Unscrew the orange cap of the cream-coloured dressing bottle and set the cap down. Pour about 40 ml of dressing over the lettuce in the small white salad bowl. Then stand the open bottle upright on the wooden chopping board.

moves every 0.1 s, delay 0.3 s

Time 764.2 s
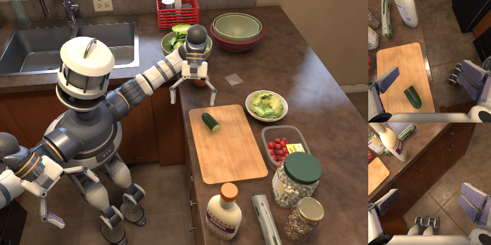C549 R431673333560577480441525423120e354673316 L508673421493581442401499511120e506675501

hold
R508494503507506499500 L500503491499496499500
R521485507518514498500 L501508476496489496500
R534476512529523498500 L503513460493481494500
R543471516537530498460 L503516449491475492483
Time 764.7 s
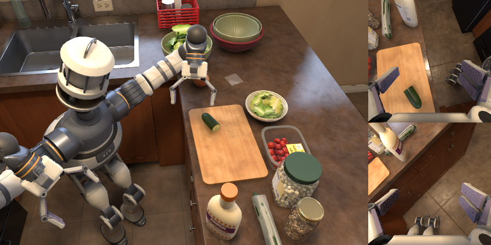C549 R431673333560577480441526424120e354673316 L508673421493581442401499511120e506675501

R547468519540534500460 L503517443488473491500
R550468519541537502460 L502517440486473491500
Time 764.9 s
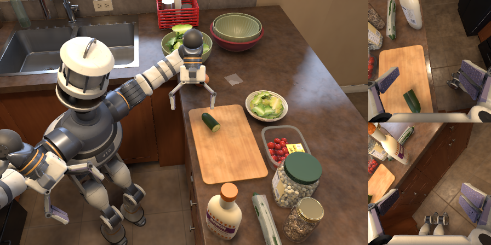C549 R436669334559579485433538436120e357669316 L508675415501579439400503501120e507675501

R550471520540537504460 L502517441484474491500
R551472521539537506472 L501517440482474491500e508478445
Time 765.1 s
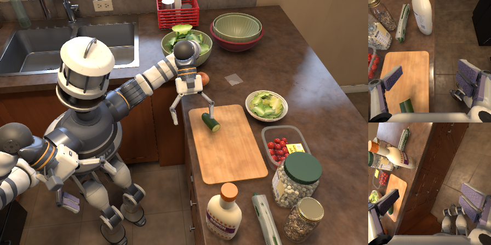C549 R445663338557582494422552465119e365663317 L509679404517575436402508482103e507673498

R549474520537536507500 L501516440480476491500e506482431
R548476519535534509500 L501516440479477491500
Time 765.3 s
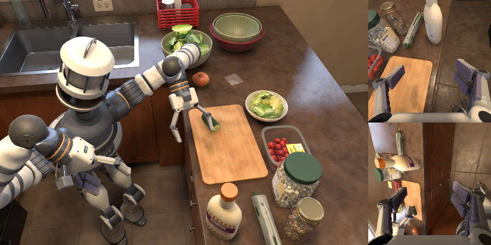C549 R455657341555584503416555502082e375656320 L509682392534568435408511463103e509669492

R543479518531531509500 L500514443479480491500
R536484515525525509500 L499514449481483491500
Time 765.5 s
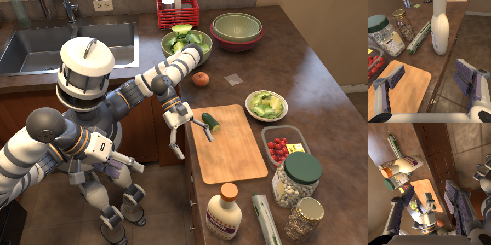C549 R465651345552584512419545537068e385651325 L509686380550557435417511446103e510664481

R524489511516517506500 L499512457486489493500
R511495506508508502500 L499510465
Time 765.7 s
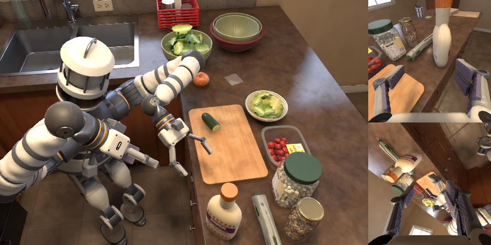C549 R475646349550584521428527564067e395646332 L510689368563545437427507431103e510661465

R503499501502503500500 L499506478498499499500
L499503490
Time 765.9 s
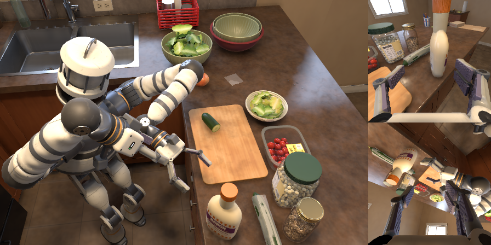C549 R481644351548583526438512578067e404644339 L509692358573534440436502423103e508660450

L500501498
hold
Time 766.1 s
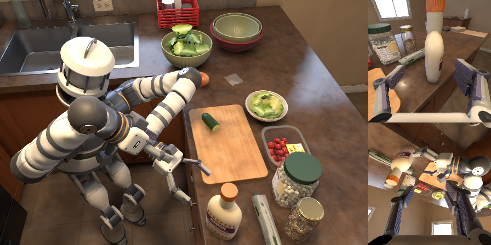C549 R483643352549583528441508580067e408644343 L509694352574531441438500422103e506662440

hold
hold
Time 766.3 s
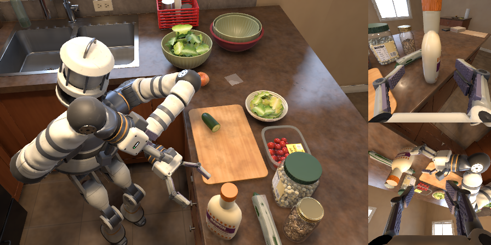C549 R483643352549583527442508581067e408644343 L509694351575531441438500422103e505662438

hold
hold
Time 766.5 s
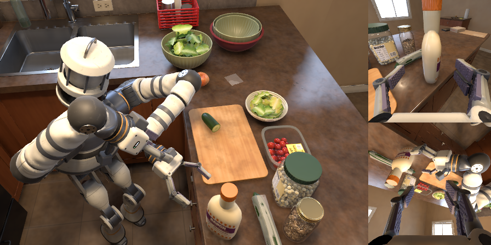C549 R483643352549583527442508581067e408644342 L509694351574531441438500422103e505662438

hold
hold
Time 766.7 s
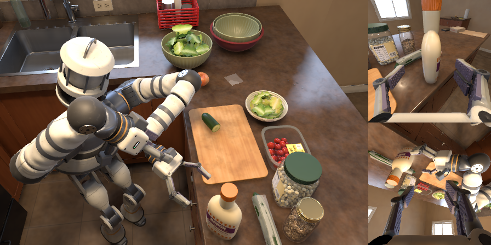C549 R483643352549583527442508581067e408644342 L509694351574531441438500422103e505662438

L509506492
L518512484500501500500
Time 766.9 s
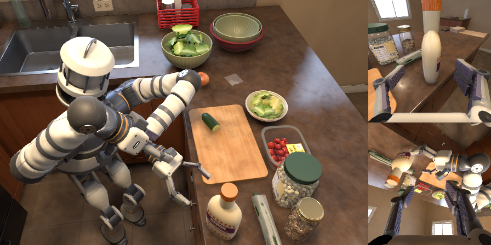C549 R483643352549583527441508581067e408644342 L509694351574531441438500422103e505662438

L528517476
L532516473
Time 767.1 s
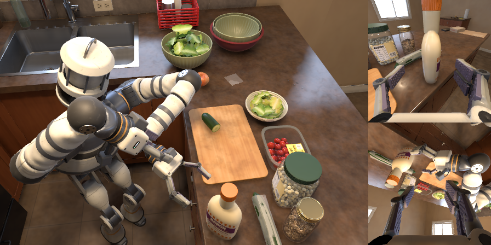C549 R483643352549583527441508581067e408644342 L509694350574531441438500422103e505662438

L533513473
L531508476
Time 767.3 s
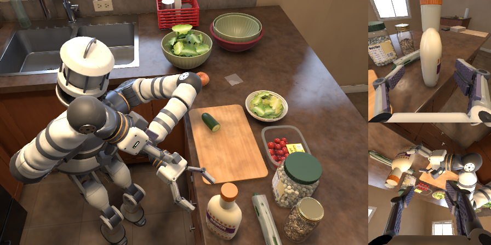C549 R483643352549583527442508581067e408644342 L514697346574531440437500422103e506664437

L526504480
L519503485
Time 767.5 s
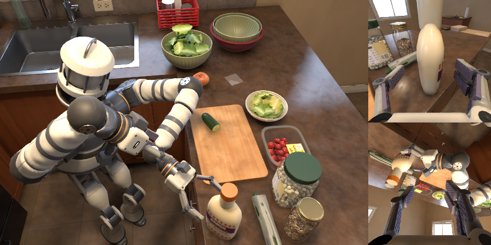C549 R483643352549583527442508581067e408644342 L520700341574531441437500422103e507668435

L511501491
hold
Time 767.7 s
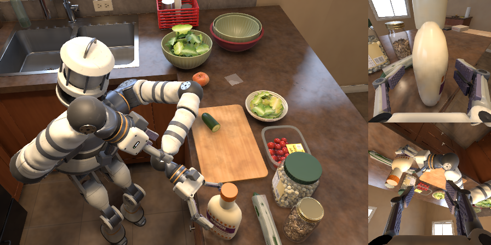C549 R483643352549583527442508581067e408644342 L526702336574531441437500422103e507670433

hold
L500500501500500500460
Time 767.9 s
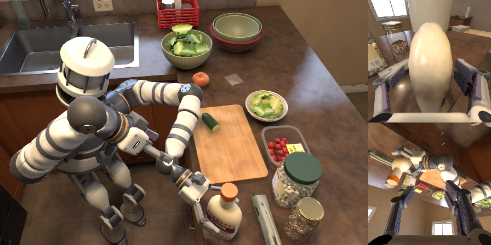C549 R483643352549583527442508581067e408644342 L530702333574531441437500422103e507672431

L500500500500500500460
L500500500500500500460
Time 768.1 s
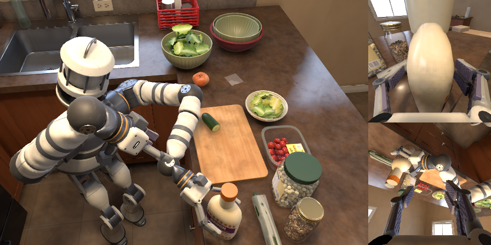C549 R483643352549583527441508581067e408644342 L530702332574531440437500422103e507672431

hold
L500500500500500500460
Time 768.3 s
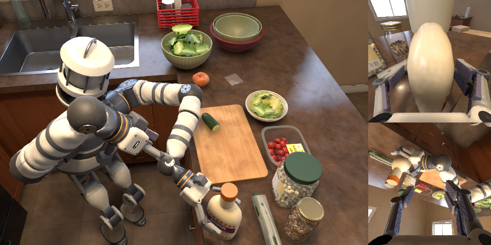C549 R483643352549583527441508581067e408644342 L530702333574531440437500422103e507672431

L500500500500500500469
hold
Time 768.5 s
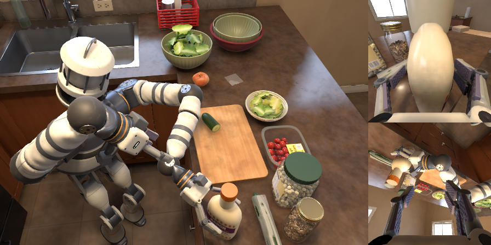C549 R483643352549583527441508581067e408644342 L530702332574531440437500422093e507672431

hold
hold
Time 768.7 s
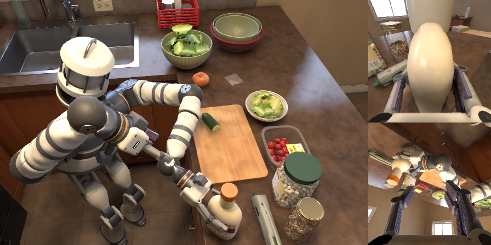C549 R483643352549583527441508581067e408644342 L530702332574531440437500422063e507672431

hold
hold
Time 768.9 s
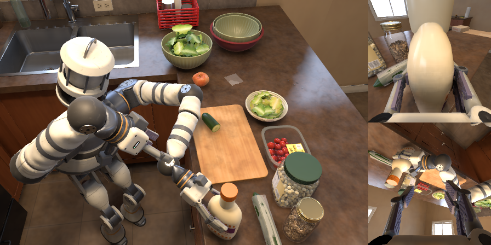C549 R483643352549583527441508581067e408644342 L530702332574531440437500422060e507672431

hold
L499488503501501499500
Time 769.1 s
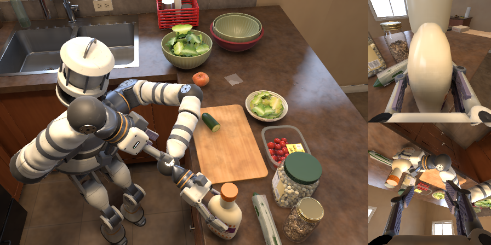C549 R483643352549583527441508581067e408644342 L530702332574531440437500422058e507672431

L496475507502502497500
L488467518505505492500
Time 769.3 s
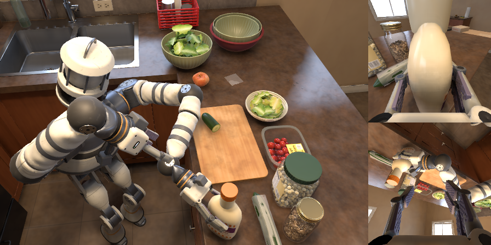C549 R483643352549583527441508581067e408644342 L530702332574531440437500422058e507672431

L480471528509508488500
L477479534512509486500
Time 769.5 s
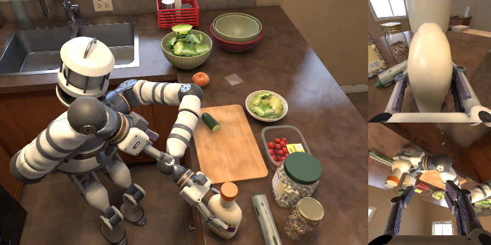C549 R483643352549583527441508581067e408644342 L530700333574531440436502423058e507672431

L477486535512509485500
L477491535512510485500
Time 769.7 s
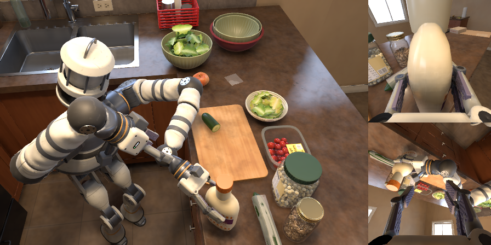C549 R483643352549583527441508581067e408644342 L527693337573529438433509426058e506668435

L477493534512509485500
L479495532512508487500
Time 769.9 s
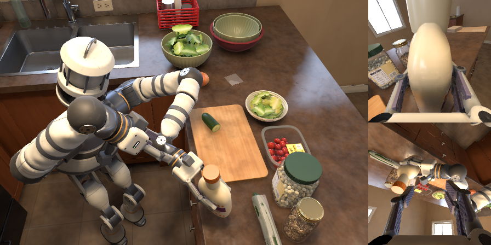C549 R483643352549583527441508581067e408644342 L522689345572527435430522432058e507663442

L481496528511507488500
L486496522508506490500
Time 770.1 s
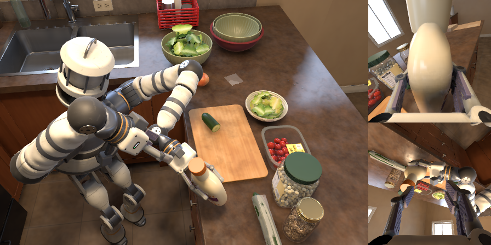C549 R483643352549583527441508581068e408644342 L518688352570524432429534439058e507659448

L489497517506505492500
L494498510504503496500
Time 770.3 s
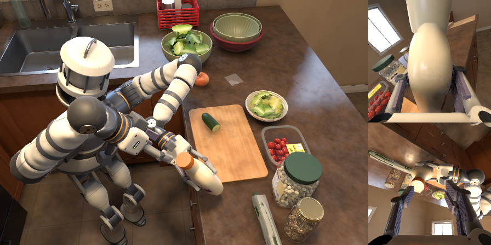C549 R483643352549583527441508581067e408644342 L514687358568523430429546446058e506657454

hold
hold
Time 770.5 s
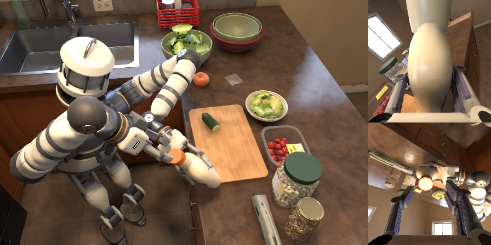C549 R483643352549583527441508581067e408644342 L511686363566522429430553452058e506655459

L500499500500500499500
L499499500
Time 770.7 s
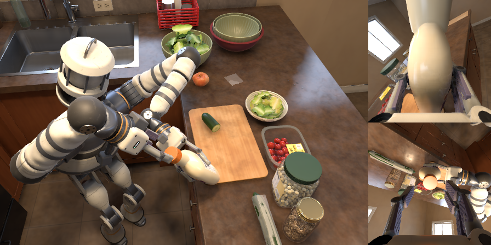C549 R483643352549583527441508581067e408644342 L510686364566523428431555454058e506654461

hold
hold
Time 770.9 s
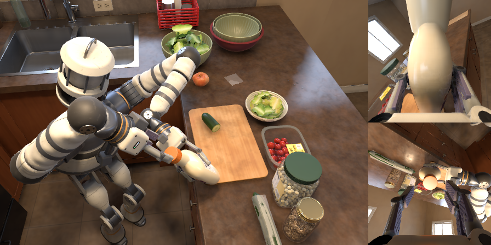C549 R483643352549583527441508581067e408644342 L510686364566523428431555454058e506654461

hold
hold
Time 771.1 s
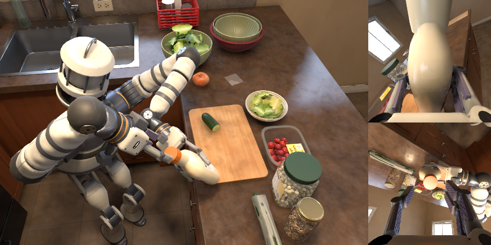C549 R483643352549583527441508581067e408644342 L510686364566522428431556454058e506654461

hold
hold
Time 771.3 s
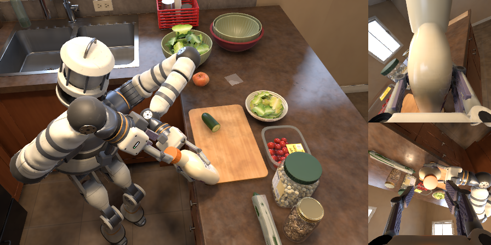C549 R483643352549583527441508581067e408644342 L510686364566522428431556454058e506654461

R505508503502503501500
R510517506504507502500
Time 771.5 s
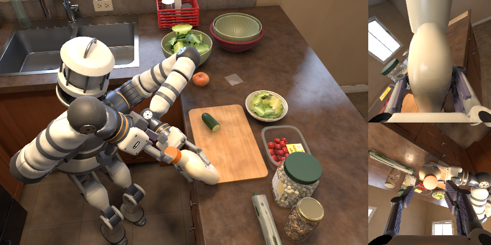C549 R483643352549583527441508581067e408644342 L510686364566522428431556454058e506654461

R514524508504507502500
R514524509503505502500
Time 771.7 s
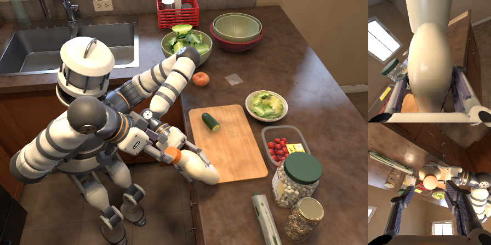C549 R483643352549583527442508581067e408644342 L510686364566522428431556454058e506654461

R512521508
R509516506501501500500
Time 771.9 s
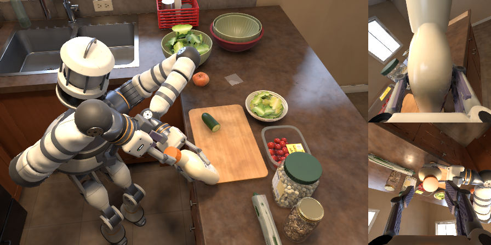C549 R486647354549583527446505584067e408645341 L510686364566522428431556454058e506654461

R505509503
hold
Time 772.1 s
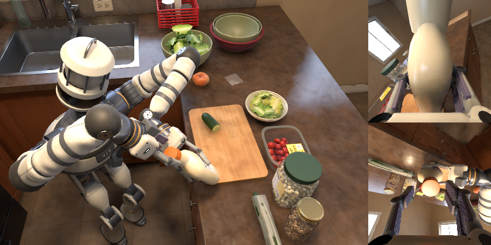C549 R489652355549583527449502586067e408646338 L510686364566522428431556454058e506654461

hold
R499500500500500500460
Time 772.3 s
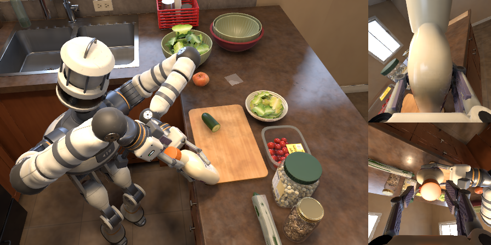C549 R490655356549583527449502586068e408648337 L510686364566522428431556454058e506654461

R499500500500500500460
R500500500500500500460
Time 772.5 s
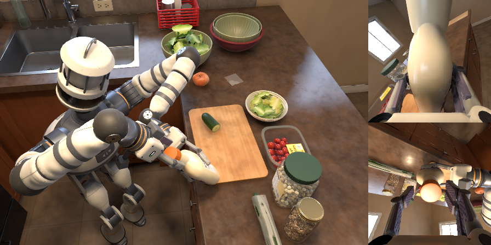C549 R491656356549583527449502586068e408648337 L510686364566522428431556454058e506654461

hold
hold
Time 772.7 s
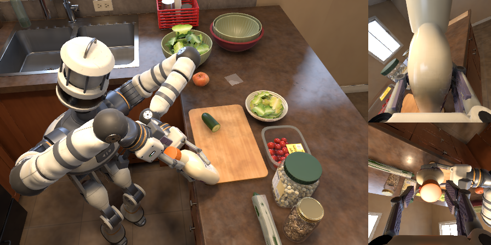C549 R491656356549583527449502586067e408648337 L510686364566522428431556454058e506654461

R499500500500500500460
R499500500500500500460
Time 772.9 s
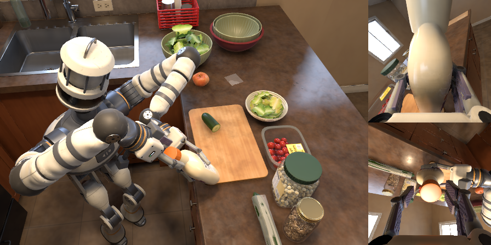C549 R491656356549583527449502586067e408648337 L510686364566522428431556454058e506654461

R500500500500500500490
R500500500500500500490
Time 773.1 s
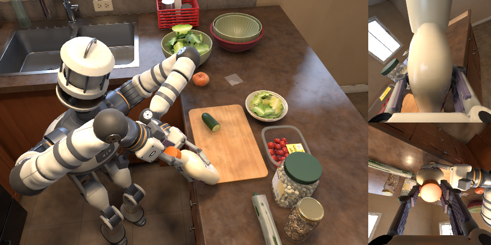C549 R491656356549583527449502586040e408648337 L510686364566522428431556454058e506654461

R500500500500500500490
hold
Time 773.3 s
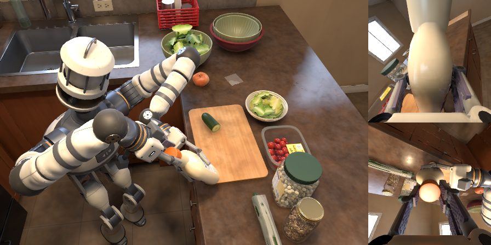C549 R491656356549583527449502586040e408648337 L510686364566522428431556454058e506654461

hold
hold
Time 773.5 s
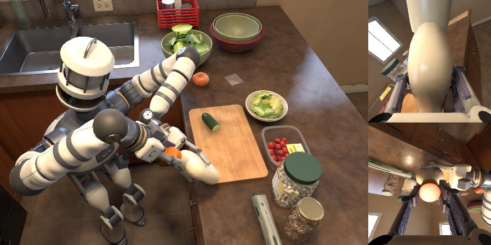C549 R491656356549583527449502586040e408648337 L510686364566522428431556454058e505654461

hold
hold
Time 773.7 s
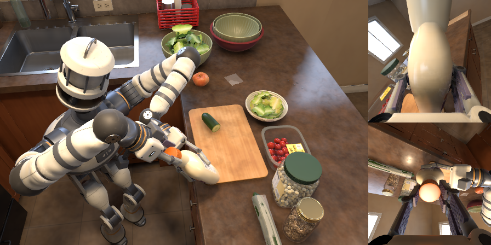C549 R491656356549583527449502586040e408648337 L510686364566522428431556454058e505654461

R500500500496493498500 L500499500501501500500
R500500500491485495500 L500499500502503500500
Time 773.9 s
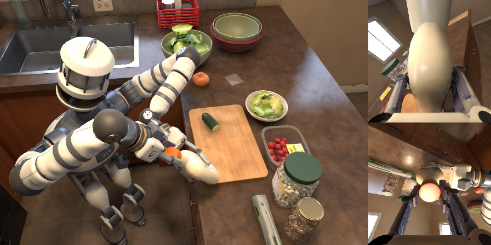C549 R491656356549583527449502586040e408648337 L510686364566522428431556454058e505654461

R500500500485474491500 L499500500503506502500
R499500501480466488500 L499500500504508502500e506509516
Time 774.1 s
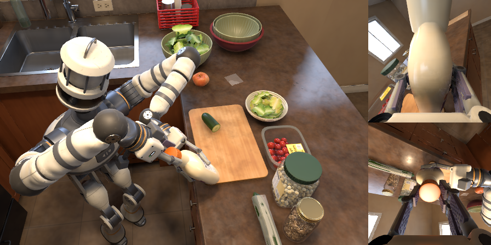C549 R491656356549583527449502586040e408648337 L510686364566522428431556454058e505654461

R499499501475458486500 L498500500505509503500e509513518
R500500500472453484500 L499500500506510503500
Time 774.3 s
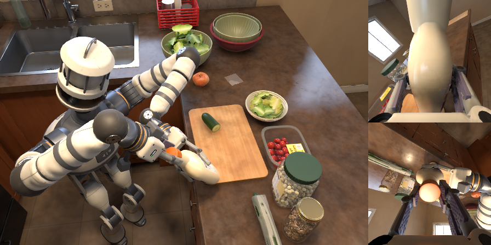C549 R491656356549583527439510579040e408648337 L510686364565523428430556455058e506654461

R500499500471451484500 L499499500506510502500
R499500500470451483500 L499500500505509502500
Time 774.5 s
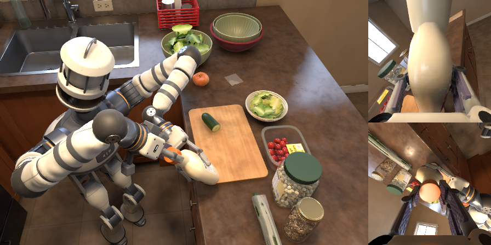C549 R491656356549582527423527558040e409649336 L510686364560526425427556461058e506655464

R499500500470451483500 L498500501505509502500
R500500499471451483500 L499500501506509502500
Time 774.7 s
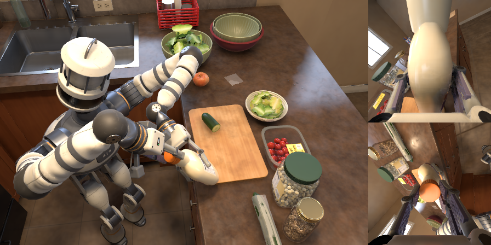C549 R491656356549582528413544523040e410650336 L510686364554531422423555469058e508658468

R500499499470451483500 L499500501506509502500
R500499500470451483500 L499500501506509502500e503507509
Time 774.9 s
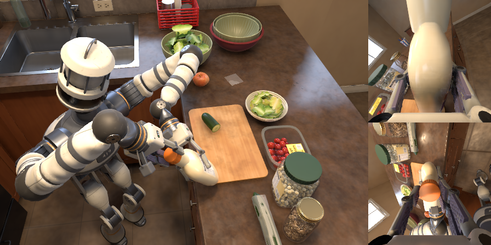C549 R490656357549582528418555482040e410651335 L509687364548535420420555476058e509659471

R500499500470452483500 L498500501505509502500
R500499499470452483500 L498500501506509502500e504508505
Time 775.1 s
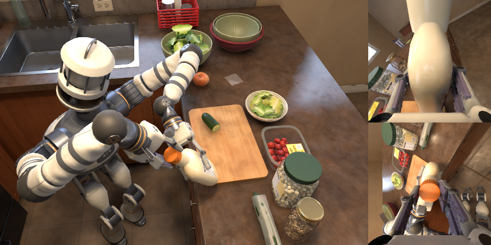C549 R490656356549582529438556446040e411652335 L509687364542540418417554484058e509659474

R500499499470451482500 L498500500506509502500
R500499499470451482500 L498500501506509502500
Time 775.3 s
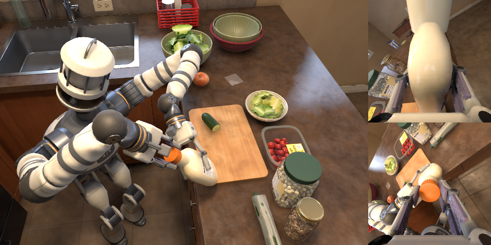C549 R490655357549583529467548418040e412653335 L509687364536543417415552491058e509661476

R500499499470451482500 L499500501506509502500
R500499499470452482500 L499500501506509502500
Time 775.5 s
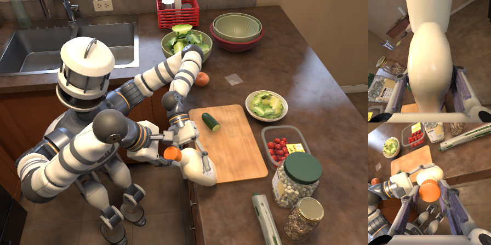C549 R490655356548583529503531405040e413654335 L509687364529547417414551498058e510662477

R500498499471452482500 L499500501506509502500
R500498499470451482500 L498500501506509502500
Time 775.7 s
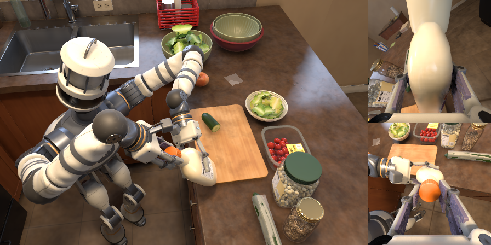C549 R490655356548583528539509408040e414654335 L509687364523551417413549506058e510663478

R500497499470451482500 L498500501506509502500
R500498499471451482500 L499500501506509502500
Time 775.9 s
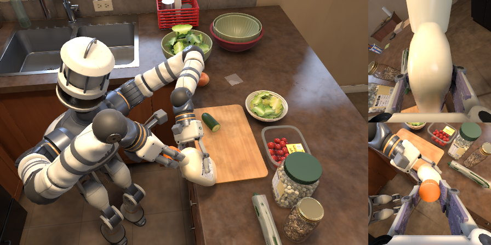C549 R490655356548583528567486427040e414655334 L509687364516554418413547514058e510664478

R500498499471451482500 L499500501506509502500
R499497499471451482500e495498499 L499500501505509502500
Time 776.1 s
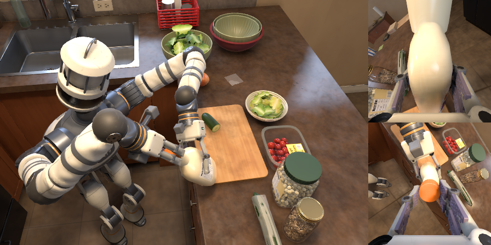C549 R490655356548583528584465459040e415655335 L508687364510558419413544521058e511665477

R499497499471451482500 L498500500505509502500
R499497499471451482500 L499500501505509502500
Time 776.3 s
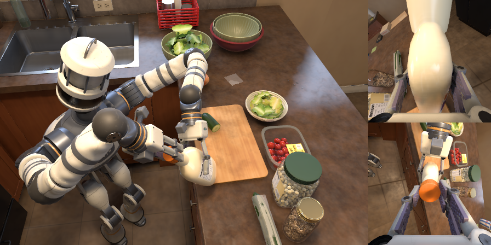C549 R490655356548583528587451498040e416656335 L508687364503561421414541529058e512665476

R500498499471451482500 L499501501506509502500
R500498499472451483500 L500501501505509502500
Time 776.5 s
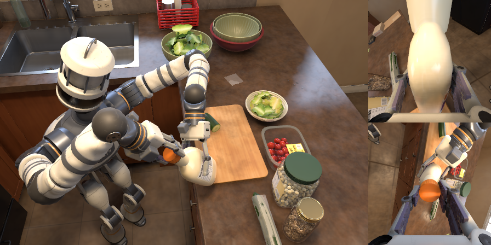C549 R490655356548583527575445537040e416656335 L508687364497564423415538536058e512666475

R499498498476459486500 L499500500504508502500
R499498499481467488500 L499499500503506501500
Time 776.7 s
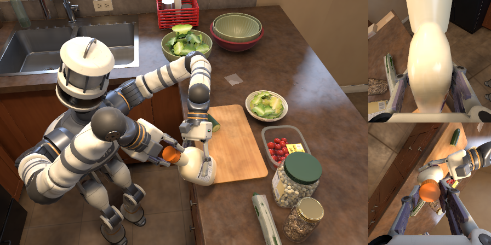C549 R490655356549583527549449570040e415655335 L508687364490567426417535543058e513667472

R500500501489481493500 L500498500502503500500
R500500501
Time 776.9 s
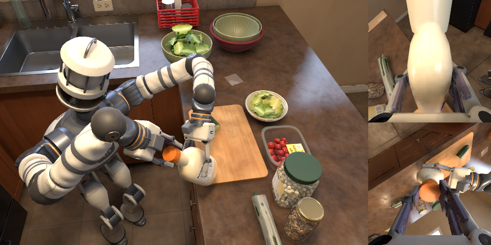C549 R490654356549583527518460590040e416656335 L507687365484569430419531549058e513667470

R500500500499499500500
hold
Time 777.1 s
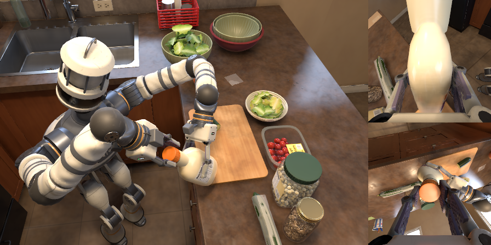C549 R490654356549583527496471596040e416656335 L507687365481571432421530553058e514668468

hold
hold
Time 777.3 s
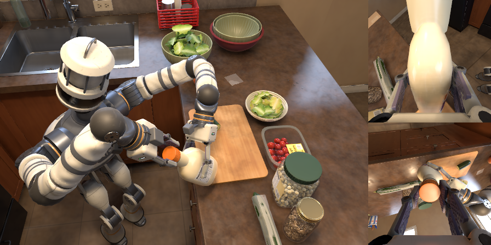C549 R490654356549583527493473596040e416656334 L507687364481571432421530553058e514668468

R496493499
R492487496
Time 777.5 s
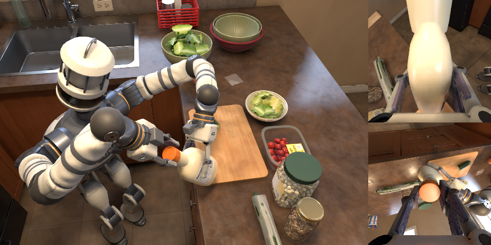C549 R490654356549583527493473596040e416656335 L507687364481571432421530553058e514668468

R488481494
R488481494 L501499502501499500500
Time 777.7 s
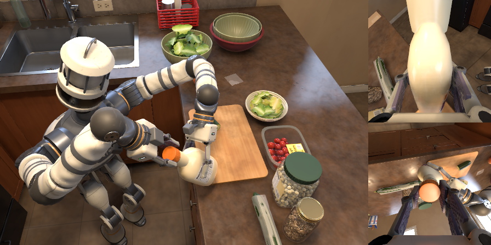C549 R490654356549583527493473596040e416656335 L507687364481571432421530553058e514668468

R491485495 L506499508502494503500
L512499516503488507500
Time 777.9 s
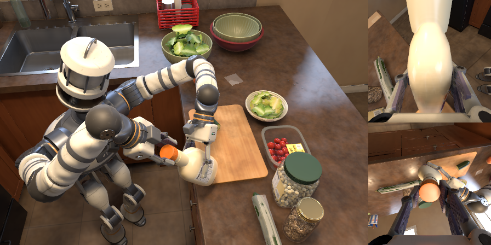C549 R488651355549583527493473596040e416655336 L507687364481571432421530553058e514668468

R506506501500503501500 L518499523505483510500
R514517503500507503500 L522499526506479511500
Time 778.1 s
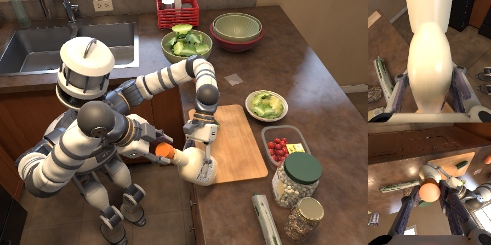C549 R485647354549583527493473596040e415652337 L508687365481571432420529552058e514668468

R522528504500511505500 L524499527505477512500
R527534505500513505500 L523500528505477512500
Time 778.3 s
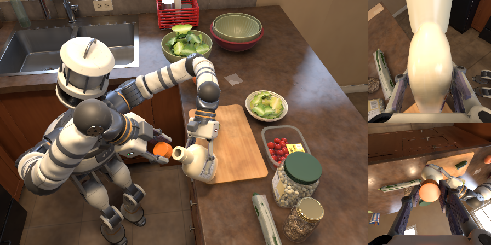C549 R485646353549583527493473596040e414651338 L511687368484572432413523545058e514668470

R532541506500516506500 L522500528505477512500
R533544506501517506500 L522500527504476512500
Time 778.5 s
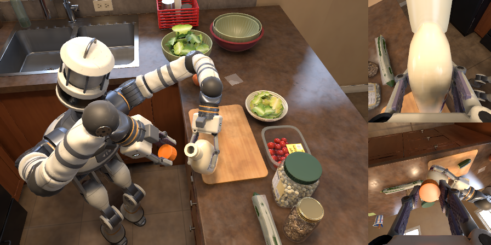C549 R488650354548584524500473596040e416652338 L515687374488573433406513531058e513667474

R533546506501517506500 L522500527503475512500
R532546505500517505500 L522500527503476511500
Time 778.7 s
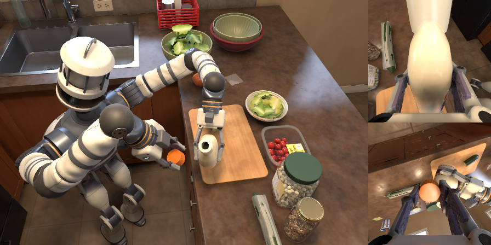C549 R494658355547586519511473596040e418655338 L520688379492575434401504516058e512668479

R531547505500517504500 L521500527502476511500
R531548505500516504500 L521500526502476512500
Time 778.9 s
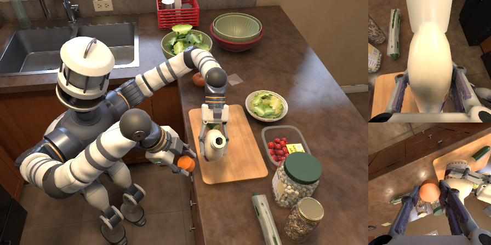C549 R501667356545588514524473593040e422658339 L525688385497576435400495499058e511668483

R530549505500515504500 L521501526501476512500
R528548505499515503500 L521501525501476511500e498508512
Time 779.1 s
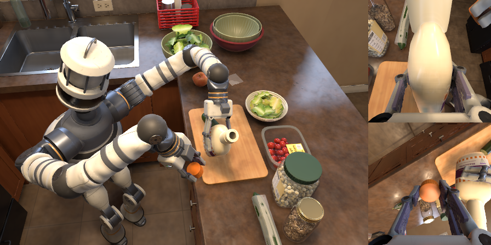C549 R508677357543590509535474590040e427661341 L529688390502577436402487482058e510668486

R526549505499515502500 L520501525500475511500e499511512
R524549504499514502500 L520502525499475511500
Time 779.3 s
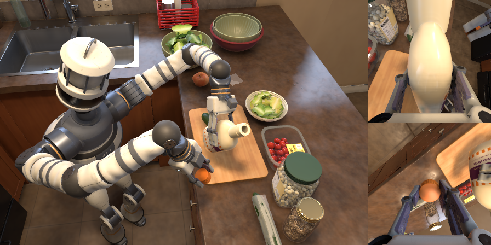C549 R514687358540591505546475585040e431665343 L534688395506578437409479466058e510669490

R518544503499509502500 L520502524499476511500
R511539502500505501500 L519502524498475511500e498508510
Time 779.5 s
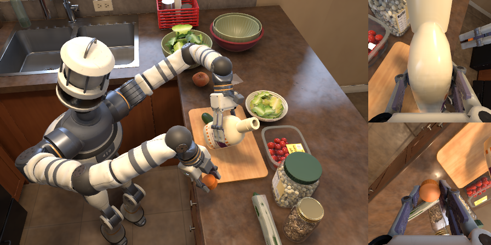C549 R520696358538592500555477580040e435669347 L538689400511578439418472450058e509670492

R505533501500503500500 L519502525498475510500
R501525500 L518503524497475510500
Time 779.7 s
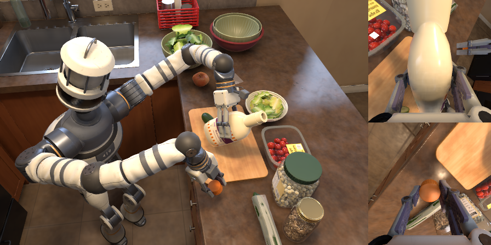C549 R524706359536593496563478575040e439673350 L543689405515579440430466438058e509673495

R499517500 L518503523496475510500e499508507
R499510499500500500524 L518502523496475510500e499510507
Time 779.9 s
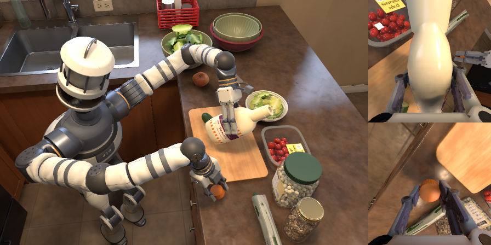C549 R526714360536593495565479573040e441677352 L547690410519579442445460427058e508674497

L517503523495476509500
L517503523495476509500
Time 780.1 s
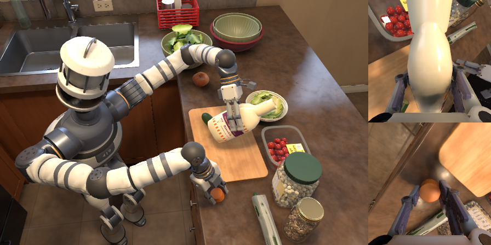C549 R526719360536593495565479573040e441680350 L551691415524579444462455420058e508676499

L517503522494476509500
L516503521493476509500
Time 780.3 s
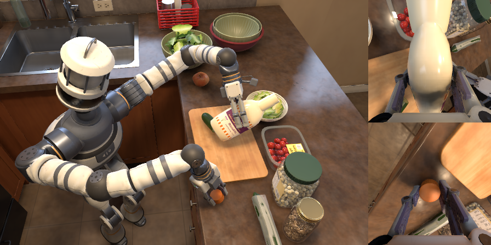C549 R526721359536593495565479573040e441681349 L555692420528579446480450416058e508678501

L515503520493477508500
R499498501 L513503518494479507500
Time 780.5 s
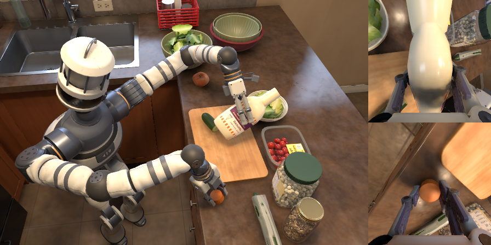C549 R526721359536593495565479573040e441681348 L558692424532579448497446416058e507680503

R496486501 L511502514495483505500
R490472501500500499500 L508501510496488504500
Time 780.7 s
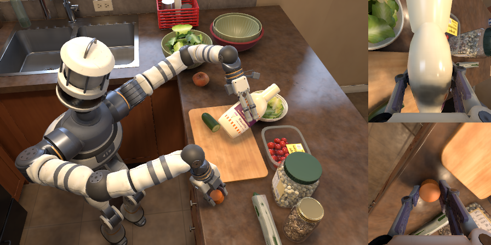C549 R526721359536593495565479573040e441681349 L562693428536579450515442420058e506681504

R479461502500500498500 L504500506497494502500
R468457503500500497500
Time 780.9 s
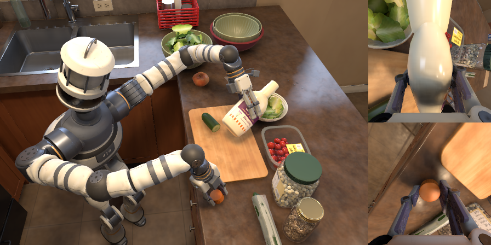C549 R526720360536593495565479573049e441681349 L565694432540579453529440425058e506682506

R460459504500500496500
R455462505500500496500
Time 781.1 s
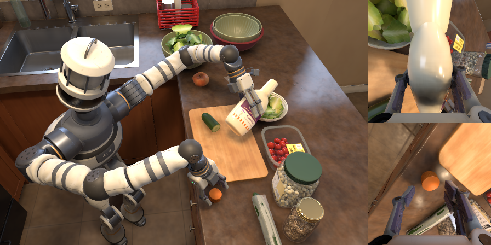C549 R524713360537593494565479573064e440678348 L566695433541578454535439429058e505682506

R451466505500500496500
R450468505500500496500
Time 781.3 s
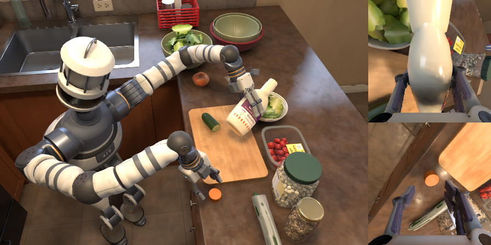C549 R517705361539592494565477573064e435673343 L566695434542578453536439430058e505683507

R453472505500500496500
R459476504500500497500
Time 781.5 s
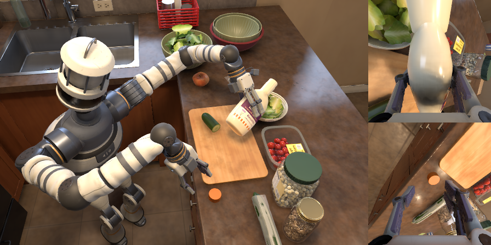C549 R507697362543590494564475573064e429669337 L566695434542578453536439429058e505683507

R466480504500499498500
R474484503500500499500
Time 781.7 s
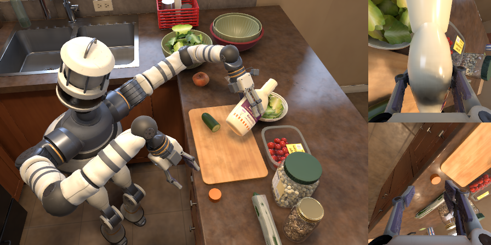C549 R497691363546588493563473573064e421666332 L566695434542578453536439429058e505683507

R485491502500500500500 L499498500499499501500
hold
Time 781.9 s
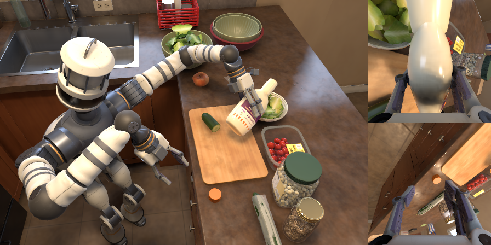C549 R490686364549587493562471573064e415663328 L566695434542578453536439429058e505683507

hold
hold
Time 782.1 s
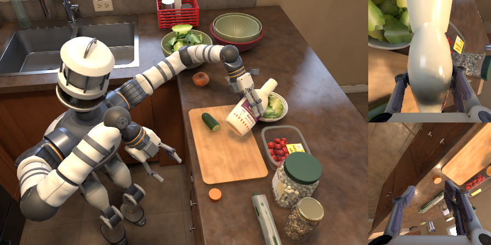C549 R485683365550586493561471573064e412662327 L566695434542578453536439429058e505683507

L499499500497500503500
L498498499494500506500
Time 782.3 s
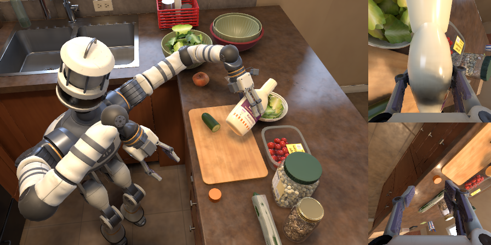C549 R485683365550586493561471573064e411661327 L566695434541578453537439430058e505683507

L497498498491500508500
L497497498490500509500
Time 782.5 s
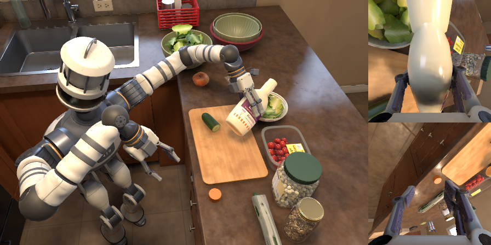C549 R485683365549587493561471573064e411661327 L566695434541578453537439430058e505683507

L498498498489500510500
L499498499490500510500
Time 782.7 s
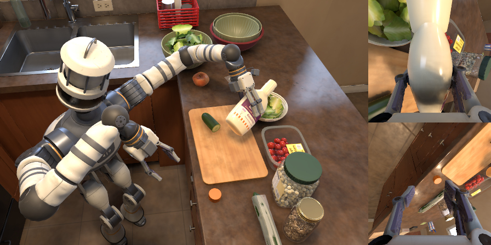C549 R485683365549587493561471573064e411661327 L566695433537578449540437433058e505683507

L499498500491500509500
L499497500493500507500
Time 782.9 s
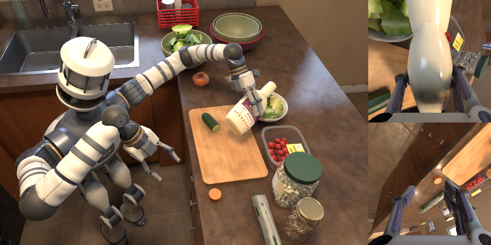C549 R485683365549587493561471573064e411661327 L565694433532576444544436438058e505683507

R499500500 L500498500495500505500
L500498500496500503500
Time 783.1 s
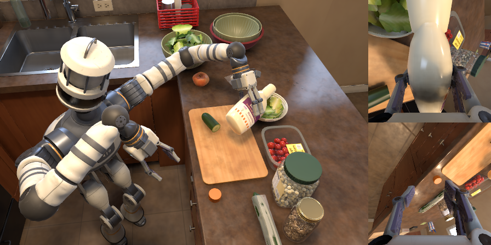C549 R485683365549587493561471573064e411661327 L565694433526574439549435442058e505684507

L500499500497500503500
L500498501497500502500
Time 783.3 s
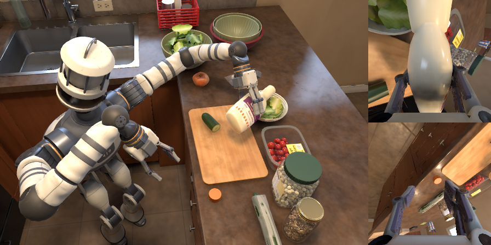C549 R485683365549587493561471573064e411661327 L565694433523573435552435445058e505684507

L500498501498500502500
L500496501498500502500
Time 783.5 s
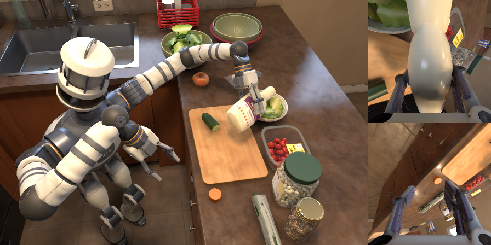C549 R484683365549587493561471573064e411661327 L565694433521572433553434447058e505684507

hold
hold
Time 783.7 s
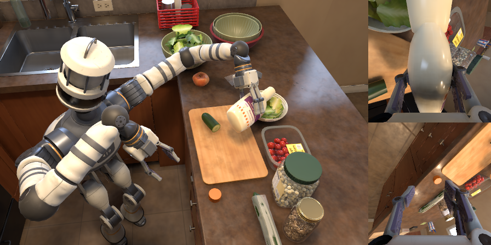C549 R484683365549587493561471573064e411661327 L565694433520571432554434448058e506684507

hold
hold
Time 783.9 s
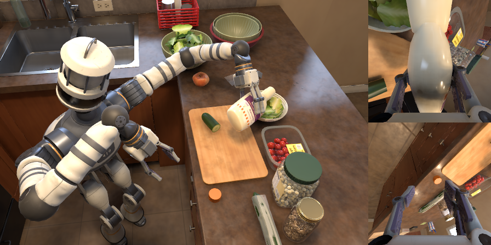C549 R484683365549587493561471573064e411661327 L565693433519570432555435448058e506684507

hold
hold
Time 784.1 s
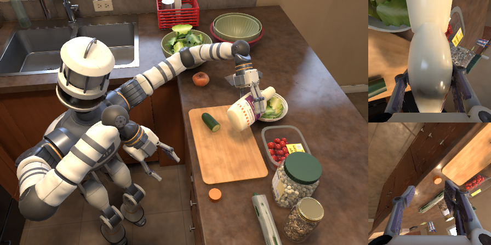C549 R484683365549587493561471573064e411661327 L565693433519570432555435448058e506684507

hold
hold
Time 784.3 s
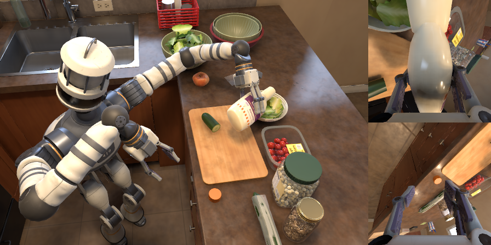C549 R484683365549587493561471573064e411661327 L565693433519570432555435448058e506684507

hold
hold
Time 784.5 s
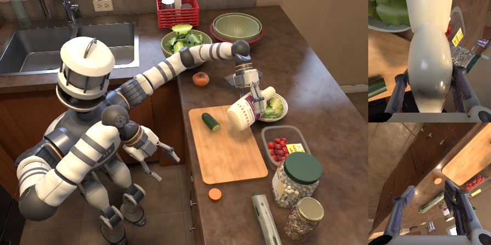C549 R484683365549587493561471573064e411661327 L565693433519570432555435448058e506684507

hold
hold
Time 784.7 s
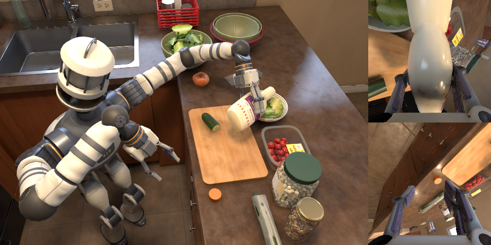C549 R484683365549587493561471573064e411661327 L565693433519570432555435448058e506684507

hold
hold
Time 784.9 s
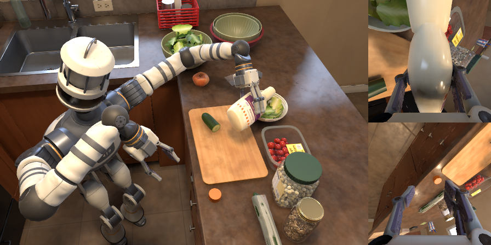C549 R484683365549587493561471573064e411661327 L565693433519570432555435448058e506684507

hold
hold
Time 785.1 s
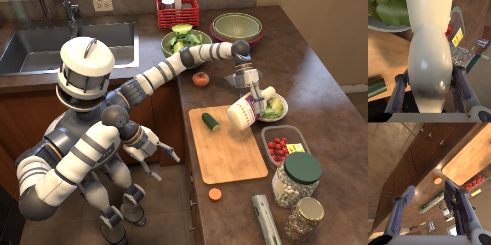C549 R484683365549587493561471573064e411661327 L565693433519570432555435448058e506684507

hold
hold
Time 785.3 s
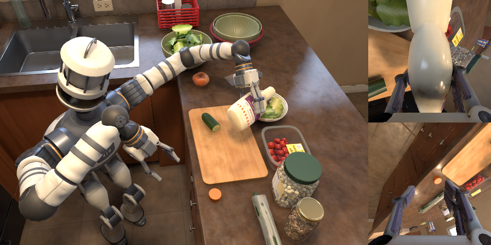C549 R484683365549587493561471573064e411661327 L565693433519570432555435448058e506684507

hold
hold
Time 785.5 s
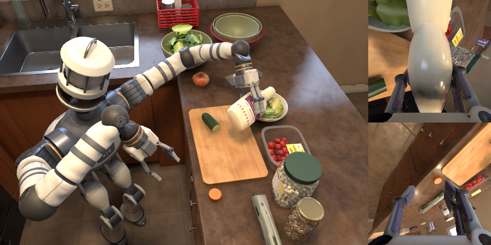C549 R484683365549587493561471573064e411661327 L565693433519570432555435448058e506684507

hold
hold
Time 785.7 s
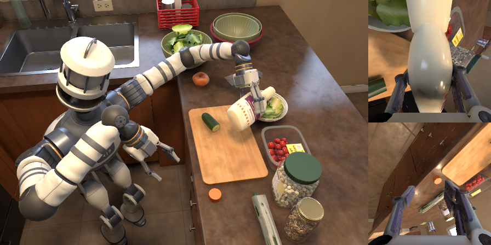C549 R484683365549587493561471573064e411661327 L565693433519570432555435448058e506684507

hold
hold
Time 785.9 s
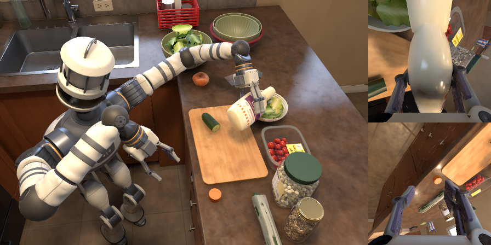C549 R484683365549587493561471573064e411661327 L565693433519570432555435448058e506684507

L499501500503500497500
L499502500506500493500
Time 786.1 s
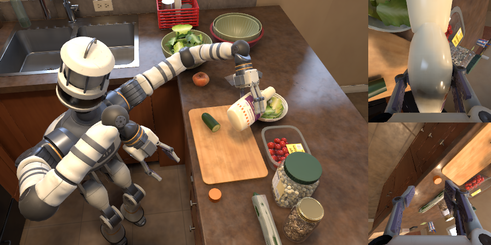C549 R484683365549587493561471573064e411661327 L565693433519570432555435448058e506684507

L499501500508500491500
L499500500509500492500
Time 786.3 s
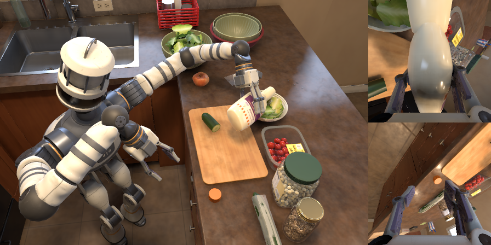C549 R484683365549587493561471573064e411661327 L565693433519570432555435448058e506684507

L499500500508500493500
L500500500507500493500
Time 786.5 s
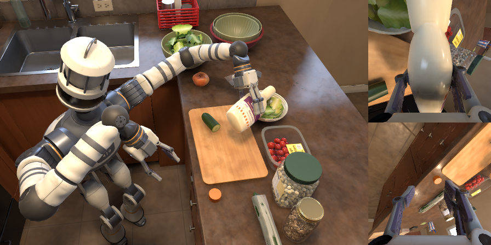C549 R484683365549587493561471573064e411661327 L565694433524573435551434445058e505684507

L501500501506500493500
L501499502506500494500
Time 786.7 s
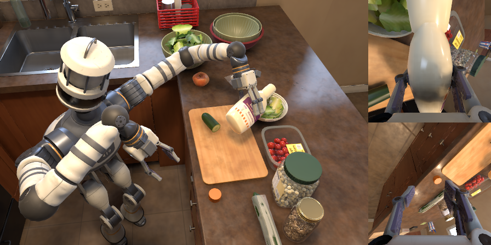C549 R484683365549587493561471573064e411661327 L565694433528575440548435441058e505684507

L500499502506500495500
L501499502506500495500
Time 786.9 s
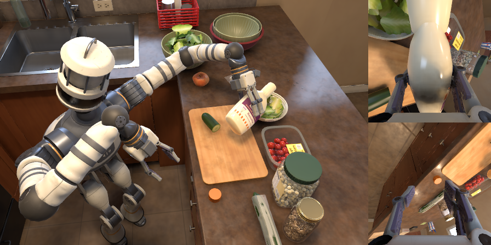C549 R484683365549587493561471573064e411661327 L565694433532576444544436437058e505683507

L501500502506500494500
L502500502506500493500
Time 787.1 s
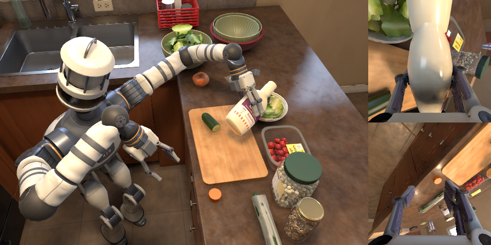C549 R484683365549587493561471573064e411661327 L566694433535577447541437435058e505683507

L502499503507500493500
L502499503508501492500e502501498
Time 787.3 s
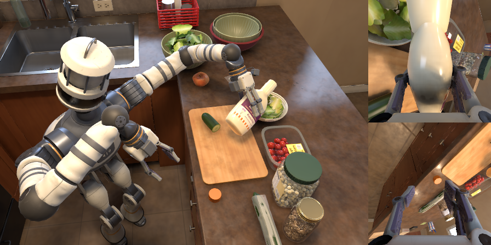C549 R484683365549587493561471573064e411661327 L566694433539578451539438432058e505683507

L500498501508501490500
L497498498509501488500
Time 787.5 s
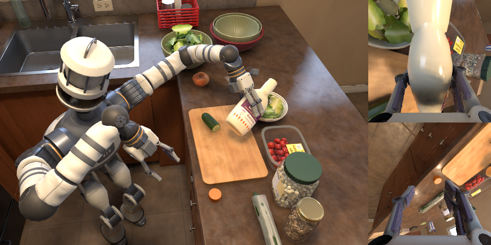C549 R484683365549587493561471573064e411661327 L566695434543578455536439429058e505682507

L493496495511501485500
L491496493513501483500
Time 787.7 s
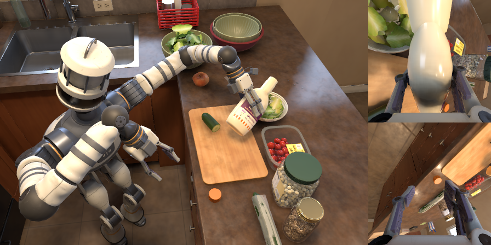C549 R484683365549587493561471573064e411661327 L567695434547578459531442425058e505682506

L490496490515501482500
L489495487516500482500
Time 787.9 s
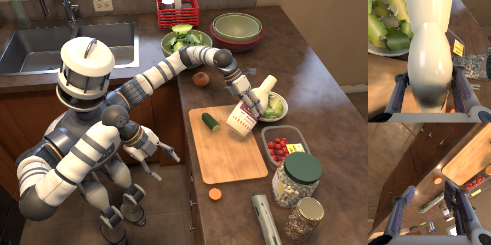C549 R484683365549587493561471573064e411661327 L566694434555575464526444421058e505683507

L489494484516500482500
L488494481517500483500
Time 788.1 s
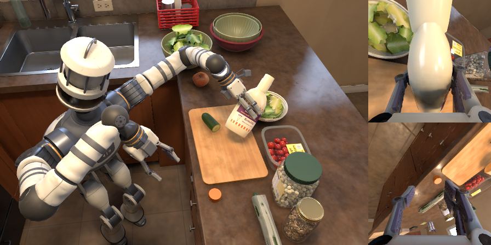C549 R484683365549587493561471573064e411661327 L564694432565571471518449416058e505682506

L487493478518499484500e512482468
L487492475519498485500e512478460
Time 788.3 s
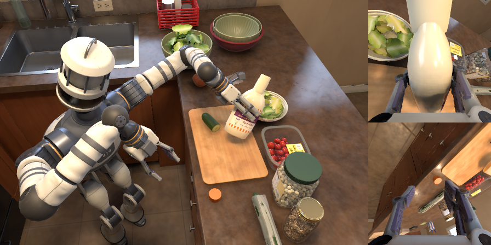C549 R484683365549587493561471573064e411661327 L562693430574564479512457410058e506681504

L486491471519497485500e509472453
L486493471518497486500e505472449
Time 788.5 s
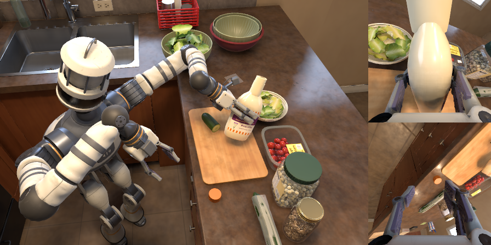C549 R484683365549587493561471573064e411661327 L560692426582556487507467406058e508677500

L487501474515497488500e503479453
L490512479512498491500
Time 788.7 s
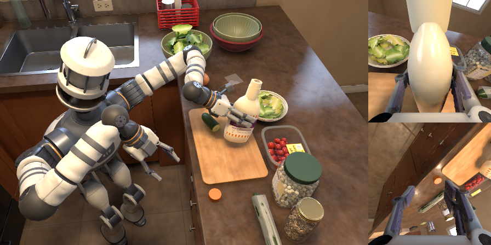C549 R484683365549587493561471573064e411661327 L557690420588548496506480402058e510673492

L495520488508499495500
L498521496
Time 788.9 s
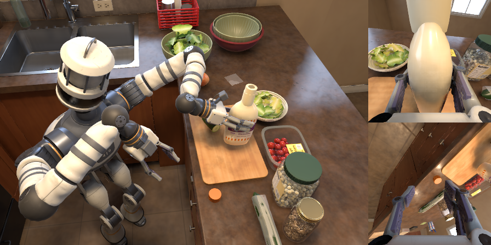C549 R484683365549587493561471573064e411661327 L554689415592538503507491401058e511667482

L500517500
L500510500e499499496
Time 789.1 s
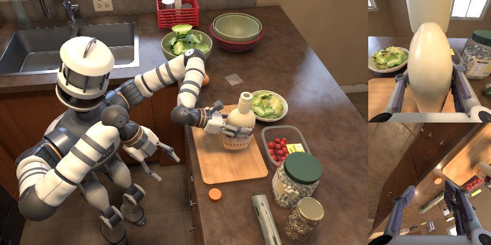C549 R484683365549587493561471573064e411661327 L552692411595531507508498400058e512665473

L499504500
hold
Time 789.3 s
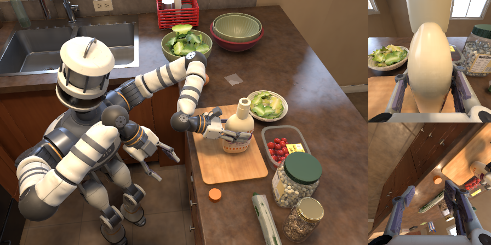C549 R484683365549587493561471573064e411661327 L552697410595531508508500400058e513666470

hold
hold
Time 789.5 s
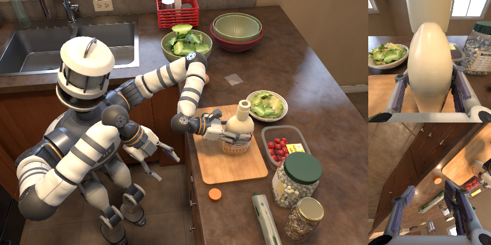C549 R484683365549587493561471573064e411661327 L552698410595531508508500400058e513666470

hold
hold
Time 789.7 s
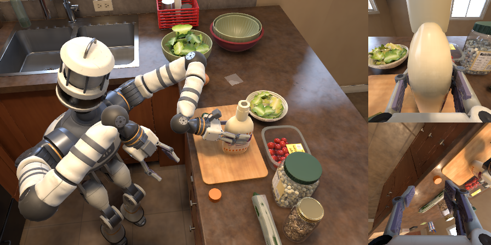C549 R484683365549587493561471573064e411661327 L552698410595531508508500400058e512665470

hold
hold
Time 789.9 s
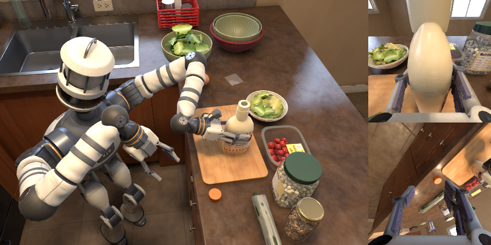C549 R484683365549587493561471573064e411661327 L552698410595531508508500400058e512665470

hold
hold
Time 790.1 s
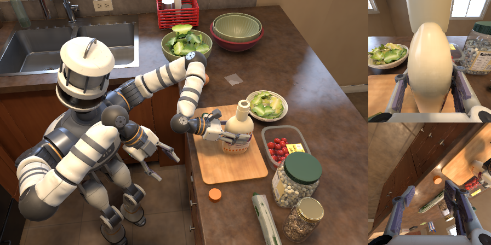C549 R484683365549587493561471573064e411661327 L552698410595531508508500400058e512665470

hold
hold
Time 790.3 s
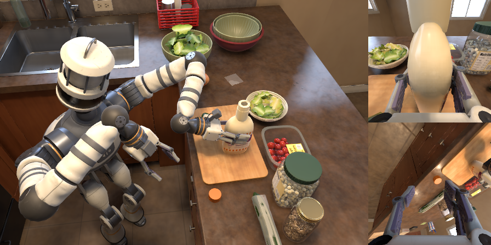C549 R484683365549587493561471573064e411661327 L552698410595531508508500400058e512665470

hold
hold
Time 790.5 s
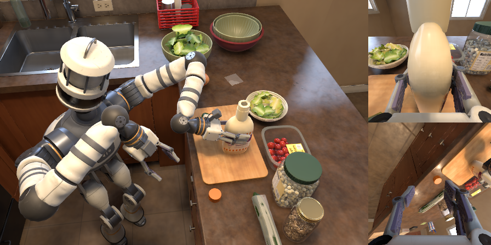C549 R484683365549587493561471573064e411661327 L552698410595531508508500400058e512665470

hold
hold
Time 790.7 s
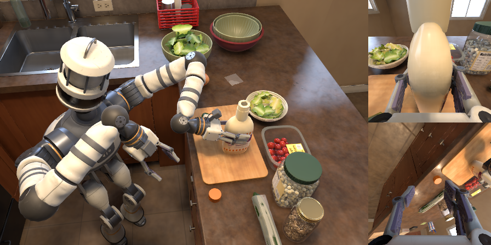C549 R484683365549587493561471573064e411661327 L552698410595531508508500400058e512665470

hold
hold
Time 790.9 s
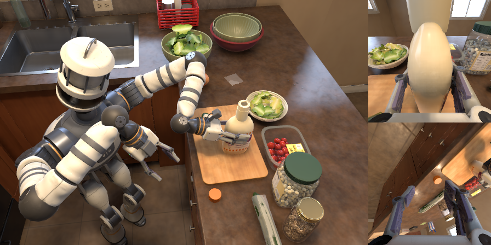C549 R484683365549587493561471573064e411661327 L552698410595531508508500400058e512665470

hold
hold
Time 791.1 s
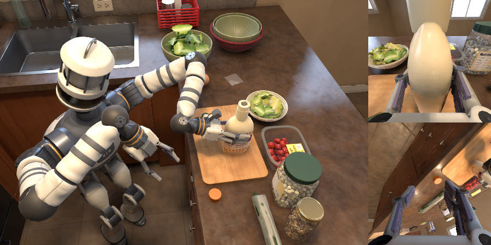C549 R484683365549587493561471573064e411661327 L552698410595531508508500400058e512665470

hold
hold
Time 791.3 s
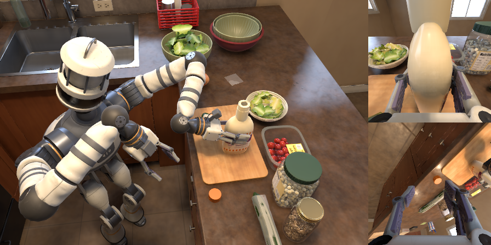C549 R484683365549587493561471573064e411661327 L552698410595531508508500400058e512665470

hold
hold
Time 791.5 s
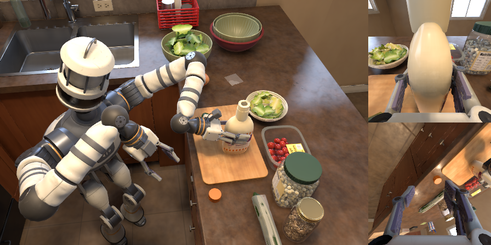C549 R484683365549587493561471573064e411661327 L552698410595531508508500400058e512665470

hold
hold
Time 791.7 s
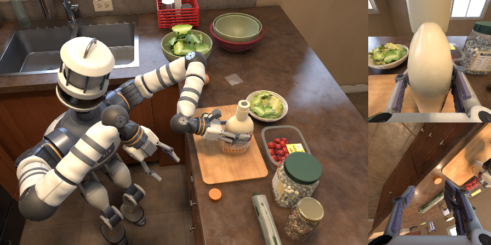C549 R484683365549587493561471573064e411661327 L552698410595531508508500400058e512665470

hold
hold
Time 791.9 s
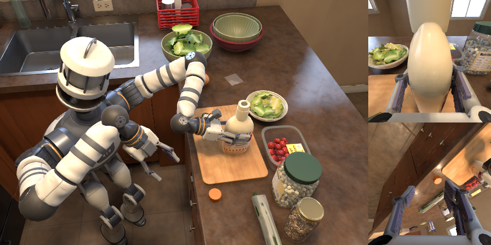C549 R484683365549587493561471573064e411661327 L552698410595531508508500400058e512665470

hold
hold
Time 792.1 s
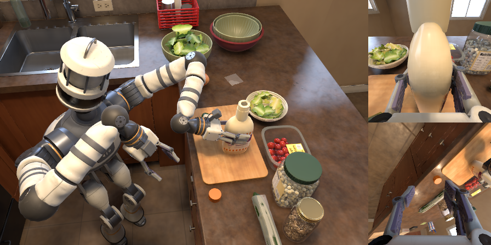C549 R484683365549587493561471573064e411661327 L552698410595531508508500400058e512665470

hold
hold
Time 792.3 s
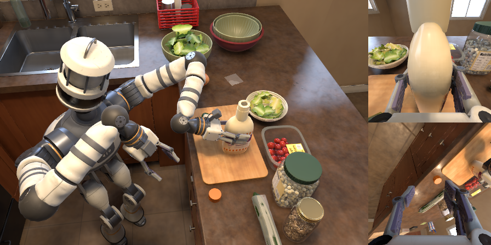C549 R484683365549587493561471573064e411661327 L552698410595531508508500400058e512665470

hold
hold
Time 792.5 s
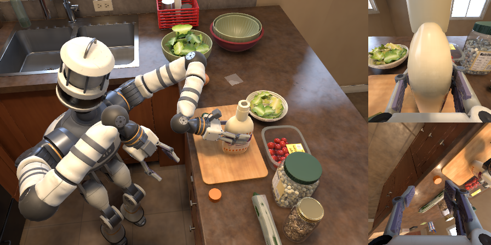C549 R484683365549587493561471573064e411661327 L552698410595531508508500400058e512665470

hold
hold
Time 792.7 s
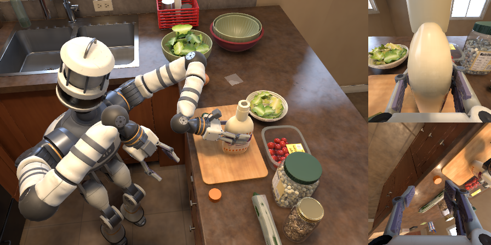C549 R484683365549587493561471573064e411661327 L552698410595531508508500400058e512665470

hold
hold
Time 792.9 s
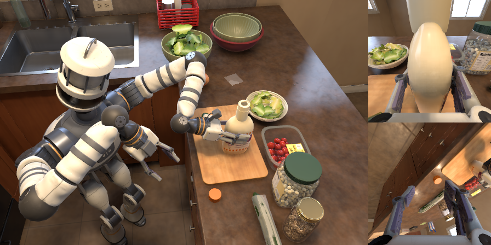C549 R484683365549587493561471573064e411661327 L552698410595531508508500400058e512665470

hold
hold
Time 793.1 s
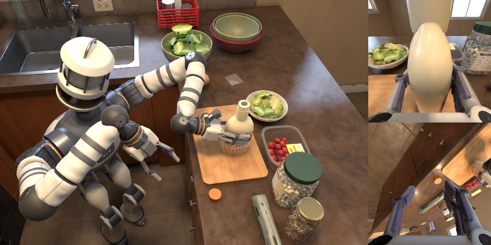C549 R484683365549587493561471573064e411661327 L552698410595531508508500400058e512665470

hold
L500499500
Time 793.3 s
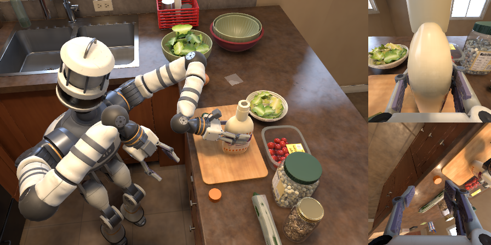C549 R484683365549587493561471573064e411661327 L552698410595531508508500400058e512665470

hold
hold
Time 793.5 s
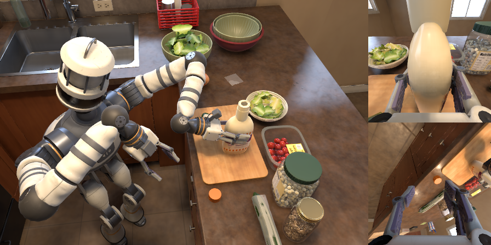C549 R484683365549587493561471573064e411661327 L552698410595531508508500400058e512665470

L500500500499501500500
L499500500499501500539
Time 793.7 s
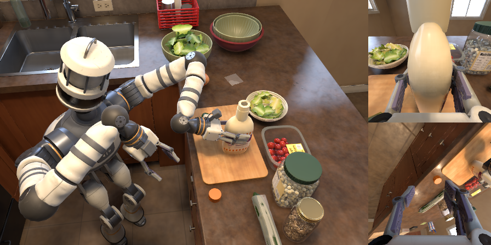C549 R484683365549587493561471573064e411661327 L552698410595531508508500400058e512665470

L500500500500500499500
hold
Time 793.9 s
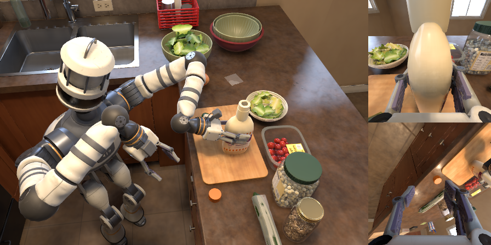C549 R484683365549587493561471573064e411661327 L552698410595531508508500400058e512665470

hold
hold
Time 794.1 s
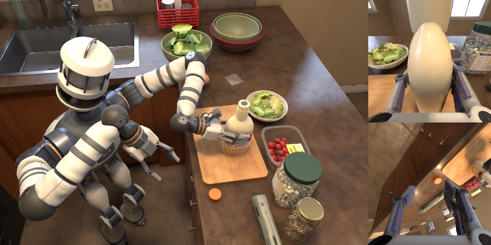C549 R484683365549587493561471573064e411661327 L552698410595531507507499400058e512665471

hold
hold
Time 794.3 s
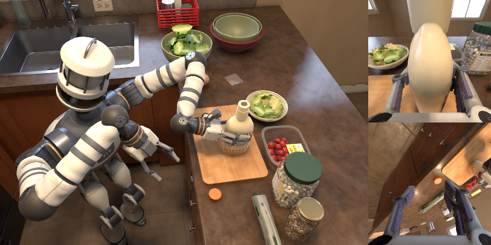C549 R484683365549587493561471573064e411661327 L552698410595530507508500400075e512665470

L491500499500499501500
L478498498e494488489
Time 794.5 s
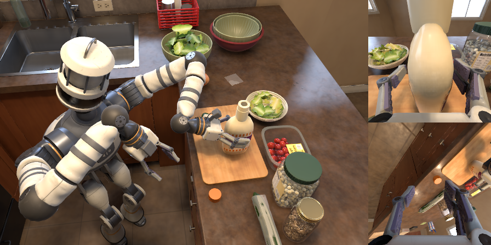C549 R484683365549587493561471573064e411661327 L552698410595530507508500400097e512665470

L464494495e485473482
L454490495e479466478
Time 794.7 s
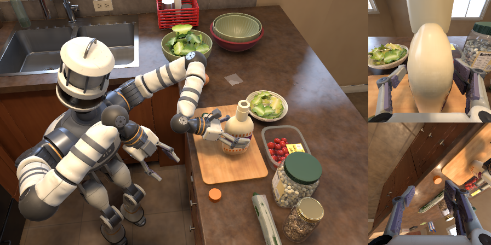C549 R484683365549587493561471573064e411661327 L552698410595531508508499400097e512665470

L453485495e475465479
L459480496e476471483
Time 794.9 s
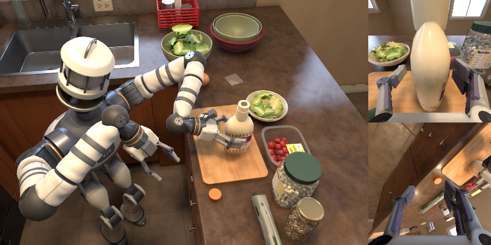C549 R484683365549587493561471573064e411661327 L546698410595531508509499400097e512664468

L468478497
L476478498
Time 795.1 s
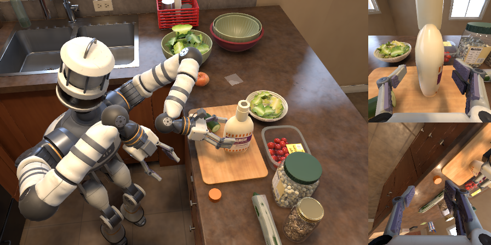C549 R484683365549587493561471573064e411661327 L537695409595531508508499400097e508657464

L485485498
L494493499501499500500
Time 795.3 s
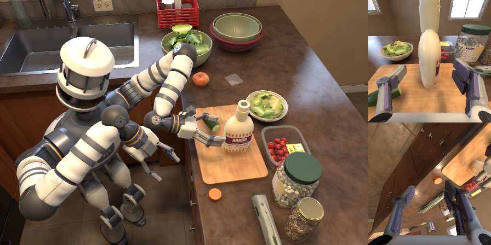C549 R484683365549587493561471573064e411661327 L529691408595531508508499400097e503651461

hold
hold
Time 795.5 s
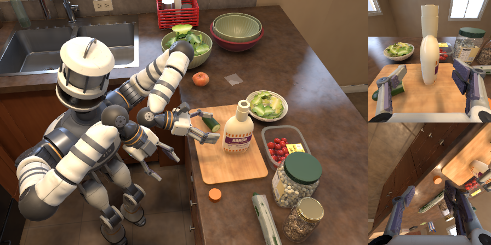C549 R484683365549587493561471573064e411661327 L524687408595531508508499400097e500647460

L500500500
hold
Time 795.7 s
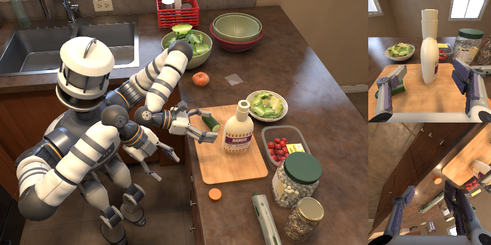C549 R484683365549587493561471573064e411661327 L523686408595531508509500400097e499646460

hold
hold
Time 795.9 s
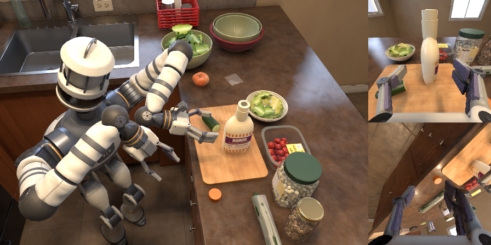C549 R484683365549587493561471573064e411661327 L524686408595531509509500400097e498646460

hold
hold
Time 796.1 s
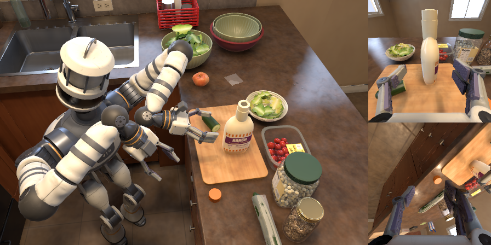C549 R484683365549587493561471573064e411661327 L524686408595531509509500400097e498646459

hold
hold
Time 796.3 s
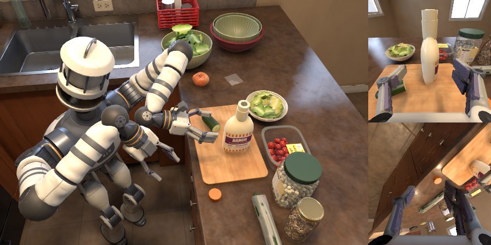C549 R484683365549587493561471573064e411661327 L524686408595531509509500400097e498646459

hold
hold
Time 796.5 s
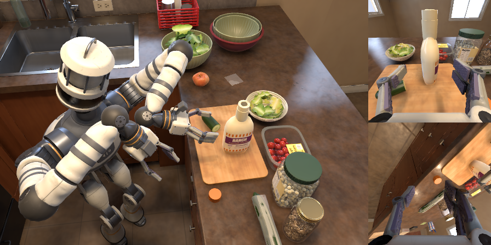C549 R484683365549587493561471573064e411661327 L524686408595531509509500400097e498646459

hold
hold
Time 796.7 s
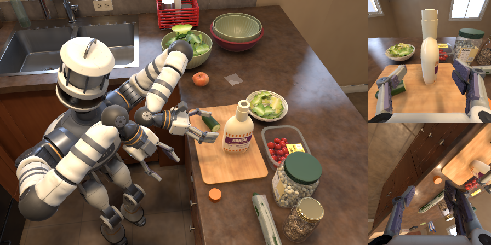C549 R484683365549587493561471573064e411661327 L524686408595531509509500400097e498646459

hold
hold
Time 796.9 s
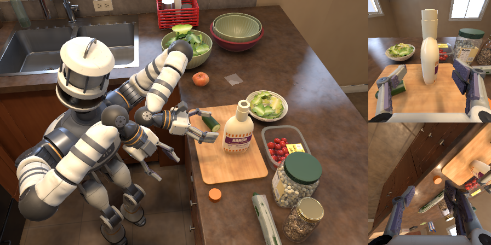C549 R484683365549587493561471573064e411661327 L524686408595531509509500400097e498646459

hold
hold
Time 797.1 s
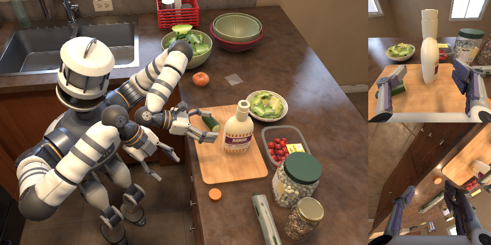C549 R484683365549587493561471573064e411661327 L524686408595531509509500400097e498646459

hold
hold
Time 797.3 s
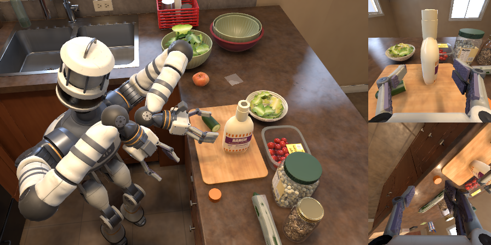C549 R484683365549587493561471573064e411661327 L524686408595531509509500400097e498646459

hold
hold
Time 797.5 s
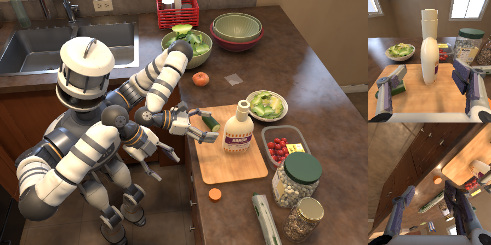C549 R484683365549587493561471573064e411661327 L524686408595531509509500400097e498646459

done
